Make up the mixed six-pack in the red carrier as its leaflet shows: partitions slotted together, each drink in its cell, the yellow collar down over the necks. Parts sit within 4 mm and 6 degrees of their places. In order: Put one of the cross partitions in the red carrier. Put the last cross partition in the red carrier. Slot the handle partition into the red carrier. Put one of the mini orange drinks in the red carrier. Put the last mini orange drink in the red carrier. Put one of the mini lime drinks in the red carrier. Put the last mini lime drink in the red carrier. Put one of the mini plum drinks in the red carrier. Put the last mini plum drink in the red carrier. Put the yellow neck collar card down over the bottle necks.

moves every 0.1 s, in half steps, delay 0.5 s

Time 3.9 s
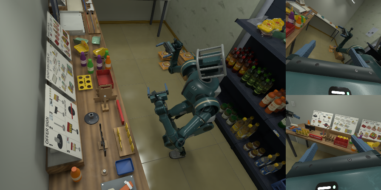C548 R572730588417506444446464576110e625801619 L560728479494507600592463508110e605784406

hold
R500498500 L500498500
R500490500e500490500 L500490500e500490500
R500480500e500480500 L500480500e500478500
R500470500e501470497 L500468500e500468500
R500462500e500462500 L500462500e500462500
R500452500e498452505 L500452500e498456501
R500448500e497448510 L500448500e496452500
R500452500e498452505 L500452500e497454499
R500460500e500460500 L500460500e500460500
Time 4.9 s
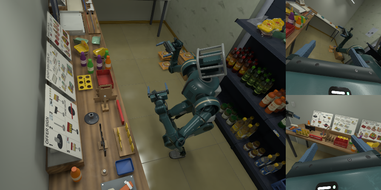C548 R572727588417506444446464576110e625797620 L560725479494507600592463508110e605779406

R500460500e500460500 L500460500e500460500
R500462500e501462497 L500462500e502462499
R500460500e499460498 L500460500e502460499
R500458500e500458500 L500460500e500460500
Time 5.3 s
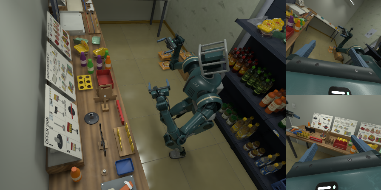C548 R571716588417507444446464576110e624786621 L560715479494507600593463508110e604769406

R500460500e500460500 L500460500e500460500
R500462500e501462497 L500462500e500462500
R500460500e499460498 L500460500e500460500
R500458500e500458500 L500458500e500458500
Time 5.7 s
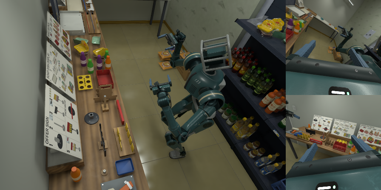C548 R571708588417507444446464576110e624777621 L560706479494507600592463508110e604760406

R500458500e500458500 L500458500e500458500
R500458500e500460500 L500460500e500460500
R500460500e500460500 L500460500e500460500
R500462500e502462499 L500462500e500462500
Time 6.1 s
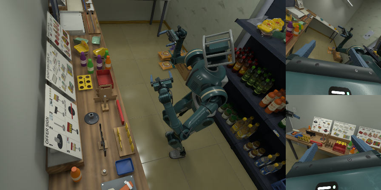C548 R571699588417506444446464576110e624769621 L560697479494507600592463508110e604752406

R500462500e502462499 L500460500e500460500
R500460500e499462498 L500460500e500460500
R500460500e499460498 L500460500e500460500
R500462500e499462498 L500462500e502462499
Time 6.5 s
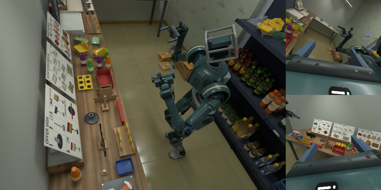C548 R571689588417506444446464576110e624759621 L560688479494507600592463508110e604743406

R500464500e502464495 L500464500e502464499
R500474500e505474490 L500474500e506470500
R500486500e503486492 L500486500e504482500
R500494500 L500494500
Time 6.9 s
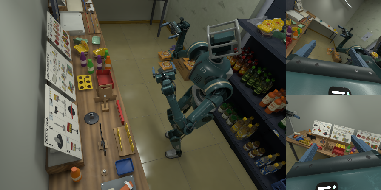C548 R571681588417506444446464576110e624751621 L560679479494507600592463508110e604734406

R500498500
L500498500
hold
hold
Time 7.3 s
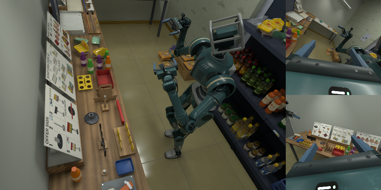C548 R572674588417506444446464576110e625745619 L560673479494507600592463508110e605728406

R490492512499504496496
R478492528498510490488
R467524543497516486500
R459560554495520482489
R454580558497522480500
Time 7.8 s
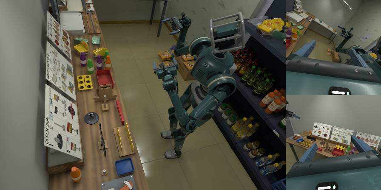C548 R572674588417506444446464576110e625745619 L560673479494507600592463508110e605728406

R453584557496522478490
R456586553496522478500
R456590553496524478490
R457590551496524478500
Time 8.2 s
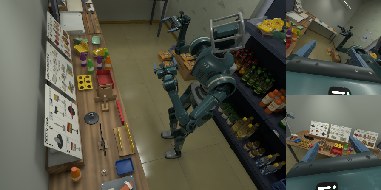C548 R566677595414512451450469581094e628745620 L560672479494507600592463508110e605728406

R458590546495524476490
R459594544495526476500
R460596541495526476489e513514482
R461598538494526474500e506512483
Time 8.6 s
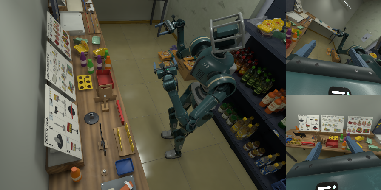C548 R556696607410525465459479589075e634752615 L560672479494507600592463508110e605728406

R462596534494526474489e503510486
R465596531495526476500e499508487
R468598527495528476489e493510488
R469598525495528476500e487508488
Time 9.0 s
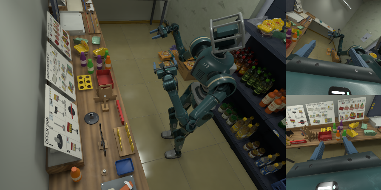C548 R547717617411540480473489596057e639755611 L560672479494507600592463508110e605728406

R469592520495526476493e482506486
R475576514497520480500
R482560509496516484500
R491532505
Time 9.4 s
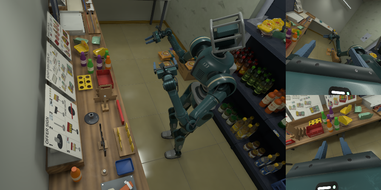C548 R539738624417556495491496600037e638757608 L560672479494507600592463508110e605728406

hold
R500500500
R500500500
hold
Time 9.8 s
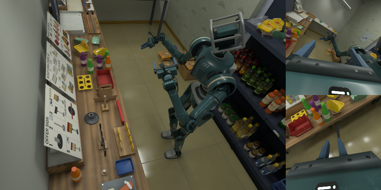C548 R533757627428569506507499600025e635758606 L560672479494507600592463508110e605727406

B502503504
B506508510
B510514518
B514520525
B518526531
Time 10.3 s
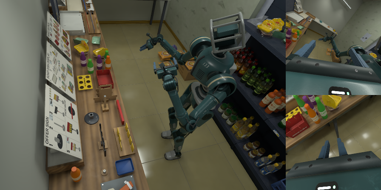C548 R533760628429570507510500600025e634758606 L560672479494507600592463508110e605727406

B521529536
B522532540
B524535543
B525537546
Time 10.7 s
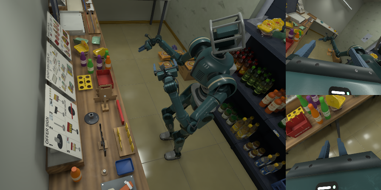C548 R526760618429570504506500600025e626758598 L559672471490507599592463512110e607727397

B525537546
B524537545
B523535543
B522531540
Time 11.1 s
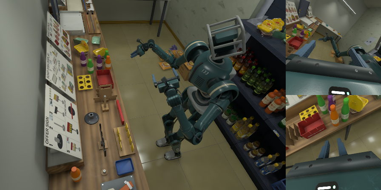C548 R507760588429570496495500600025e609758579 L556672445479507598590463522110e613727377

B520527535
B517524529
B513519523
R503498501500500500500 B509513517
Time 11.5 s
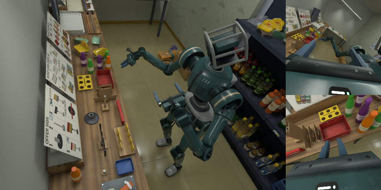C548 R489760549430571487481500598025e591758553 L558672413466507594586463534110e623727354

R501500502 B505507510
hold
hold
hold
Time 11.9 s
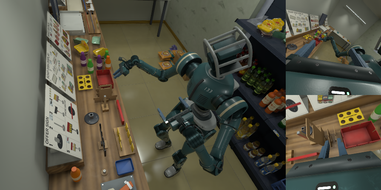C548 R479760519432571480471500596025e581758535 L561673391457507590582463543110e631727340

hold
hold
R499526503
R497554508
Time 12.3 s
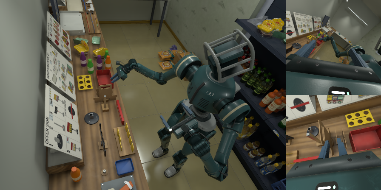C548 R478760511433571478469500595025e580758532 L563672385454507589581463545110e633727337

R495580510501500497500
R493590509
R487590505502502499500
R483584500e506512476
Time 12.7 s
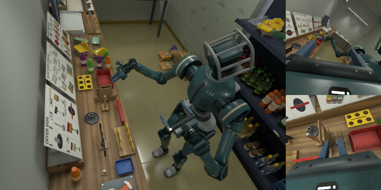C548 R478760512432570478469500595025e580758532 L562672386455507589581463545110e633727337

R480574497
R476564494
R476552494
R481538495
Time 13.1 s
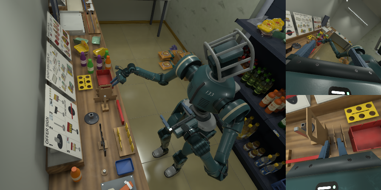C548 R476778513433572479469499595025e585760530 L562672386455507589581463545110e633727337

R488520496
hold
hold
R501498502500500500474
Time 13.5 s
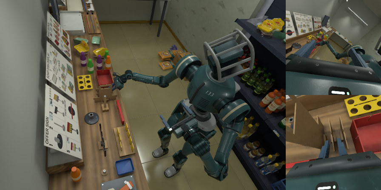C548 R472793512433572479469499595025e583762526 L562672386454507589581463545110e633727337

hold
hold
hold
hold
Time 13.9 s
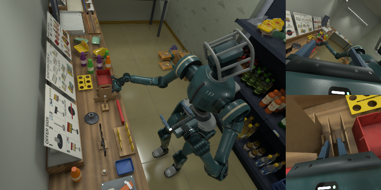C548 R470797511433572479469499595025e581761525 L562672386454507589581463545110e633727337

hold
hold
hold
R500476504
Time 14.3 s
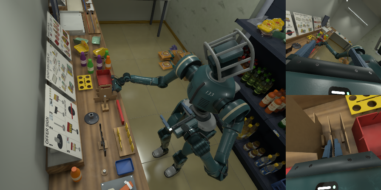C548 R470797511434572479469499595003e581761525 L563672385454507589581463545110e633727337

R500448504
R498422505e490492508
R499408503e484490508
R500402500e479488512
R500400500e472484515
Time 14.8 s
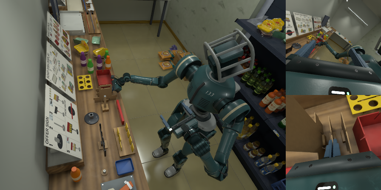C548 R470797511434572478469500595002e581761526 L563672385455507589581463545110e633727337

R501400502e468478517
R500402511e464474518
R497412531
R493428554
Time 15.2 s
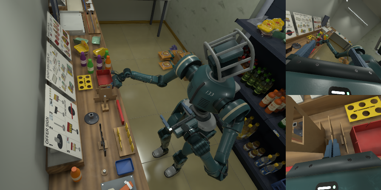C548 R470779512433572480470499595002e578759528 L562672386455507589581463545110e633727337

R491458576
R490486596503500501500
R490500602e501480530
R490504598e499482524
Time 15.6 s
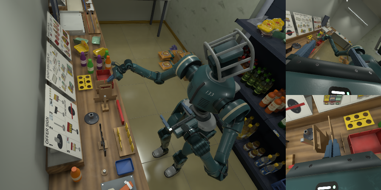C548 R470758514433572480470499595002e571754532 L563672386455507589581463545110e633727337

R491530583e505490518
R492560567503502501500e512502508
R494584541e517516494
R498592518e518522485
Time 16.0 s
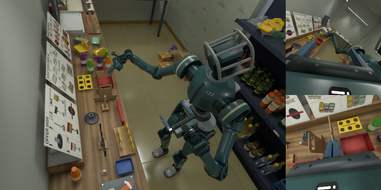C548 R468750531433572480469498595002e569748540 L563672386455507589581463545110e633727337

R500582506e515520484
R501562502
R500532500
hold
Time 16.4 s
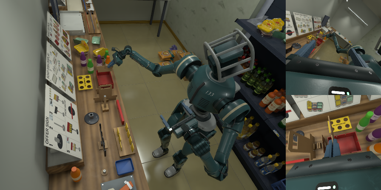C548 R466759548433571480470498595002e571748542 L563672386455507589581463545110e633727337

hold
R500510496499498498500
R500522494497498497500
R500530496497498499500
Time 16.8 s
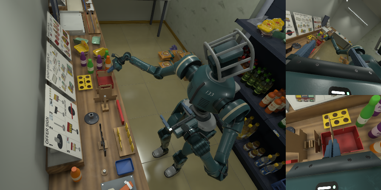C548 R466775549433571481470497595002e574751539 L562672386455507589581463545110e633727337

R501536497
R500546500
R500552500
R500552500e498510484
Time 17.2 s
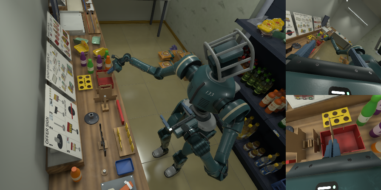C548 R466777549433572480469498595002e573751539 L563672386455507589581463545110e633727337

R500550500
R500538500
R500528500
R500514500
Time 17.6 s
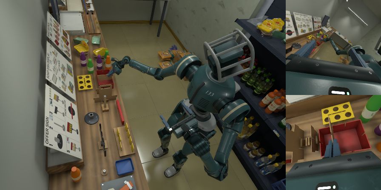C548 R466786548434572479468499595002e574752537 L563672386455507589581463545110e633727337

hold
hold
hold
hold
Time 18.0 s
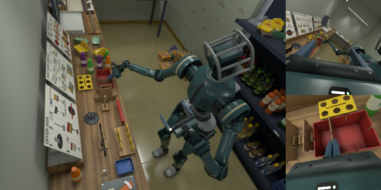C548 R466795548434572479468499595002e573754535 L562672386455507589581463545110e633727337

R501502502
hold
hold
R501502502500500500518
hold
R500502500
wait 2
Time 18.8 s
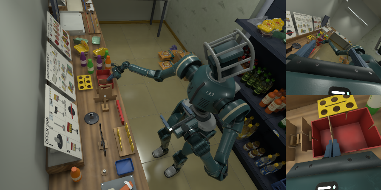C548 R466796548434572479468499595002e573754535 L563672386455507589581463545110e633727337

hold
R503484501
R510460503
R515434505
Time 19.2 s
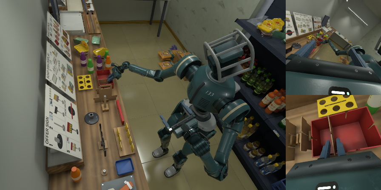C548 R466797548434572479468499595020e574754535 L563672386455507589581463545110e633727337

R516412502e512494519
R516402502e505490518
R514398503e498484522
R511410502e494482524
R509430501e492484518
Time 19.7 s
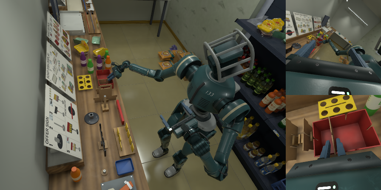C548 R468791549434572479468499595020e576753537 L562672386455507589581463545110e633727337

R507454502e494488511
R503480501e496494506
R500496500e497498503
Re498500501
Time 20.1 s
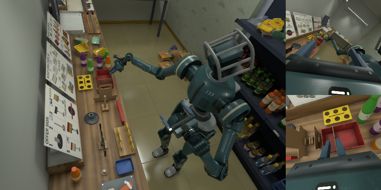C548 R471770550433572479469499595020e577751542 L563672386455507589581463545110e633727337

hold
R500490496
R501470487
R502468465500500500503
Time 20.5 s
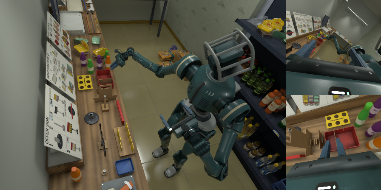C548 R472762550433572479469499595020e576749543 L563672386455507589581463545110e633727337

R505492434
R506516414500500500504e507528467
R507526412e509530462
R505540423e514528465
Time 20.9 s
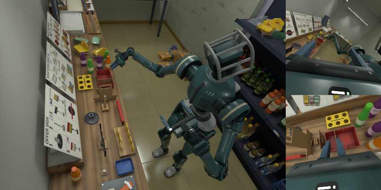C548 R472759549433571479469499595020e576749544 L562672386455507589581463545110e633727337

R505564447e522528468
R503584469e527526470
R501592487e525520475
R500584496
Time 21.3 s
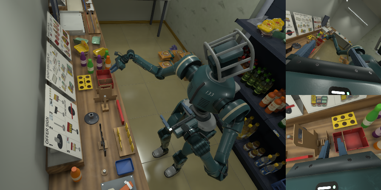C548 R473760532433572479469498595025e577753538 L562672386455507589581463545110e633727337

R500566500
R500540500
R500516500
hold
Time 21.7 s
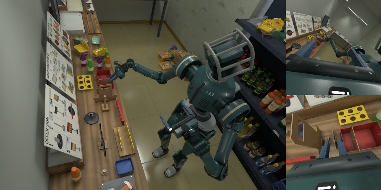C548 R474776524433572479469498595025e582759532 L562672386455507589581463545110e633727337

hold
hold
hold
hold
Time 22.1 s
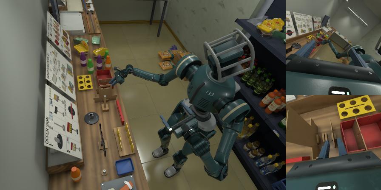C548 R474786524433572479469499595025e584760530 L562672386455507589581463545110e633727337

R500498500
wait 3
R489516498497502499500
R479532495
R474540493
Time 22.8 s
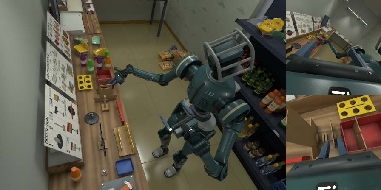C548 R474785524433572479469498595025e584760530 L563672386455507589581463545110e633727337

R476538492
R478534493
R483528496
R490516497
R497504499
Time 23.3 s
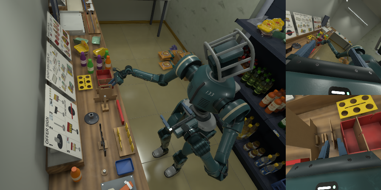C548 R471790523434572479469500595025e581760529 L562672386454507589581463545110e633727337

hold
R502500499500500500475
R500500500
hold
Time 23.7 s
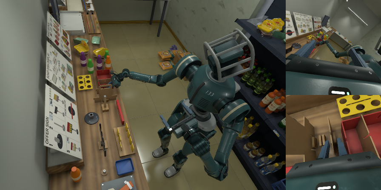C548 R467797522434572479469500595025e578759527 L562672386454507589581463545110e633727337

hold
hold
hold
hold
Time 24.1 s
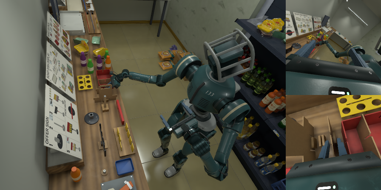C548 R466797522434572479469500595017e578759527 L563672386455507589581463545110e633727337

hold
R499474503e499502498
R499446503e497498503
R501418502e494492511
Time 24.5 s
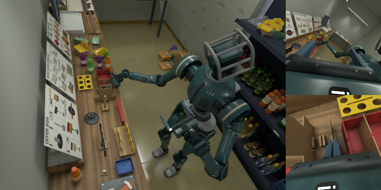C548 R467797522434572478469500595002e578759527 L563672386454507589581463545110e633727337

R501402502e489488515
R502398499e480484516
R500392500e473480519
R500394504e467474521
R498400516e464468524
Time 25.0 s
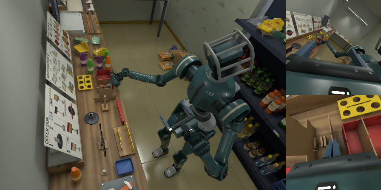C548 R466789522434572478469500595002e577759528 L562672386455507589581463545110e633727337

R494418545e468464529
R491440572e477464535
R488470592502500499500e486468535
R488490603e490468536
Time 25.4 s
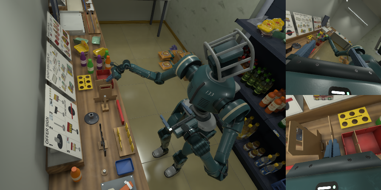C548 R466767522433572479470500595002e572754532 L562672386455507589581463545110e633728337

R488500608503500501500e491468533
R489500605e491466531
R491500587
R492498567
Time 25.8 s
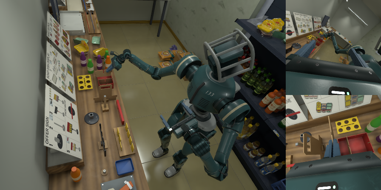C548 R465751534433572479470500595002e566747539 L563672386455507589581463545110e633727337

R495500536503502501500
hold
hold
hold
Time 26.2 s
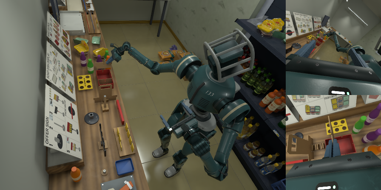C548 R463751556434572479469499595002e564740546 L563672386454507589581463545110e633727337

hold
hold
hold
R502502499
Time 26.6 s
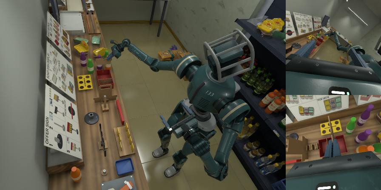C548 R462750563433572481470498595002e564738547 L563672386454507589581463545110e633727337

hold
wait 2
B500499500
B500497500
B501497499
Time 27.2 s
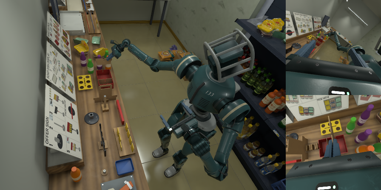C548 R462751562433572481470498595002e564738547 L562672386455507589581463545110e633727337

hold
hold
hold
hold
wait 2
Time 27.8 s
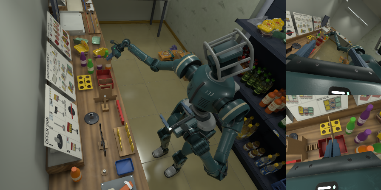C548 R461751564433572481470498595002e563738548 L562672387455507589581463545110e632727338

hold
R500526500
R499554498497498499500
R499576496
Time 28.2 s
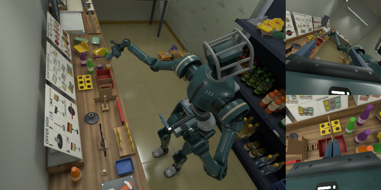C548 R461751563433572481470498595002e563738548 L562672386455507589581463545110e632727338

R499584498
R501584497500500500500e507524480
R502578499e503520480
R500558500e501512485
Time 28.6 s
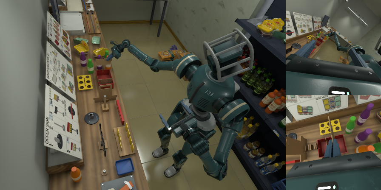C548 R461756563433572480469499595002e564739547 L562672386455507589581463545110e632727338

R500540500500500500500
R500536500
R500536500
R500542500
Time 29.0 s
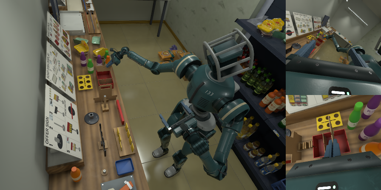C548 R462774563434572479469499595002e566744543 L562672386455507589581463545110e632727338

R500550500
R500550500
R501544502
R500532500
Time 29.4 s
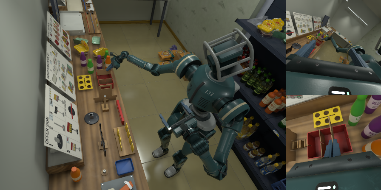C548 R462783563434572479469499595002e566745542 L562672386455507589581463545110e632727338

R500522500
R500512500
R500504500
hold
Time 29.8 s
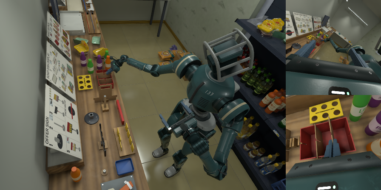C548 R462793563434572478468499595002e564745540 L562672386455507589581463545110e632727338

hold
R500500500500500500518
hold
hold
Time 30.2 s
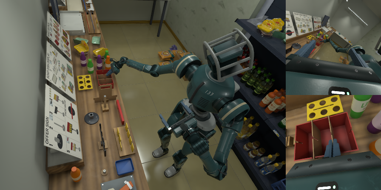C548 R462796562434572479468499595002e564745540 L562672386455507589581463545110e632727338

hold
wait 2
R504486500
R510460503e517510504
R515434505e521510511
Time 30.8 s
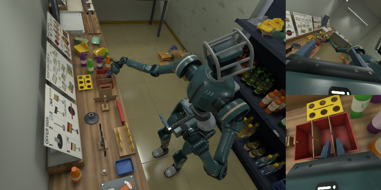C548 R462796562434572479468499595020e564745540 L562672386455507589581463545110e632727338

R516414502e522502519
R516402502e517492523
R514400503e509488522
R511410502e502486521
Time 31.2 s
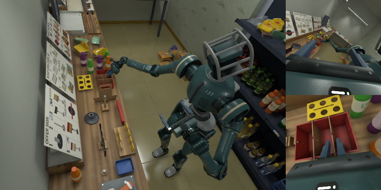C548 R462794563434572479469499595020e566746540 L562672386455507589581463545110e632727338

R509428501500498500500e498486518
R507454502
R503480501
hold
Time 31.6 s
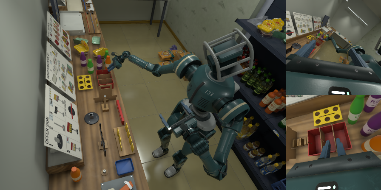C548 R466775564434572479469499595020e570746545 L562672386455507589581463545110e632727338

hold
hold
R501474487
R503454469500500500503
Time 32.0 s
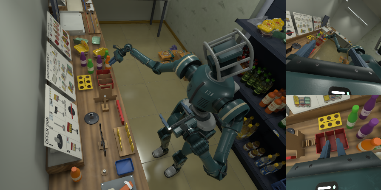C548 R467761564434572479469499595020e570743547 L562672386455507589581463545110e632728338

R506458438
R510476408500500500503e510526475
R511486395501500502500e509532467
R510486391e507530467
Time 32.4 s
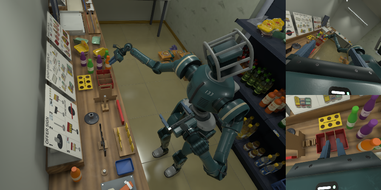C548 R467759563434572478468499595020e570743547 L562672386455507589581463545110e632728338

R510486391e501524470
R510486393500500500504e497520469
R510486393e494516468
R510488393501500502503e491514465
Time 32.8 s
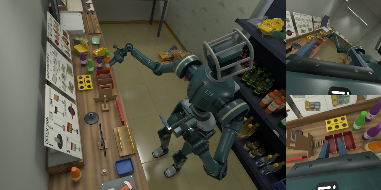C548 R469753546433571479469498595026e571747543 L562672386455507589581463545110e632727338

R510488393e488514462
R510492398e486512463
R509510422e497512469
R506526453e509514477
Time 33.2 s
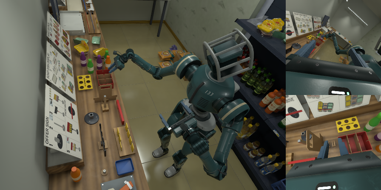C548 R471749523433571480469498595030e571752537 L562672386455507589581463545110e632727338

R502522478
hold
hold
hold
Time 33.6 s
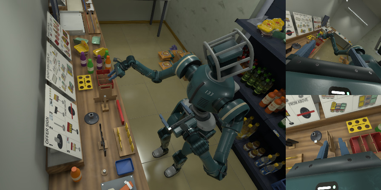C548 R473748502432571481470496595033e569755529 L562672386455507589581463545110e632727338

R489514500
R478530498
R473540496501500502500
R474540495
R479534495
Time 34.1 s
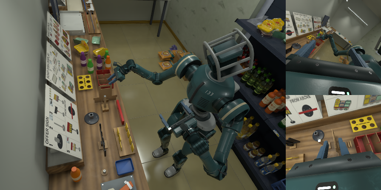C548 R474751499432571480469497595033e570756527 L562672386455507589581463545110e632727338

R481526496
R490514497
R497504499
hold
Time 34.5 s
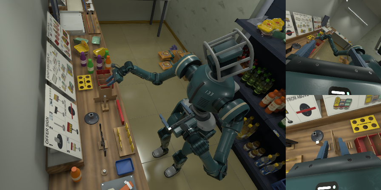C548 R469758498432570481469496595033e570756526 L562672386455507589581463545110e632727338

R500500500500502500467
hold
hold
hold
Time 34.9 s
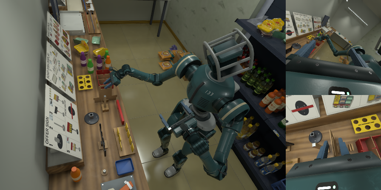C548 R466762497431570481469496595033e569757525 L562672386455507589581463545110e632727338

hold
hold
hold
hold
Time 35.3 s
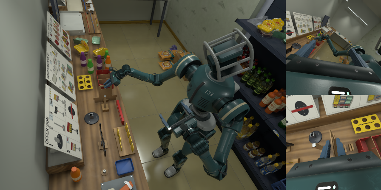C548 R466762497431570481470496595011e569757525 L562672386455507589581463545110e632727338

R501472502
R500442500e474474527
R500414500e461462532
R501400502e453460516
R502392499e447456507
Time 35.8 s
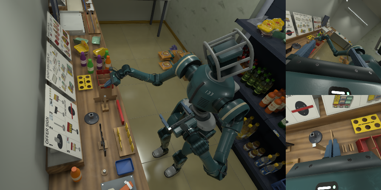C548 R466762497431570481470496595002e569757525 L562672386455507589581463545110e632727338

R500392500e445440523
R493394509499508498500e445426536
R484400519499516498500e447414540
R475424529499526498500e459418537
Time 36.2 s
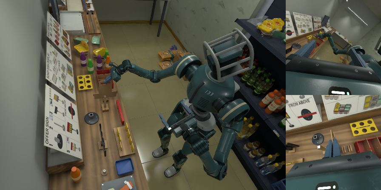C548 R466746498431570481470496595002e562750529 L562672386455507589581463545110e632727338

R469452537499534498500e473432530
R469478542497538499500e483446522
R467490543497538499500e486452518
R470496544499538498500e489456515
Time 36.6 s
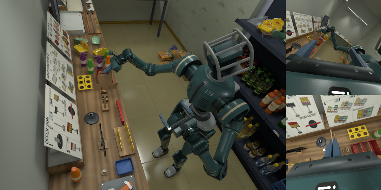C548 R464722499431571486476496597002e550735536 L562672386455507589581463545110e632728338

R474498544499538498500e489460511
R479500546498538501500e490462508
R482500548497538499500e491466505
R486498548499536498500e487464501
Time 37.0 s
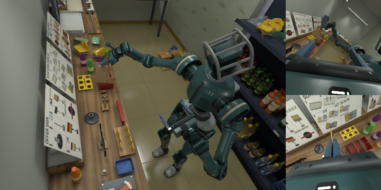C548 R458716508430572504503498600002e545722541 L562672386455507589581463545110e632728338

R490498551499538498500e490464502
R492498552499538498500e492466501
R497500555499538498500e494470500
R502500555499538498500e494470500
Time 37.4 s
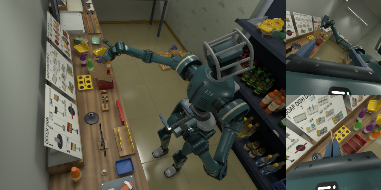C548 R453715518435573523531499595002e542713542 L562672386455507589581463545110e632727338

R504500554499538498500e493470498
R506498555499538498500e496470500
R510498558497538499500e496472500
R513500561497538499500e498474501
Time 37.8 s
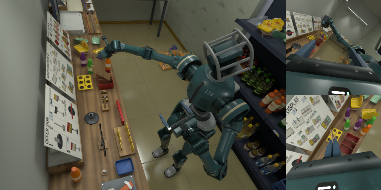C548 R451715530445574540557498582002e540706542 L562672386455507589581463545110e632727338

R515506561499536498500e498476501
R517524560499538498500e498482501
R514546554499536498500e499496498
R512574543499526498500
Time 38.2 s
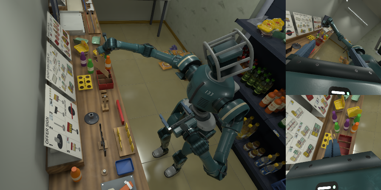C548 R452715542459575553578498562002e539699542 L562672386455507589581463545110e632727338

R507594523499514498500
R504590511500508500500
R501570502
R499538498
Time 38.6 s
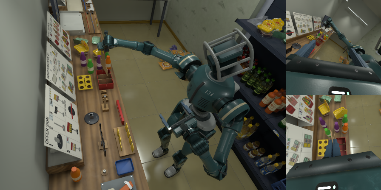C548 R456720555477575561592498538002e539696542 L562672386455507589581463545110e632728338

hold
hold
hold
hold
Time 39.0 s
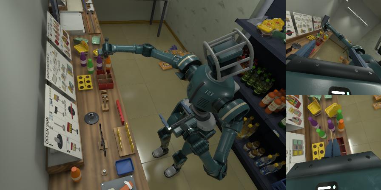C548 R457738558482575563595497531002e540702543 L562672386455507589581463545110e632727338

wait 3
R499504498501500504500
R499510498504500505500
R500520500
R500528500
R500532500
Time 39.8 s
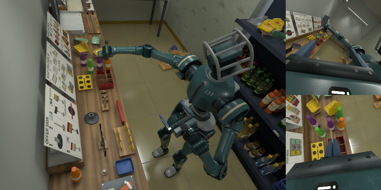C548 R457739558481576563595497531002e540702543 L562672386455507589581463545110e632727338

R500532500
R500530500
R500528500
R499518503501500502500
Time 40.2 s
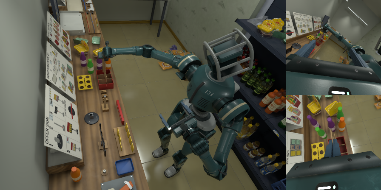C548 R457742558480574564595499531002e540704543 L562672386455507589581463545110e632727338

R498508505
R500504500505500502500
R503506492508500503500
R504510488510500503500
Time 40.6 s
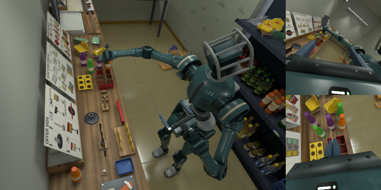C548 R457749558480574564595499531002e540706542 L562672386455507589581463545110e632727338

R505512490507500502500
R503520490
R501526497
R500528500
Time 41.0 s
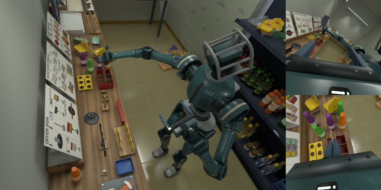C548 R456751558479572566595500531002e541707543 L562672386455507589581463545110e632727338

R499526498
R499520498
R500512500
R500506500
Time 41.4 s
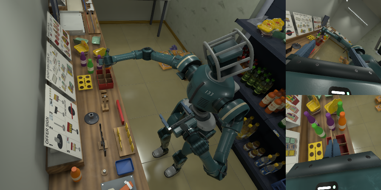C548 R457755556478569569595499531002e541708542 L562672386455507589581463545110e632727338

R500502500
hold
hold
R500500500500500500522
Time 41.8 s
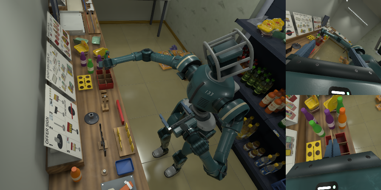C548 R457760556478569569595499531002e540710541 L562672386455507589581463545110e632727338

hold
hold
hold
hold
hold
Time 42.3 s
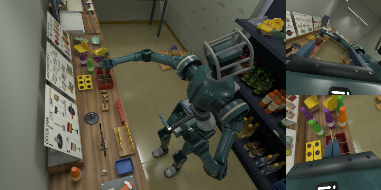C548 R457760556478569569595499532003e540710541 L562672386455507589581463545110e632727338

R501484497
R503456490
R501440476500496500503
R495442459502486499500
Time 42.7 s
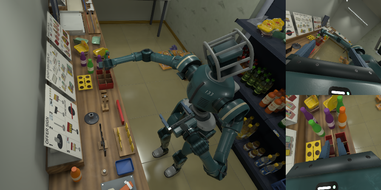C548 R457760556478569569595499532024e540710541 L562672386455507589581463545110e632727338

R489464442503476501506
R485490428503468501500
R484508418503464501505
R484514414500464500500
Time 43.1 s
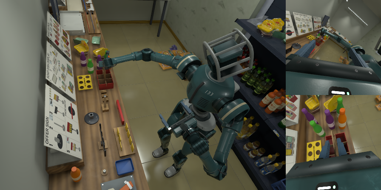C548 R457754554477569568595500532024e541708542 L562672386455507589581463545110e632727338

R483514412500464500504
R486514409501462502500
R490514407503462501505
R492514407501464502500
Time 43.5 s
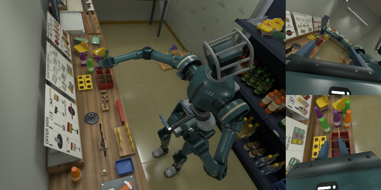C548 R455748541464568564587499550036e541707542 L562672386455507589581463545110e632727338

R493514402501464502503
R496514401500462500500
R502512399500462500500
R506512397503464501500
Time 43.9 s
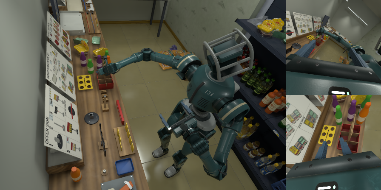C548 R452751521447567552570499572045e539709539 L562672386455507589581463545110e632727338

R507514395503464501503e489506472
R509514396501464502500
R511512395501464502500
R512514392500462500500
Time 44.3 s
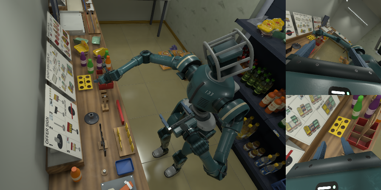C548 R450754500435567536547499588048e538712535 L562672386455507589581463545110e632727338

R510512404500466500500
R511510423500474500500
R509506450500484500500
R502502478500492500500
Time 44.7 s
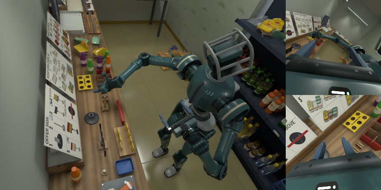C548 R452757477426565518522498598051e535714528 L562672386455507589581463545110e632727338

R500500496
hold
hold
hold
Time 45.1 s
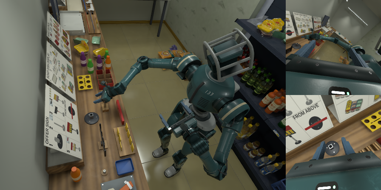C548 R455759458424565502500497600051e534716522 L562672386455507589581463545110e632727338

B501500501
B506502509
B515507523
B525512539
B534516553
B540519563
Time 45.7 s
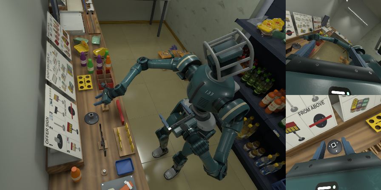C548 R455759457424565500498497600051e534716522 L562672386455507589581463545110e632727338

B543521568
B543521568
B541520565
B536518558
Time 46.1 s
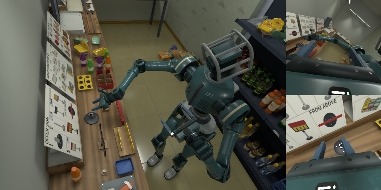C548 R451759434424565494489497599051e521716501 L563672373447507585577463551110e639727329

B529514546
B520509531
B509504515
hold
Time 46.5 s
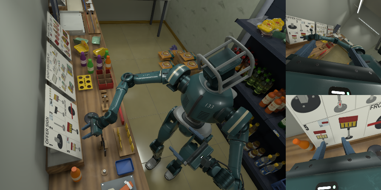C548 R448759378427565479470497595051e504716458 L570672341431507572565463566110e654727313

hold
hold
hold
hold
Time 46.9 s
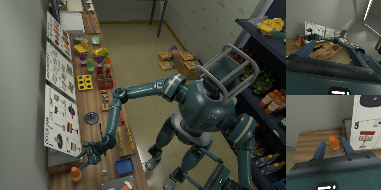C548 R452759344430565470458497591051e499716435 L579673322423507563557463573110e663727306

hold
hold
hold
R488520502500498500500
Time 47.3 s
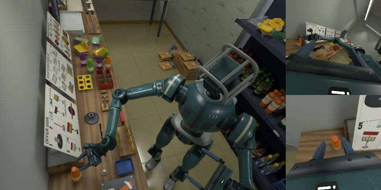C548 R452759345430565470458497591051e499716436 L579672323423507563557463573110e663727307

R474540504497498499500
R467552498497498499500
R468550489
R473544487
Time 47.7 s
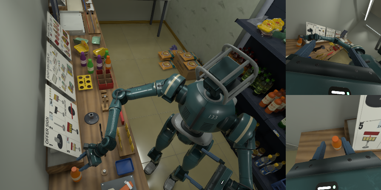C548 R452759345430565470458497591051e499716436 L579672323423507563557463574110e663727307

R480534488
R490520495
R496506500
hold
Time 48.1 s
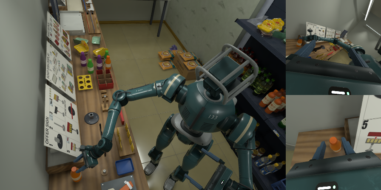C548 R446769344431565468457498590051e500720434 L578672323423507563557463574110e663727307

R500500500500500500460
R500500500500500500460
R500500500500500500460
R500500500500500500462
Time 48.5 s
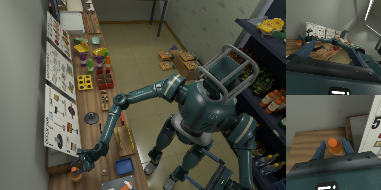C548 R443774342431565468457498590051e501721431 L579672323423507563557463574110e663727307

hold
hold
hold
hold
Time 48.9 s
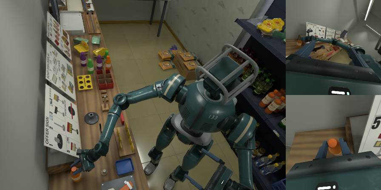C548 R443774342431565468457498590030e501721431 L579672323423507563557463574110e663727307

R500472500
R500440500
R499408498
R500394500
R500390500
R500390500e486452508
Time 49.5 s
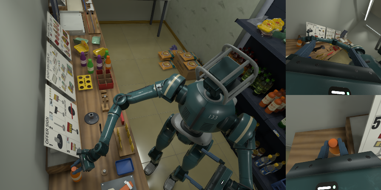C548 R443772343431566468457498590029e501721431 L578672323423507563557463574110e663727307

R504392500499496503500
R510396503499490503500
R526418505500480500500
R540446508500472500500
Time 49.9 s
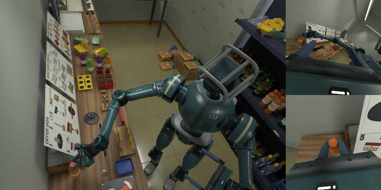C548 R443751343431566468457498590029e498713434 L578672323423507563557463573110e663727307

R548474514499466503500
R551490517499464503500
R556500517500464500500
R556500517500466500500
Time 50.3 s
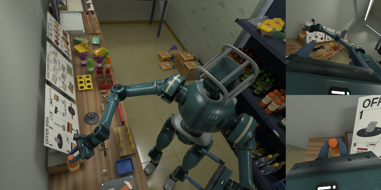C548 R446730343434565463450498586029e496705437 L579672323423507563557463573110e663727307

R549500516500470500500
R537498512500478500500
R519498505500488500500
R507500502
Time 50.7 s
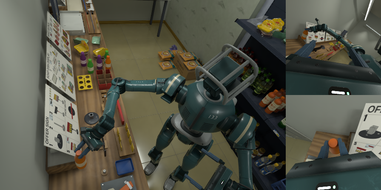C548 R457727346445565447429498571029e495703450 L578672323423507563557463573110e663727307

hold
hold
hold
hold
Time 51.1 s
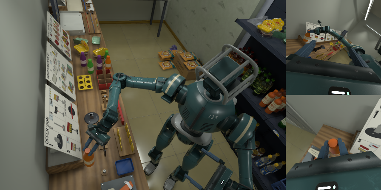C548 R465727349455565439419498558029e496702457 L579672323423507563557463573110e663727307

B498499498
B495495493
B489491486
R498498505498500501500 B483486479
B477481472
B472477466
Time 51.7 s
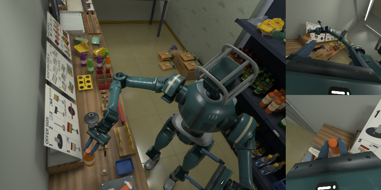C548 R465727349455565439419498558029e496702457 L578673323423507563557463573110e662727307

B467474460
B463471456
B461469452
B458466448
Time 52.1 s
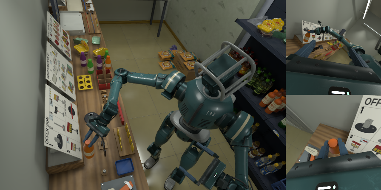C548 R461727367451564441422498563029e498702474 L572673334427507568561463570110e655727313

B457466447
B455465446
B455465446
B456466447
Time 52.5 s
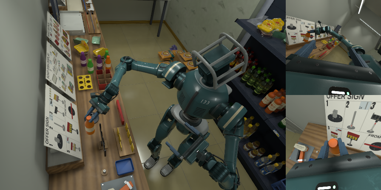C548 R455727409444564448431498572029e506702510 L562673362436507577570463561110e641727330

B458467449
B461469452
B464471456
B469475461
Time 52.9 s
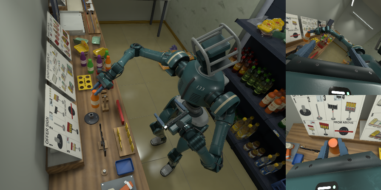C548 R456727462436564458444498583029e523702553 L553672398450507586579463549110e627727353

B473479467
B478482472
B484486479
B490491487
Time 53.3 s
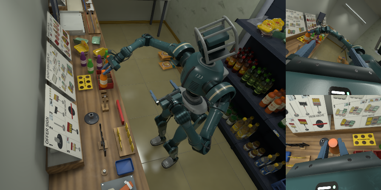C548 R464727508431564468456498590029e544702588 L551672431463507593585463537110e617727376

B495496494
hold
hold
hold
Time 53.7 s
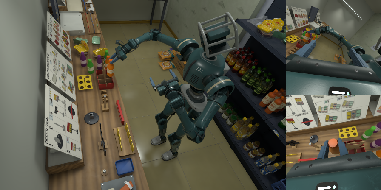C548 R472727535428564474464498593029e558702607 L552672450471508595588463530110e613727389

hold
hold
hold
R494524507
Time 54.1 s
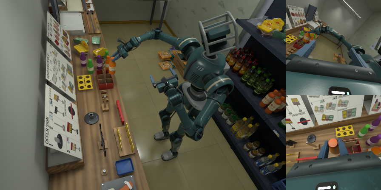C548 R473727537428564475465498594029e560702609 L552672452472507596588463529110e613727391

R485550512
R477576519502502499500
R476584520
R482584515
R490576508499500498500
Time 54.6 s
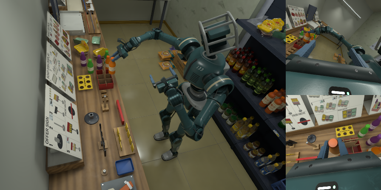C548 R473727537428564475465498594029e560703610 L552672452472507596588463529110e613727391

R497564503
R498554501
R500554500
R502556499e499516492
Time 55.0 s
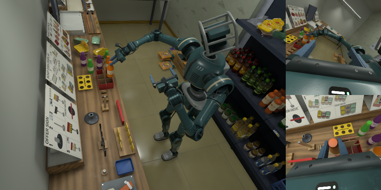C548 R468744541428565476466497594029e561708609 L552672452472507596588463529110e613727391

R502556499e499516492
R501552502e498518490
R503540501
R502526499
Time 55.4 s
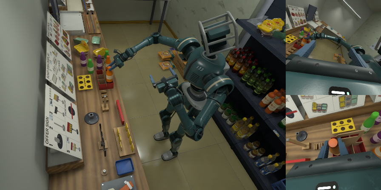C548 R467758542428565475466498594029e561713607 L552672452472507596588463529110e613727391

hold
R500502500
hold
hold
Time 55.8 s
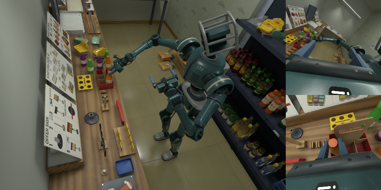C548 R467770542428565476466498594029e561717605 L552672452472507596588463529110e613727391

R500500500500500500513
hold
hold
hold
R503496501
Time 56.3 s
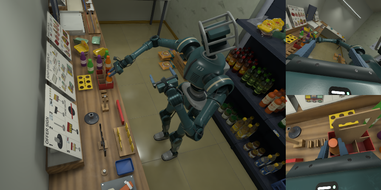C548 R467773542428565476466498594029e561718605 L552672452472507596588463529110e613727391

R508472503
R513448506502500499500
R518440508505500490500
R519448510507500480503
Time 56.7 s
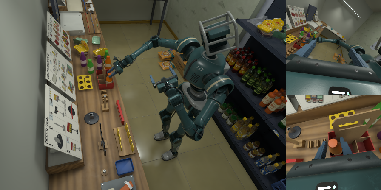C548 R467773542428565475466498594042e560718605 L552672452472507596588463529110e613727391

R520470512511500472500
R523490515513498467504
R527502515512498465500
R530504516512500465500
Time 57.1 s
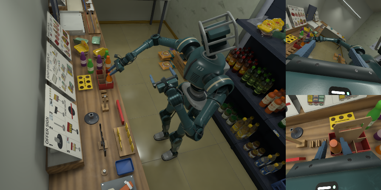C548 R470764543430568477466497594042e561713608 L552672452472507596588463529110e613727391

R532504516512500465500
R532502516512498465503
R533502519512498465500
R532502518511500468500
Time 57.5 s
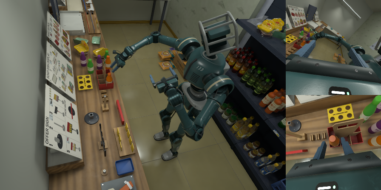C548 R475760546448583483465497594048e559708607 L552672452472507596588463529110e613727391

R527500515511500472500
R521500511509500479500
R511500506504500488500
R503500503
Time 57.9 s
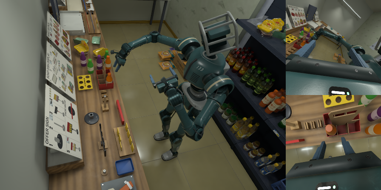C548 R482761550471595491463498593051e556707604 L552672452472507596588463529110e613727391

hold
hold
hold
hold
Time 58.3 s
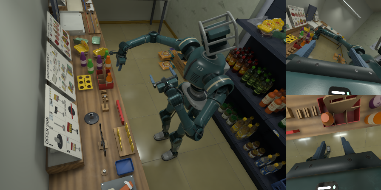C548 R487761552487599496463499593051e554706601 L552672452472507596588463529110e613727391

R499502498
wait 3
B503498498
B510493492
B519485483
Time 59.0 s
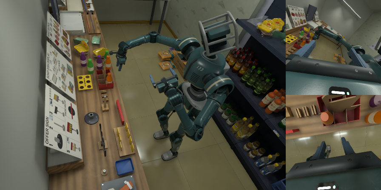C548 R486761552487599496463499593051e553706601 L552672452472507596588463529110e613727391

B528477474
B535471468
R497502503 B539468464
B540467463
B538468465
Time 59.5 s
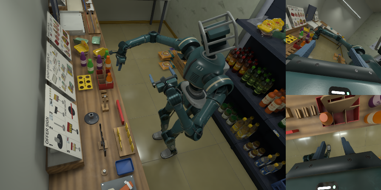C548 R485760555486599496465498594051e551706604 L549672454473507596589463527110e605727394

B535472469
B528477474
B519485482
B509492491
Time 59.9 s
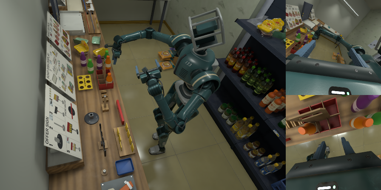C548 R471761579486599498474499597051e542706622 L525672472483507598591463518110e574727406

hold
hold
hold
hold
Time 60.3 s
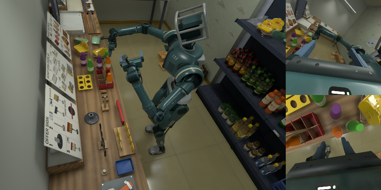C548 R461761601486599499483499599051e537706636 L505673490492507599592463510110e551727418

hold
hold
hold
R497518499
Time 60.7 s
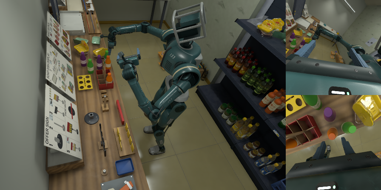C548 R461761603486599499484499599051e537706636 L505672491493507599592463509110e551727419

R493536498
R492548497
R492548497
R493544498
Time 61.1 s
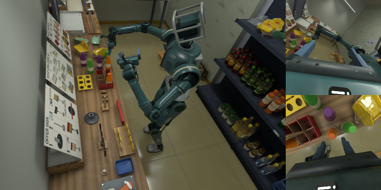C548 R461761603486599499484499599051e537706636 L504672491493507599592463510110e550727419

R496532500
R498518501
hold
hold
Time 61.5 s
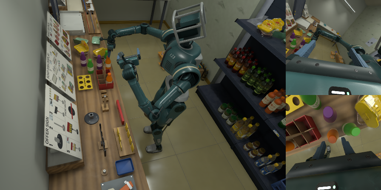C548 R459770602486599499484499599051e535709634 L504672491493507599592463510110e550727419

R500500500500500500460
R500500500500500500460
R500500500500500500460
R499500498500500500460
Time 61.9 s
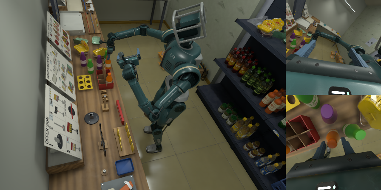C548 R459774602486599499483499599051e535711633 L504672491493507599592463510110e550727419

R500500500
hold
hold
hold
hold
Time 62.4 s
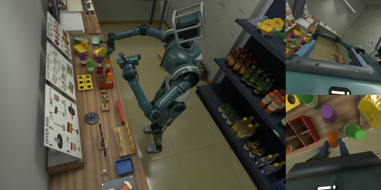C548 R459774602486599499483499599030e535711633 L504672491493507599592463510110e550727419

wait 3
R503470501
R503438501
R497408499
R499394498
R499390498
R499392498
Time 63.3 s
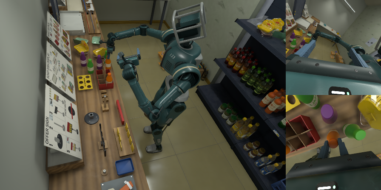C548 R459773603487599499483499599029e535710634 L504672491493507599592463510110e550727419

R495392491501498502500
R490398478501496502500
R477420451500492500500
R465448426500488500500
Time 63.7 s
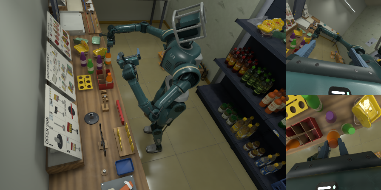C548 R459751602487599499484499599029e535703635 L504672491493507599592463509110e550727419

R459474409503486501500
R456490403501486502500
R456496401500484500500
R458500407501484502500
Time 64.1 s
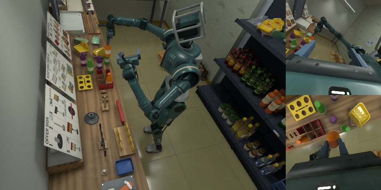C548 R457730597486599499481499598029e529696630 L504672491493507599592463509110e550727419

R468516427501488502500
R481528456
R492524484500498500500
hold
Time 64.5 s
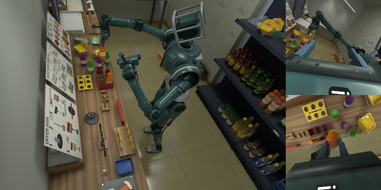C548 R447727577487599498470498595029e518693614 L504672491493507599592463510110e550727419

hold
hold
R504528500
R510560503
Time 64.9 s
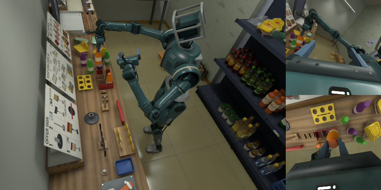C548 R443732566487599498464497593029e514694603 L504672491493507599592463510110e550727419

R513584506500500500500
R512588504
R509580501
R504566500
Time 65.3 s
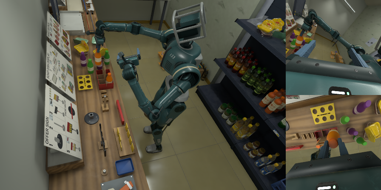C548 R443734566486599498464497593029e514695604 L504672491493507599592463510110e550727419

R502560499
R502558499
R502558499
R500558500
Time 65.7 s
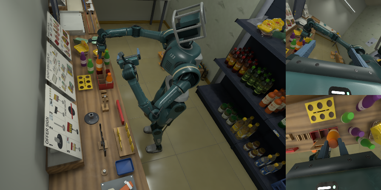C548 R445752567486599498464497593029e517704608 L504672491493507599592463510110e550727419

R500546500
R500530500
R500514500
hold
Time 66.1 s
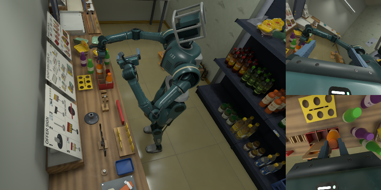C548 R445766567486599498464497593029e518710607 L504672491493507599592463510110e550727419

R502498499
hold
hold
R500500500500500500513
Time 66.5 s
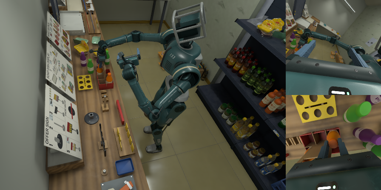C548 R445773567486599498464497593029e518713605 L504672491493507599592463510110e550727419

hold
hold
hold
R500496500
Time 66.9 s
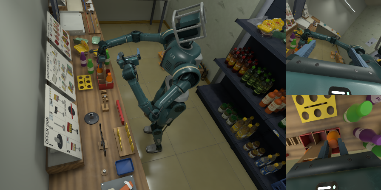C548 R445773567486599498464497593029e518713606 L504672491493507599592463510110e550727419

R503474501
R503450501
R505440502
R507448502
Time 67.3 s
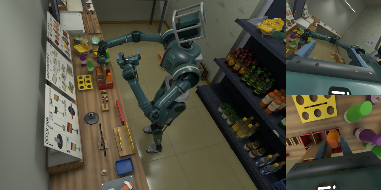C548 R445773567486599498464497593042e518713606 L504672491493507599592463510110e550727419

R503468501
hold
hold
R500500500
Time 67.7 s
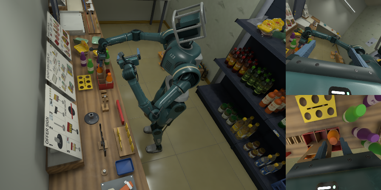C548 R446765567486599498464497593042e518710608 L504672491493507599592463509110e550727419

R500496500
R495480504498500505500
R486466509496502512503
R477474517493504522500
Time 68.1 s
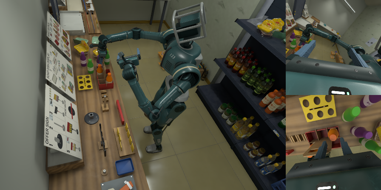C548 R446761567486599498464497593042e518708608 L504672491493507599592463509110e550727419

R469492520491506527500
R468504523490506530500
R467506526491506531500
R470506527491508531500
R470504527491508531504
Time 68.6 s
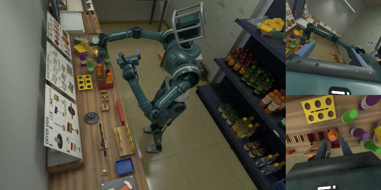C548 R444756568480598496465497594045e519707613 L504672491493507599592463509110e550727419

R470506529491506531500
R473506530491506531505
R475508529491506531500
R477512528491506531500
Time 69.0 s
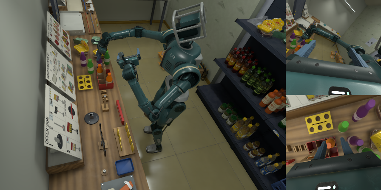C548 R437756574458590491470496595045e524710620 L504672491493507599592463509110e550727419

R481522522492504524500
R489530515495502515500
R495522508497502508500
hold
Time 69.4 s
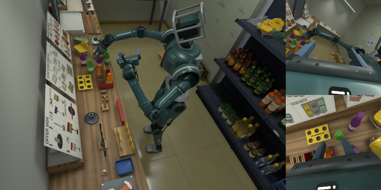C548 R431758580438577488476496597051e530714627 L504672491493507599592463509110e550727419

R500500500
hold
R497504499
R489516498
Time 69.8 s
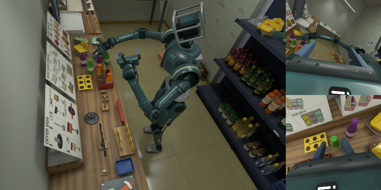C548 R428763584426566486479498598051e534718629 L504672491493507599592463510110e550727419

R479530495
R472538494
R471538492
R476534494
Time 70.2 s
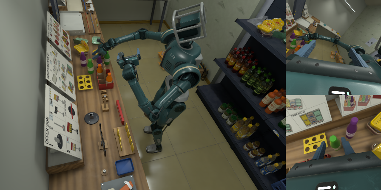C548 R427763584426566486479498598051e534718628 L504672491493507599592463510110e550727419

R481526496
R490514497
R497504499
hold
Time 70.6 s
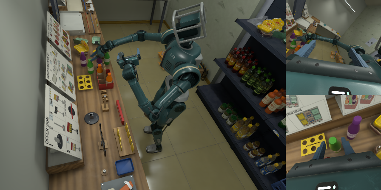C548 R422770583426566486479498598051e530721622 L504672491493507599592463510110e550727419

R500500500502500499460
R500500500502500499460
R500500500500500500460
R500500500500500500462
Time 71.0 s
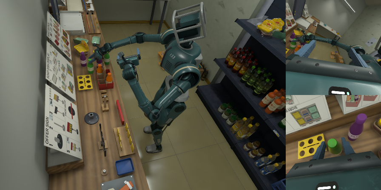C548 R419774582426566486479498598051e528722619 L504672491493507599592463510110e550727419

hold
hold
hold
R501500502
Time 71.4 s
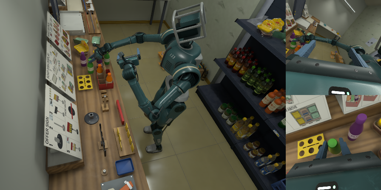C548 R419774582426566486479498598030e528722618 L504672491493507599592463510110e550727419

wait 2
R500472500e497482510
R500442500
R497410499
R500398500
R499390498499500503500
R500392500
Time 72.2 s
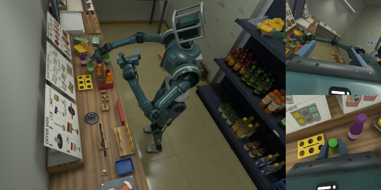C548 R420774582426566486479497598029e528721619 L504672491493507599592463509110e550727419

R505392496
R514396492
R531404480500496500500
R547414471501494502500
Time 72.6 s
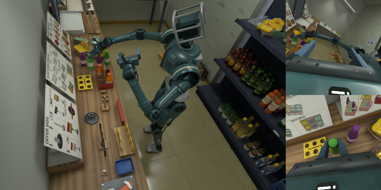C548 R419755582426566486480497598029e528713624 L504672491493507599592463509110e550727419

R565434462501492502500e517472528
R579450455498490501500
R588462449498490501500
R588470449500490500500
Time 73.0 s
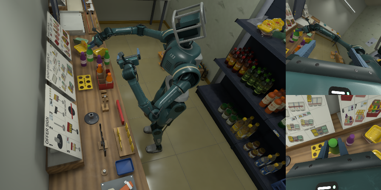C548 R422733581426566486479498598029e528705627 L504672491493507599592463509110e550727419

R591476446500488500500
R591484446500488500500
R593496445501490502500
R588510449498490501500
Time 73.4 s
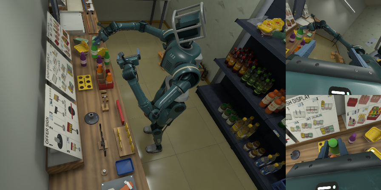C548 R436719572427566481473498596029e532701633 L504672491493507599592463509110e550727419

R572544459498490501500
R549572473500494500500
R526576484e510524505
R512560491499498498500
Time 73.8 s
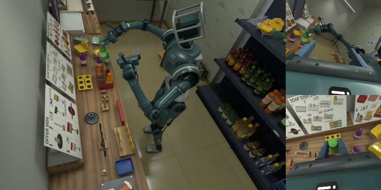C548 R456714561428565476466497594029e535700636 L504672491493507599592463509110e550727419

R506532498
R503512501
hold
hold
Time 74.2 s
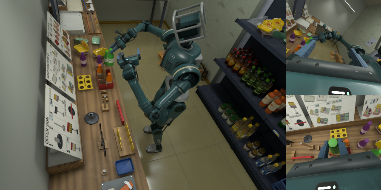C548 R469725554429565472461497592029e537705637 L504672491493507599592463509110e550727419

R489518511
R477540519
R470564518
R469576510502500499500
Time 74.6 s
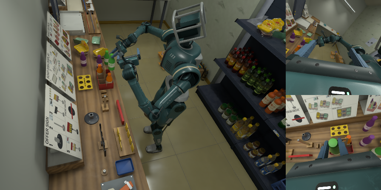C548 R470731553430565471460497592029e538706638 L504672491493507599592463510110e550727419

R477578500
R489570498
R497558499e502518495
R500550500
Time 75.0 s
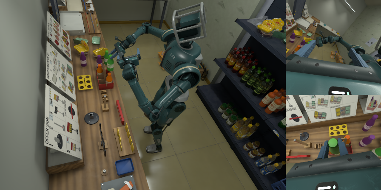C548 R466740556430565471460497592029e540709638 L504672491493507599592463510110e550727419

R500552500
R502556499
R502554499
R502548499
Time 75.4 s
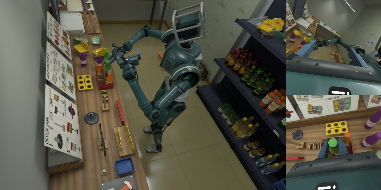C548 R462755556430566472460496592029e540715636 L504672491493507599592463510110e550727419

R500538500
R501526502
hold
R502502499
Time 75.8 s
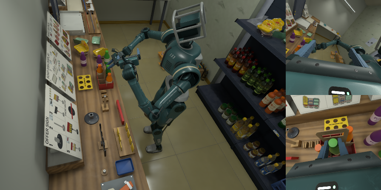C548 R462767556430566472460496592029e541720635 L504672491493507599592463510110e550727419

hold
hold
R500502500499500498513
hold
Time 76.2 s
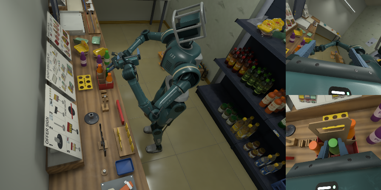C548 R462773556430565472460496592029e542723634 L504672491493507599592463510110e550727419

hold
R500500500
R505484502
R513456506e502474516
R521438509e507466525
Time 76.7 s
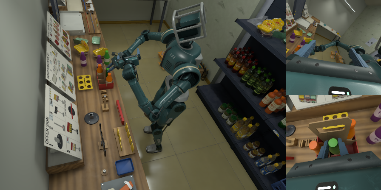C548 R462773556430566472460497592039e542723633 L504672491493507599592463510110e550727419

R528438513e512466525
R523456510
R510480505
hold
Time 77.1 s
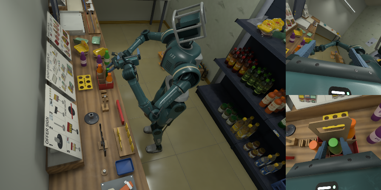C548 R463771556430566472460497592042e542721635 L504672491493507599592463509110e550727419

hold
R500500500
R498488507501500497500
R495468521502502495500
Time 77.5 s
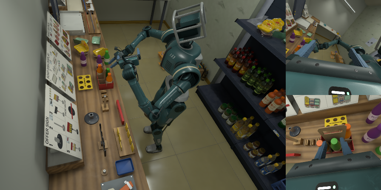C548 R468760559430566472460497592042e544716639 L504672491493507599592463509110e550727419

R488466547503506486503
R479486579506512476500
R471502599508514469500
R474508604509514467500
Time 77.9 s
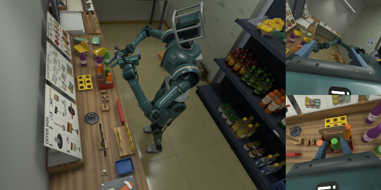C548 R468760559430566472460497592042e544715639 L504672491493507599592463509110e550727419

R475508604509514467500
R477508603507516467500
R478508600507516467504
R480508600509514467500e478488487
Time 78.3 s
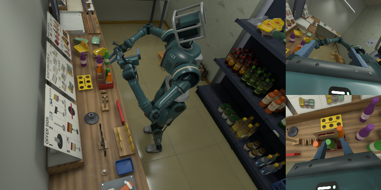C548 R465755571438575478466498594045e546708643 L504672491493507599592463509110e550727419

R483508601509514467500e472486483
R485508600509516467500
R487516584509514473503
R492530557506508483500
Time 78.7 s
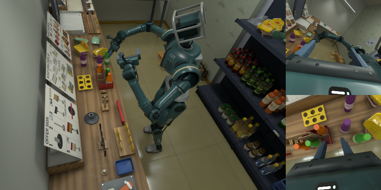C548 R459757594457590489476501597046e545705643 L504672491493507599592463510110e550727419

R497532531505504490500
R499518513
R499504503502502499500
R500500500
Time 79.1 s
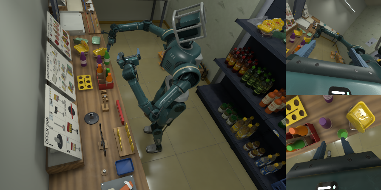C548 R456758615480598497487500599052e538703638 L504672491493507599592463510110e551727419

hold
R498514501
R494536500
R491552499499500503500
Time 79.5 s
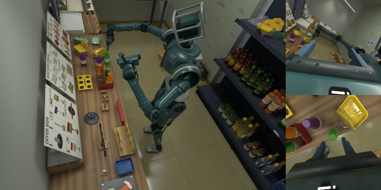C548 R455763621487599500490499599052e536705636 L504672491493507599592463510110e550727419

R491550499
R496536500
R497518499
R500504500
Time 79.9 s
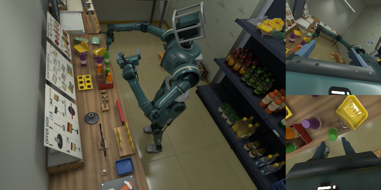C548 R455765621487599500490498600052e536706635 L504672491493507599592463510110e550727419

hold
R500498500500500500460
R500500500500500500460
R500500500500500500460
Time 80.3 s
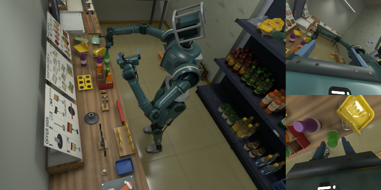C548 R453775621486599500490499600052e535709634 L504672491493507599592463510110e550727419

R500500500500500500460
hold
hold
hold
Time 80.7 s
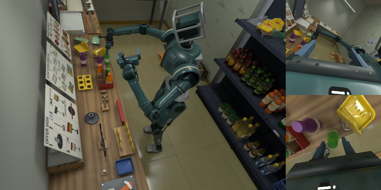C548 R453775621486599500490499600045e535709634 L504672491493507599592463510110e550727419

hold
R500470500
R500436500
R498406501
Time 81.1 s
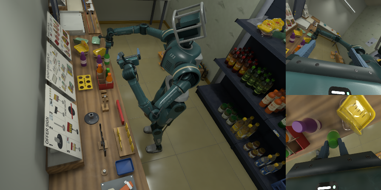C548 R453775621486599500490499600029e535709634 L504672491493507599592463509110e550727419

R500392500
R500386500500500500500
R499386496
R498390488500498500500
R497394475500496500500
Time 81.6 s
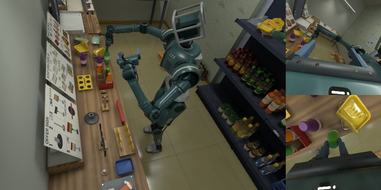C548 R453763621486599500490498600029e535705635 L504672491493507599592463509110e550727419

R494408451500494500500
R490422429501490502500
R486442409501486502500
R487458400500486500500
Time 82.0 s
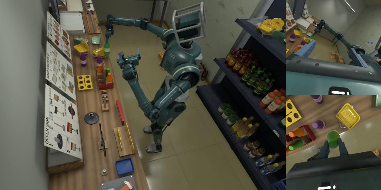C548 R453739620486599500490499599029e534696635 L504672491493507599592463509110e550727419

R488468395500486500500
R485472394500484500500
R485476394500484500500
R486482392501484502500
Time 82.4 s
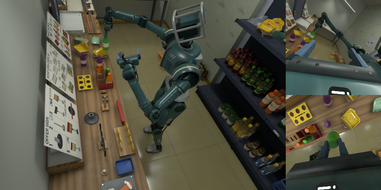C548 R451722606486599499483498598029e528690629 L504672491493507599592463509110e550727419

R488492389501484502500
R487504394501486502500
R490538412500488500500
R493570438500492500500
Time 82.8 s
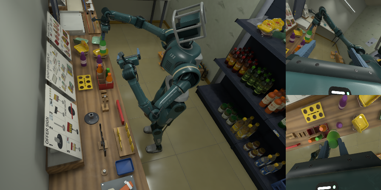C548 R448716583486599498472498596029e520687616 L504672491493507599592463510110e550727419

R496576467498494501500
R499562487
R501534497500500500500
hold
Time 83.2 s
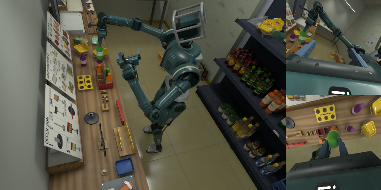C548 R446718561486599497462497592029e514687602 L504672491493507599592463510110e550727419

hold
hold
hold
hold
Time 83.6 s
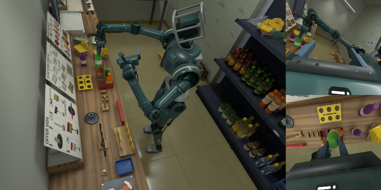C548 R445732556486599496459497591029e513693601 L504672491493507599592463510110e550727419

R506518487
R514540475
R519564478
R520578486
R516578496
R509568501
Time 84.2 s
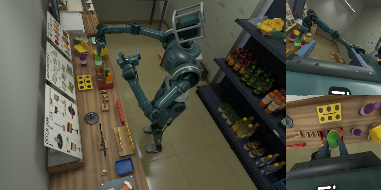C548 R445732556486599497460497591029e513694601 L504672491493507599592463510110e550727419

R504556500
R504552499
R500550500
R500554500
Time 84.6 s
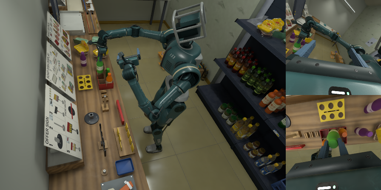C548 R449747552485599497459497591029e515702603 L504672491493507599592463509110e550727419

R500552500
R502546499
R502536499
R500524500
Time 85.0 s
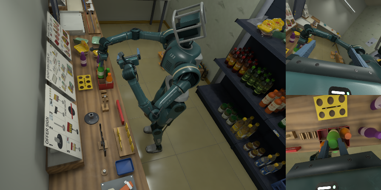C548 R450760552486599497459497591029e516708603 L504672491493507599592463510110e550727419

R500512500
hold
hold
R500500500500500500513
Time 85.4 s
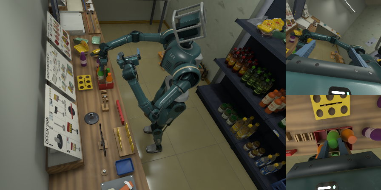C548 R450771552486599497459497591029e516712601 L504672491493507599592463510110e550727419

hold
hold
hold
R501496502
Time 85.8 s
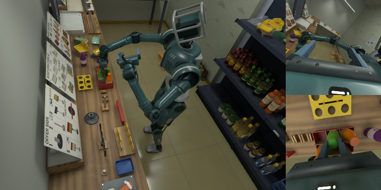C548 R450774552486599497459497591029e516713601 L504672491493507599592463510110e550727419

R503474501
R503450501
R505440502
R505446502
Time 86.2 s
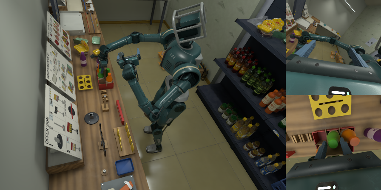C548 R450774552486599497459497591042e516713601 L504672491493507599592463510110e550727419

R504470500
hold
R501500502
hold
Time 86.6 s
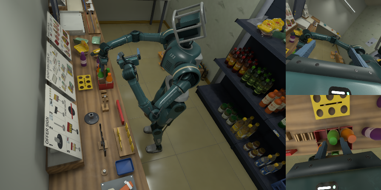C548 R450765552485599497459497591042e516709603 L504672491493507599592463509110e550727419

R499496503
R498476507499500503500
R496454517498502507503
R492450540496508517500
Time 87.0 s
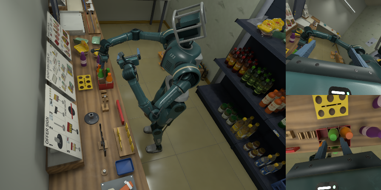C548 R451761553485599497459497591042e516708604 L504672491493507599592463509110e550727419

R488458564492512524503
R488470575492514529500
R488474575492514529500
R487478578490512530500
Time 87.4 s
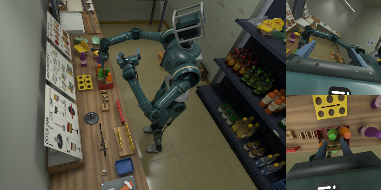C548 R450756554483598496460497592042e516706606 L504672491493507599592463509110e550727419

R488482580491512531504
R490490581492514531500e557494566
R490494581492514529500e559496559
R491506583492514529500
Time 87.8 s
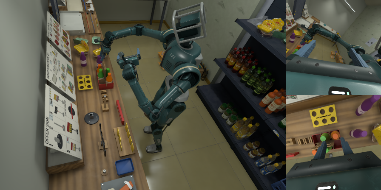C548 R448748569463593493470495595045e525704623 L504672491493507599592463509110e550727419

R494522579492512529500
R496550562494510524500
R497572542496508517503
R498574522497504508500
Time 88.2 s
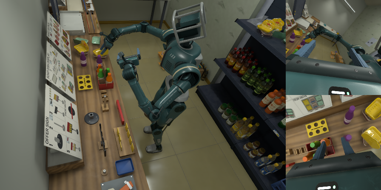C548 R445745587442581492481496598049e537704637 L504672491493507599592463509110e550727419

R500558511
R501532502
hold
hold
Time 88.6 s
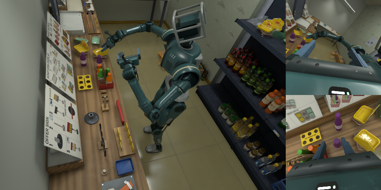C548 R444755601429570494489498599052e547708644 L504672491493507599592463509110e550727419

hold
hold
hold
R489516500
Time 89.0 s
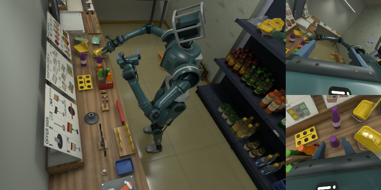C548 R444763602428569493489498599052e548710643 L504672491493507599592463510110e550727419

R478532498
R475540497
R474538495
R477532496
R482526498e481506484
R489516500e490502491
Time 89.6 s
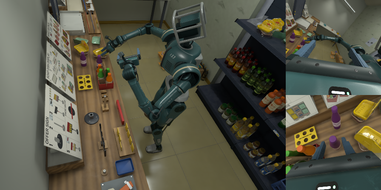C548 R442766602428569493489498599052e546712642 L504672491493507599592463510110e550727419

R496504500501500502500
hold
R500498500500502500460
R500498500500502500460
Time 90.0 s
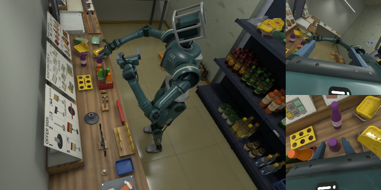C548 R437774601428569493489498599052e542715637 L504672491493507599592463510110e550727419

R500500500500500500460
R500500500500500500461
hold
hold
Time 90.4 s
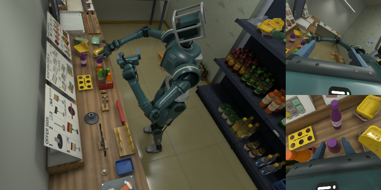C548 R437774601428569494490498599048e541716637 L504672491493507599592463510110e550727419

hold
hold
R501472502
R501440502
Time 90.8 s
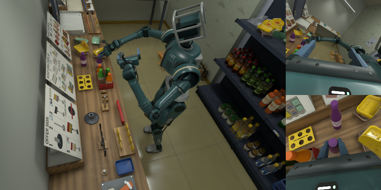C548 R437774601428569494490498599029e541716637 L504672491493507599592463510110e550727419

R498408501
R501396497
R499388498
R499390498501498502500e500460511
R502390495e499460509
R512398487500494500500e506466510
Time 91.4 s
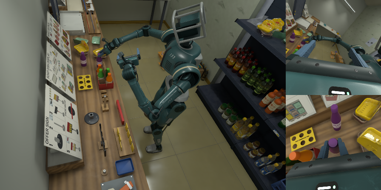C548 R437766601428569494490498599029e542712639 L504672491493507599592463509110e550727419

R535418467499488503500
R557446448499482503500
R574472435501476502500
R577492432501474502500
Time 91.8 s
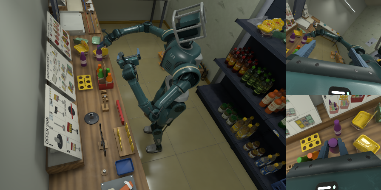C548 R437743601428569494489497599029e542704641 L504672491493507599592463509110e550727419

R561516447500480500500
R537530469500488500500
R518526485500494500500
hold
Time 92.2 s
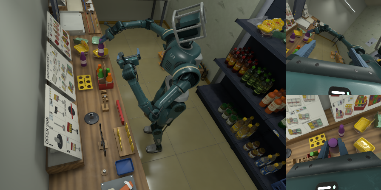C548 R446727592428568486479498598029e547699645 L504672491493507599592463509110e550727419

hold
hold
R501520485
R500544468
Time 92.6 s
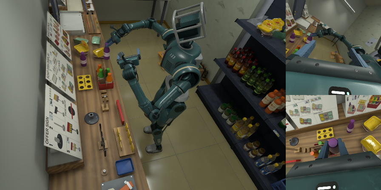C548 R457731583430568478467497594029e550700647 L504672491493507599592463509110e550727419

R504564454
R504570449500502500500
R504574460e476528477
R500570478
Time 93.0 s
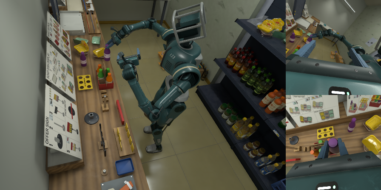C548 R457733582430568478467497594029e549701647 L504672491493507599592463509110e550727419

R500560494
R502554499
R502552499
R502554499
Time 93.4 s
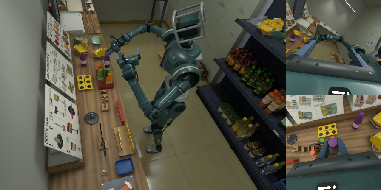C548 R458748572430568478468497595029e544708642 L504672491493507599592463510110e550727419

R500556500502500499500
R500550500
R502538499
R503526501
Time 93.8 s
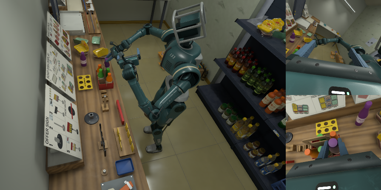C548 R458761571430568478468497595029e544713640 L504672491493507599592463510110e550727419

R503512501
R500502500
hold
hold
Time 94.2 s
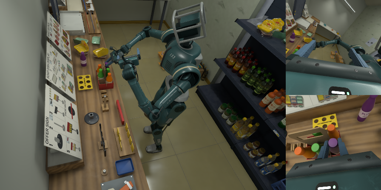C548 R458772571430568479467496594029e544717638 L504672491493507599592463510110e550727419

R500502500500500500513
hold
hold
hold
R504486500
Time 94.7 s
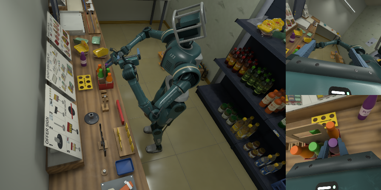C548 R458773571430568479467496594029e544718638 L504672491493507599592463510110e550727419

R510462503e502476512
R508440505500500496500
R501432504503502486500
R493440503507502478503
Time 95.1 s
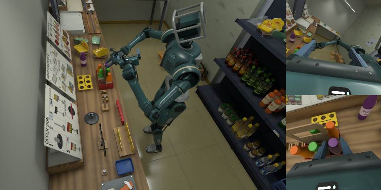C548 R458774571430568479467496594042e544718638 L504672491493507599592463510110e550727419

R487462501510502470500
R487478501511502466504
R490482502511502466500
R491484504509502467500
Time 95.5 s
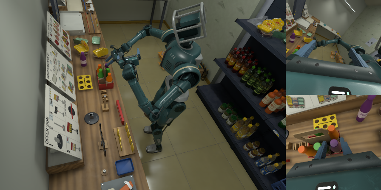C548 R459762572433572480468497595042e544712640 L504672491493507599592463509110e550727419

R491482504509502467500
R493482503511502466504
R494480502511502466500
R496482501508502471500
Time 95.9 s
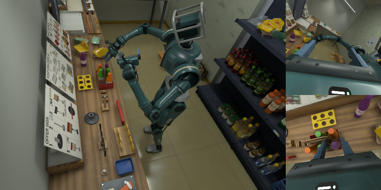C548 R457756572451586486469497595047e535707634 L504672491493507599592463510110e550727419

R497486503507502478500
R499490503505500485500
hold
hold
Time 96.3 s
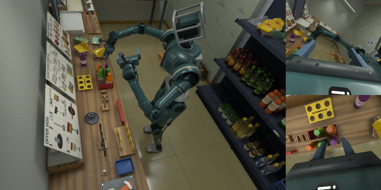C548 R455752573475597493470499595051e526704625 L504672491493507599592463510110e550727419

hold
hold
B500497502
B501494504
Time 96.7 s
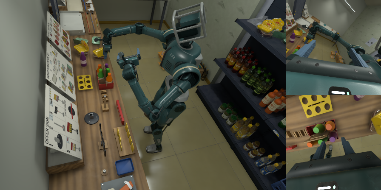C548 R455750573487599497470499595051e522702620 L504672491493507599592463510110e550727419

B502490506
B502487508
B502484510
B503481511
B504478513
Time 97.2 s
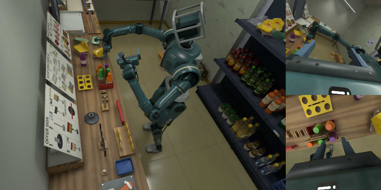C548 R454750573486599497469499595051e522702621 L504672491492507599592463510110e551727420

B505475515
B505473516
B505470517
B505468519
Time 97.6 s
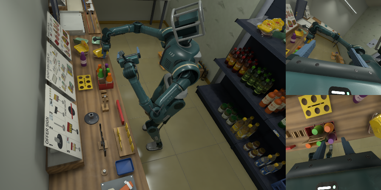C548 R451750575486599496467499594051e517702625 L503672495489507599592463513110e552727425

B506467520
B506465521
B507464522
B507462523
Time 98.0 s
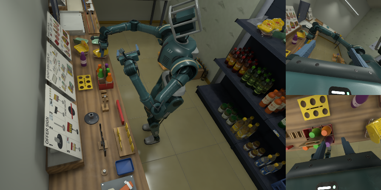C548 R445750579487599496462499593051e509702632 L501672502485507599591463517110e553727434

B507461523
B507461523
B507461523
B507461523
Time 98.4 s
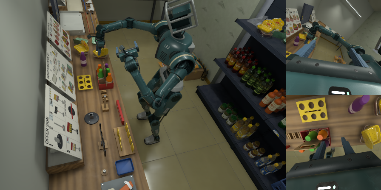C548 R438750583487599495457499590051e498702640 L498672510478507597590463523110e555727445

B507461524
B507462523
B507463523
B507464522
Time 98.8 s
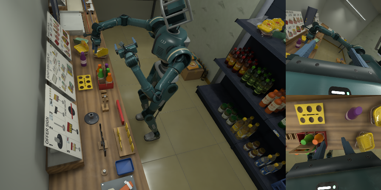C548 R429750588487599494450499587051e485702648 L494672519472507596588463529110e555727458

B506465521
B506467520
B506468519
B505471517
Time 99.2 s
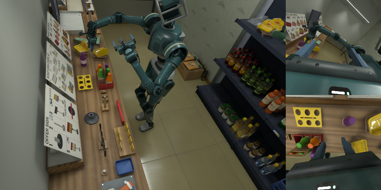C548 R420750591488599493444499583051e471702656 L490672527465507593586463535110e555727471

B504474515
B504476514
B504479513
B503481512
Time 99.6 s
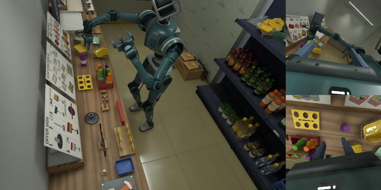C548 R411750594488599492439499579051e459702661 L486672534459507591584463540110e554727482

B502485509
B502488507
B502491505
B501494504
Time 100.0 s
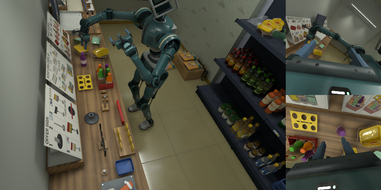C548 R405750596489599492436499577051e450702665 L482672539455507589582463544110e553727490

hold
hold
hold
hold
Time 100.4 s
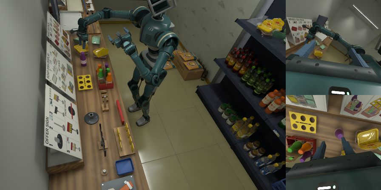C548 R402750596489599491434499575051e445702667 L480672541453507588581463546110e552727494

hold
hold
hold
R496516519
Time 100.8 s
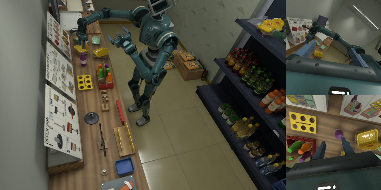C548 R402750596489599491434499575051e445702667 L480672541453507588581463546110e552727494

R495534538
R495554543
R494568534
R494574517
R494568502501500502500
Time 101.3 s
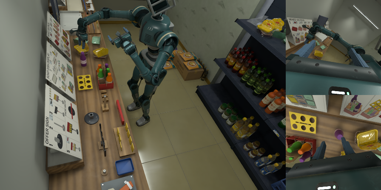C548 R402751598489599492434499575051e445702668 L480672541453507588581463546110e552727494

R495558498
R497544497
R499526498
hold
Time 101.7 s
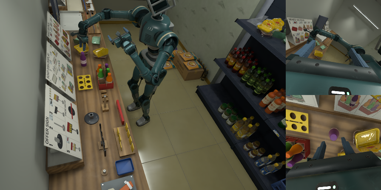C548 R400765605489599492434499575051e447707673 L480672542453507588581463546110e552727494

hold
R498498501500500500460
R498500501500500500460
R499500498500500500460
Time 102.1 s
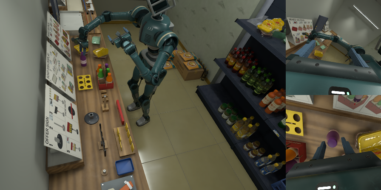C548 R400774604488599492434498575051e447711671 L480672542453507588581463546110e552727494

R502500499500500500463
R500500500
hold
hold
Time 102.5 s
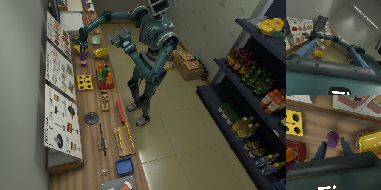C548 R400774604488599492434498575036e447711671 L480672541453507588581463546110e552727494

hold
R500472500 L502520484497492497500
R500442500 L505540468491484493500
R499414498 L512556453488478490500
R502400499 L513566444484474487500
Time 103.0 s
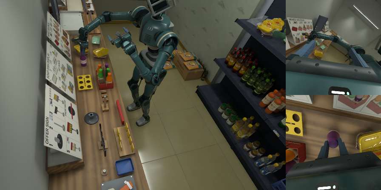C548 R400774604488599492434498575029e447711671 L480672541453507588581463546110e552727494

R500394500 L513572439482472487500
R500396500 L516572436482472487500
R504398494 L519570437484472485500
R511400485500502500500 L520572435484472485500
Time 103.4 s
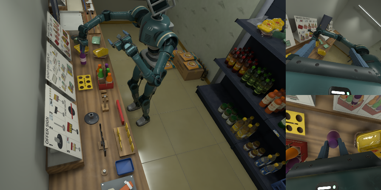C548 R400764604489599492434498575029e447707672 L481680535445515582574462556110e560729492

R527416464500504500500 L522574434484472487500
R541438446500508500500 L524572433484472487500e571498507
R553464432500510500500 L527572432484472485500e567494508
R561484423500510500500 L529572431482472486500e568490510
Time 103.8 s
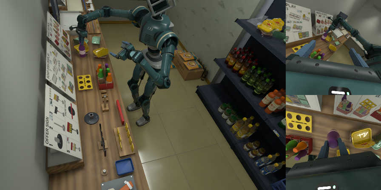C548 R400742604489599492434499575029e445699672 L485695522431531566556464575110e578729490

R564498422500510500500 L531572430482472486500e565490514
R564498420500510500500 L534572427484470485500e560494518
R564498422500512500500 L537572428484470485500
R566498421500512500500 L539572427484472485500
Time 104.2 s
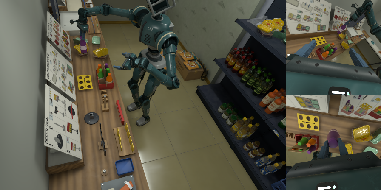C548 R408728593488599493438499579029e444693664 L490711507423545546535469588110e594728491

R564496422500510500500 L540570427484472487500
R564496420500510500500 L544570425482472487500
R564496420500510500500 L547570426482472486500
R564498422500510500500 L547566428484472487500
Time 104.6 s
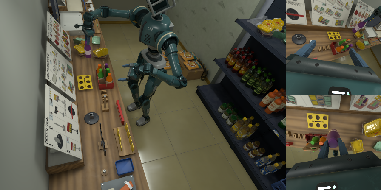C548 R422727576488599494445498583029e443693651 L498727492422558522512479597110e607727495

R564500422500512500500 L541556439487476488500
R559504426500512500500 L530540456490482491500
R545516444 L516522475
R526528468498504501500
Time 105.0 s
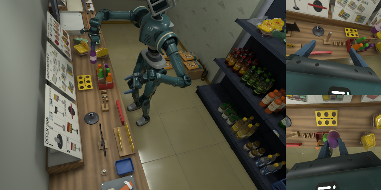C548 R436727559487599495452498588029e447692634 L507742476426567499491491599110e615729500

R510522488
R503508497
hold
hold
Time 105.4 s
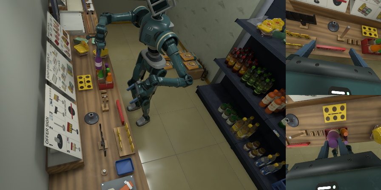C548 R449729543487599496458498591029e453691619 L514751466431571484477500597110e619731504

R506516487
R512538474503500501500
R519564476
R520578486
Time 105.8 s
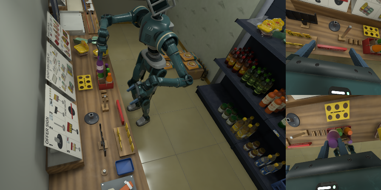C548 R450732542487599496459498591029e454693618 L514751466431571484478500597110e618731504

R516578496
R511568500
R505558502
R503550501
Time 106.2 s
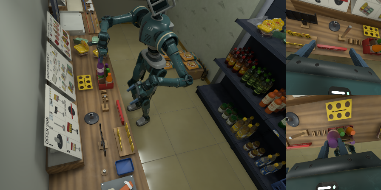C548 R452740538486599497459497591029e456696614 L514751466431571484478500597110e618731504

R500550500
R500554500
R500552500
R500548500
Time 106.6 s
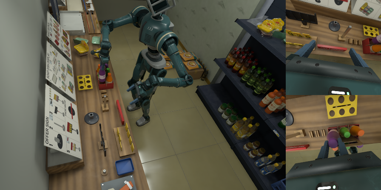C548 R455756537486599497459497591029e457704614 L514751466431571484478500597110e618731504

R500536500
R501524502
R500510500
R500502500
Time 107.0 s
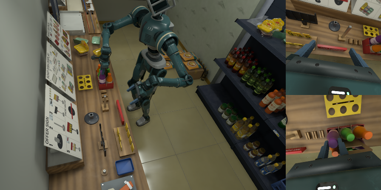C548 R455767537486599497459497591029e458710614 L513751466431571484478500597110e618731504

hold
hold
R500500500500500500513
hold
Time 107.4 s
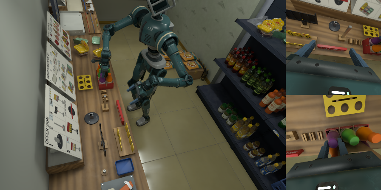C548 R454773537486599497459497591029e459712614 L514751466431571484478500597110e618731504

hold
hold
R503486501
R503460501
R503444501
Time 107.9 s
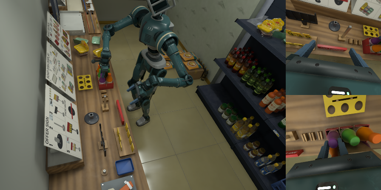C548 R454773537486599497459497591036e460712614 L514751466431571484478500597110e618731504

R505440502
R505456502
R503480501
hold
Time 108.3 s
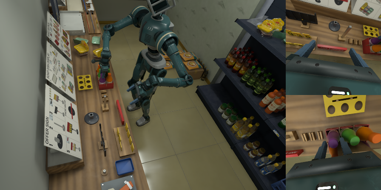C548 R455771537486599497459497591042e459711614 L514751466431571484478500597110e618731504

hold
R491478504496500500500
R479460512490502497497
R459468527481504495500
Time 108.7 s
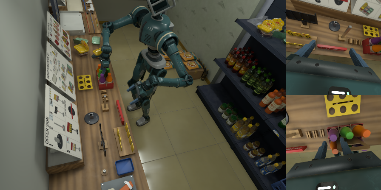C548 R456761538486599497459497591042e457706615 L514751466431571484478500597110e618731504

R443492537471504492497
R435504542467506491500
R433504543467506491500
R433504543469504491500
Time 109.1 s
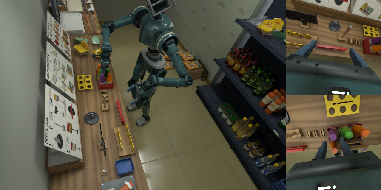C548 R454757538486599495459499591042e455705618 L514751466431571484478500597110e618731504

R433504543469504491496
R431504544467506491500
R430502546466506489497
R430502546466504489500
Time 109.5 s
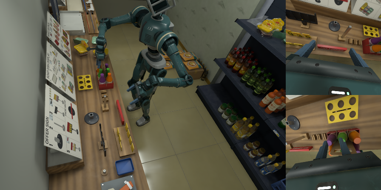C548 R442755546491596474463521591037e448709638 L513751466431571484478500597110e618731504

R430506546469504491500
R437528543471506492500
R444552539474506495500
R462576525483504496500
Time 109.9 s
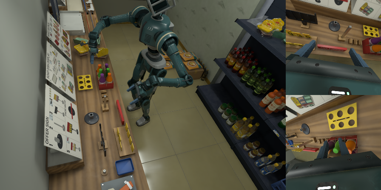C548 R427756556496588452469545584030e447715658 L514751466431571484478500597110e618731504

R481586512490502497500
R494578502
R498560501
R500532500
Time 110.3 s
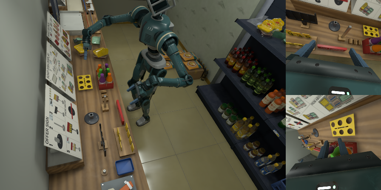C548 R413760565500574433475565572030e450722669 L514751466431571484478500597110e618731504

hold
hold
hold
R500500500
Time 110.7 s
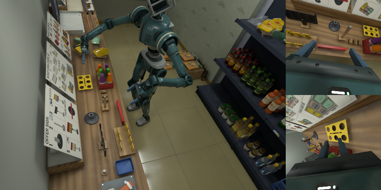C548 R409777568501570429477570568030e454729667 L514751466431571484478500597110e618731504

R500514500
R502540499
R502564493500498500500
R502578484
R501574476
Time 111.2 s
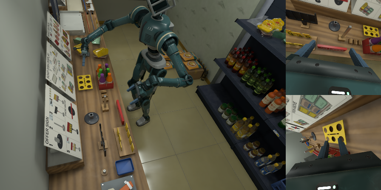C548 R409780568500570429477569568030e454730667 L514751466431571484478500597110e618731504

R502562471
R500546472
R501530474
R499516481
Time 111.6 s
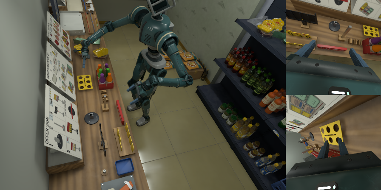C548 R409790567501570429477569568030e456735661 L514751466431571484478500597110e618731504

R499508492
hold
hold
R500500500500500500470
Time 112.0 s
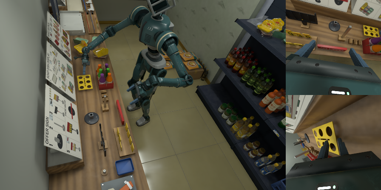C548 R410802561502570429477569568030e459738650 L514751466431571484478500597110e618731504

hold
hold
hold
R501502502
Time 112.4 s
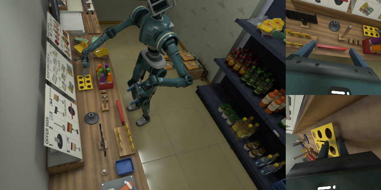C548 R410804559501570429476569568030e459738648 L514751466431571484478500597110e618731504

hold
hold
hold
R501482502502500499500
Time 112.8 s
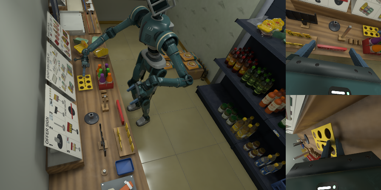C548 R410803559501569428477570567014e459738648 L514751466431571484478500597110e618731504

R503456501497500497500
R505434490485500495500
R507426480476500492500
R506416483469498491500 L500500500
R505410490466498489500
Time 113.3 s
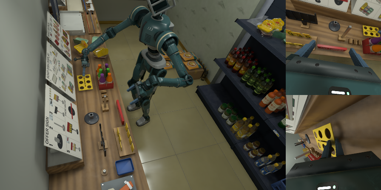C548 R410802559502569427477571567013e459738650 L514751466431571484478500597110e618731504

R501406497465500488500
R499406503463500488500
R497406508463500488500
R498406511466500489500
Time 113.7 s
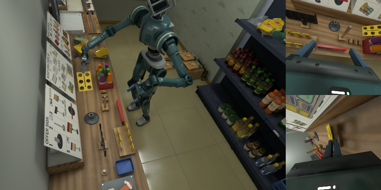C548 R411787556505557418482582555003e459738655 L514751466431571484478500597110e618731504

R506404510471500492500
R520406514479500495500
R554434524
R588466533500498500500
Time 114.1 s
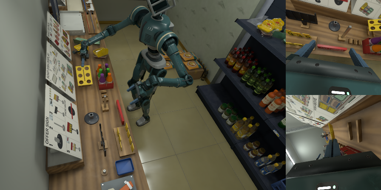C548 R411767556509532406489594531002e460739661 L514751466431571484478500597110e618731504

R604484537504498500500
R607486538504498500500
R605486539504498500500
R602492538504498500500
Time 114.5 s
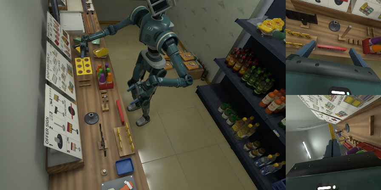C548 R414747559509514401494599514002e461740670 L514751466431571484478500597110e618731504

R577510528503500501500
R550526517
R523522509
R507508502
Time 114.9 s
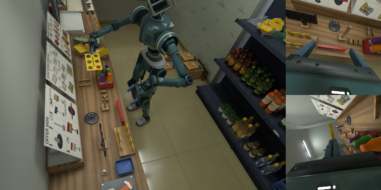C548 R436743567510517402494598517002e467736690 L514751466431571484478500597110e618731504

hold
hold
hold
hold
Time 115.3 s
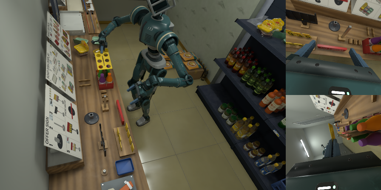C548 R450745573509519402493598518002e471734698 L514751466431571484478500597110e618731504

R499508498501498502500
R499516496
R499518496498500501500
R500518496498500501500
R501518497
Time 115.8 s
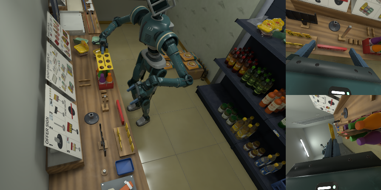C548 R450746573510519402493598518002e471734697 L514751466431571484478500597110e618731504

R500520500
R500518500
R500516500
R500510500
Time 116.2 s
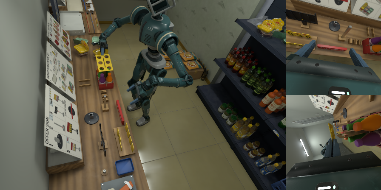C548 R450749572510518402492598518002e472737696 L514751466431571484478500597110e618731504

hold
hold
R498516501
R498532501
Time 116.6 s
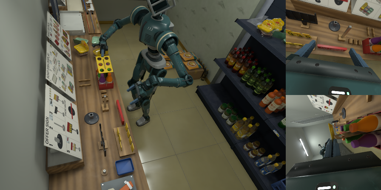C548 R451753572510518402492598518002e473739695 L514751466431571484478500597110e618731504

R500538500
R502536499
R500530500500502500500
R500528500
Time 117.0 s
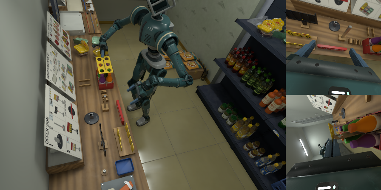C548 R450755572510519402492598518002e474740695 L514751466431571484478500597110e618731504

R500526500
R500526500
R500524500
R500520500
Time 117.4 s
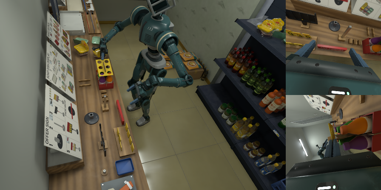C548 R451762572510518402492598518002e478744693 L514751466431571484478500597110e618731504

R500518500
R500518500
hold
hold
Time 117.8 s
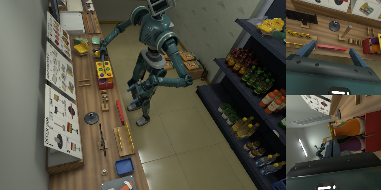C548 R451768572510518402492598518002e480747692 L514751466431571484478500597110e618731504

hold
hold
R498502501
hold
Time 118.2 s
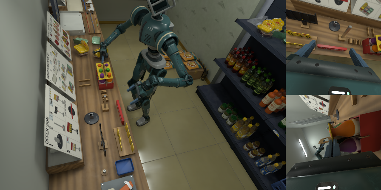C548 R451771572510518402492598517002e481749691 L514751466431571484478500597110e618731504

R497502499
hold
hold
hold
R498500501500500500540
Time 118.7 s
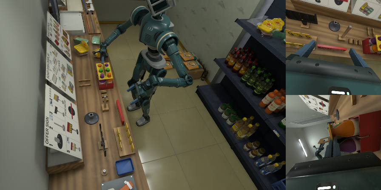C548 R451771572510518402492598517002e481749691 L514751466431571484478500597110e618731504

R498500501500500500540
R500500500500502500540
R502500499500502500540
R502500499500500500540
R500500500500500500535
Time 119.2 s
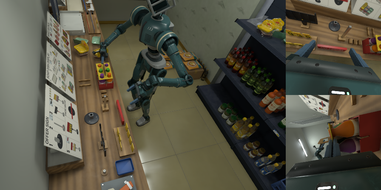C548 R450771572511518402492598517003e481749690 L514751466431571484478500597110e618731504

hold
hold
hold
hold
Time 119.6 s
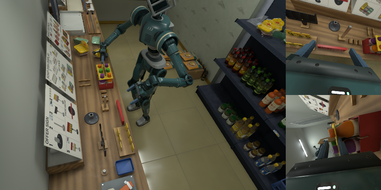C548 R450771572510518402492598517039e481749691 L514751466431571484478500597110e618731504

R498498511
R497494531
R496480551
R496458562
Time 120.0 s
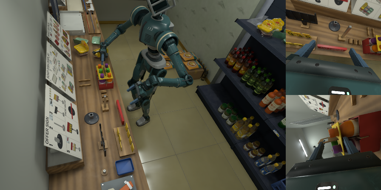C548 R450771572510518402492598517065e481749691 L514751466431571484478500597110e618731504

R495438564500498500500
R495426564e501446559
R495428555e505448552
R496440545e503454542
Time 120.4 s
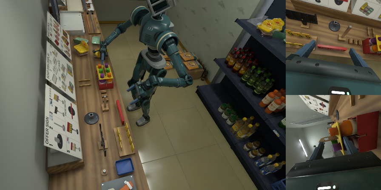C548 R450769578510518402492598517065e483747696 L514751466431571484478500597110e618731504

R498460529e501468525
R500484511e502488510
Re501500502
hold
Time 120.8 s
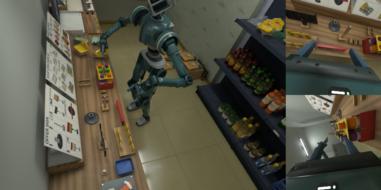C548 R448755592510518402492598518065e483735709 L514751466431571484478500597110e618731504

hold
hold
hold
hold
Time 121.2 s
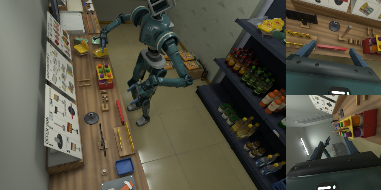C548 R448750595510518402492598518065e483731712 L514751466431571484478500597110e618731504

hold
hold
hold
hold
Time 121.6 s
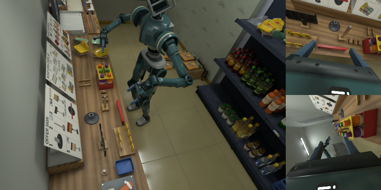C548 R448750595510518402492598517065e483731712 L514751466431571484478500597110e618731504

hold
hold
hold
hold
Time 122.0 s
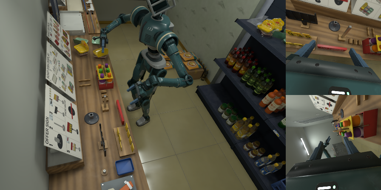C548 R448750595510518402492598517065e483731712 L514751466431571484478500597110e618731504

done
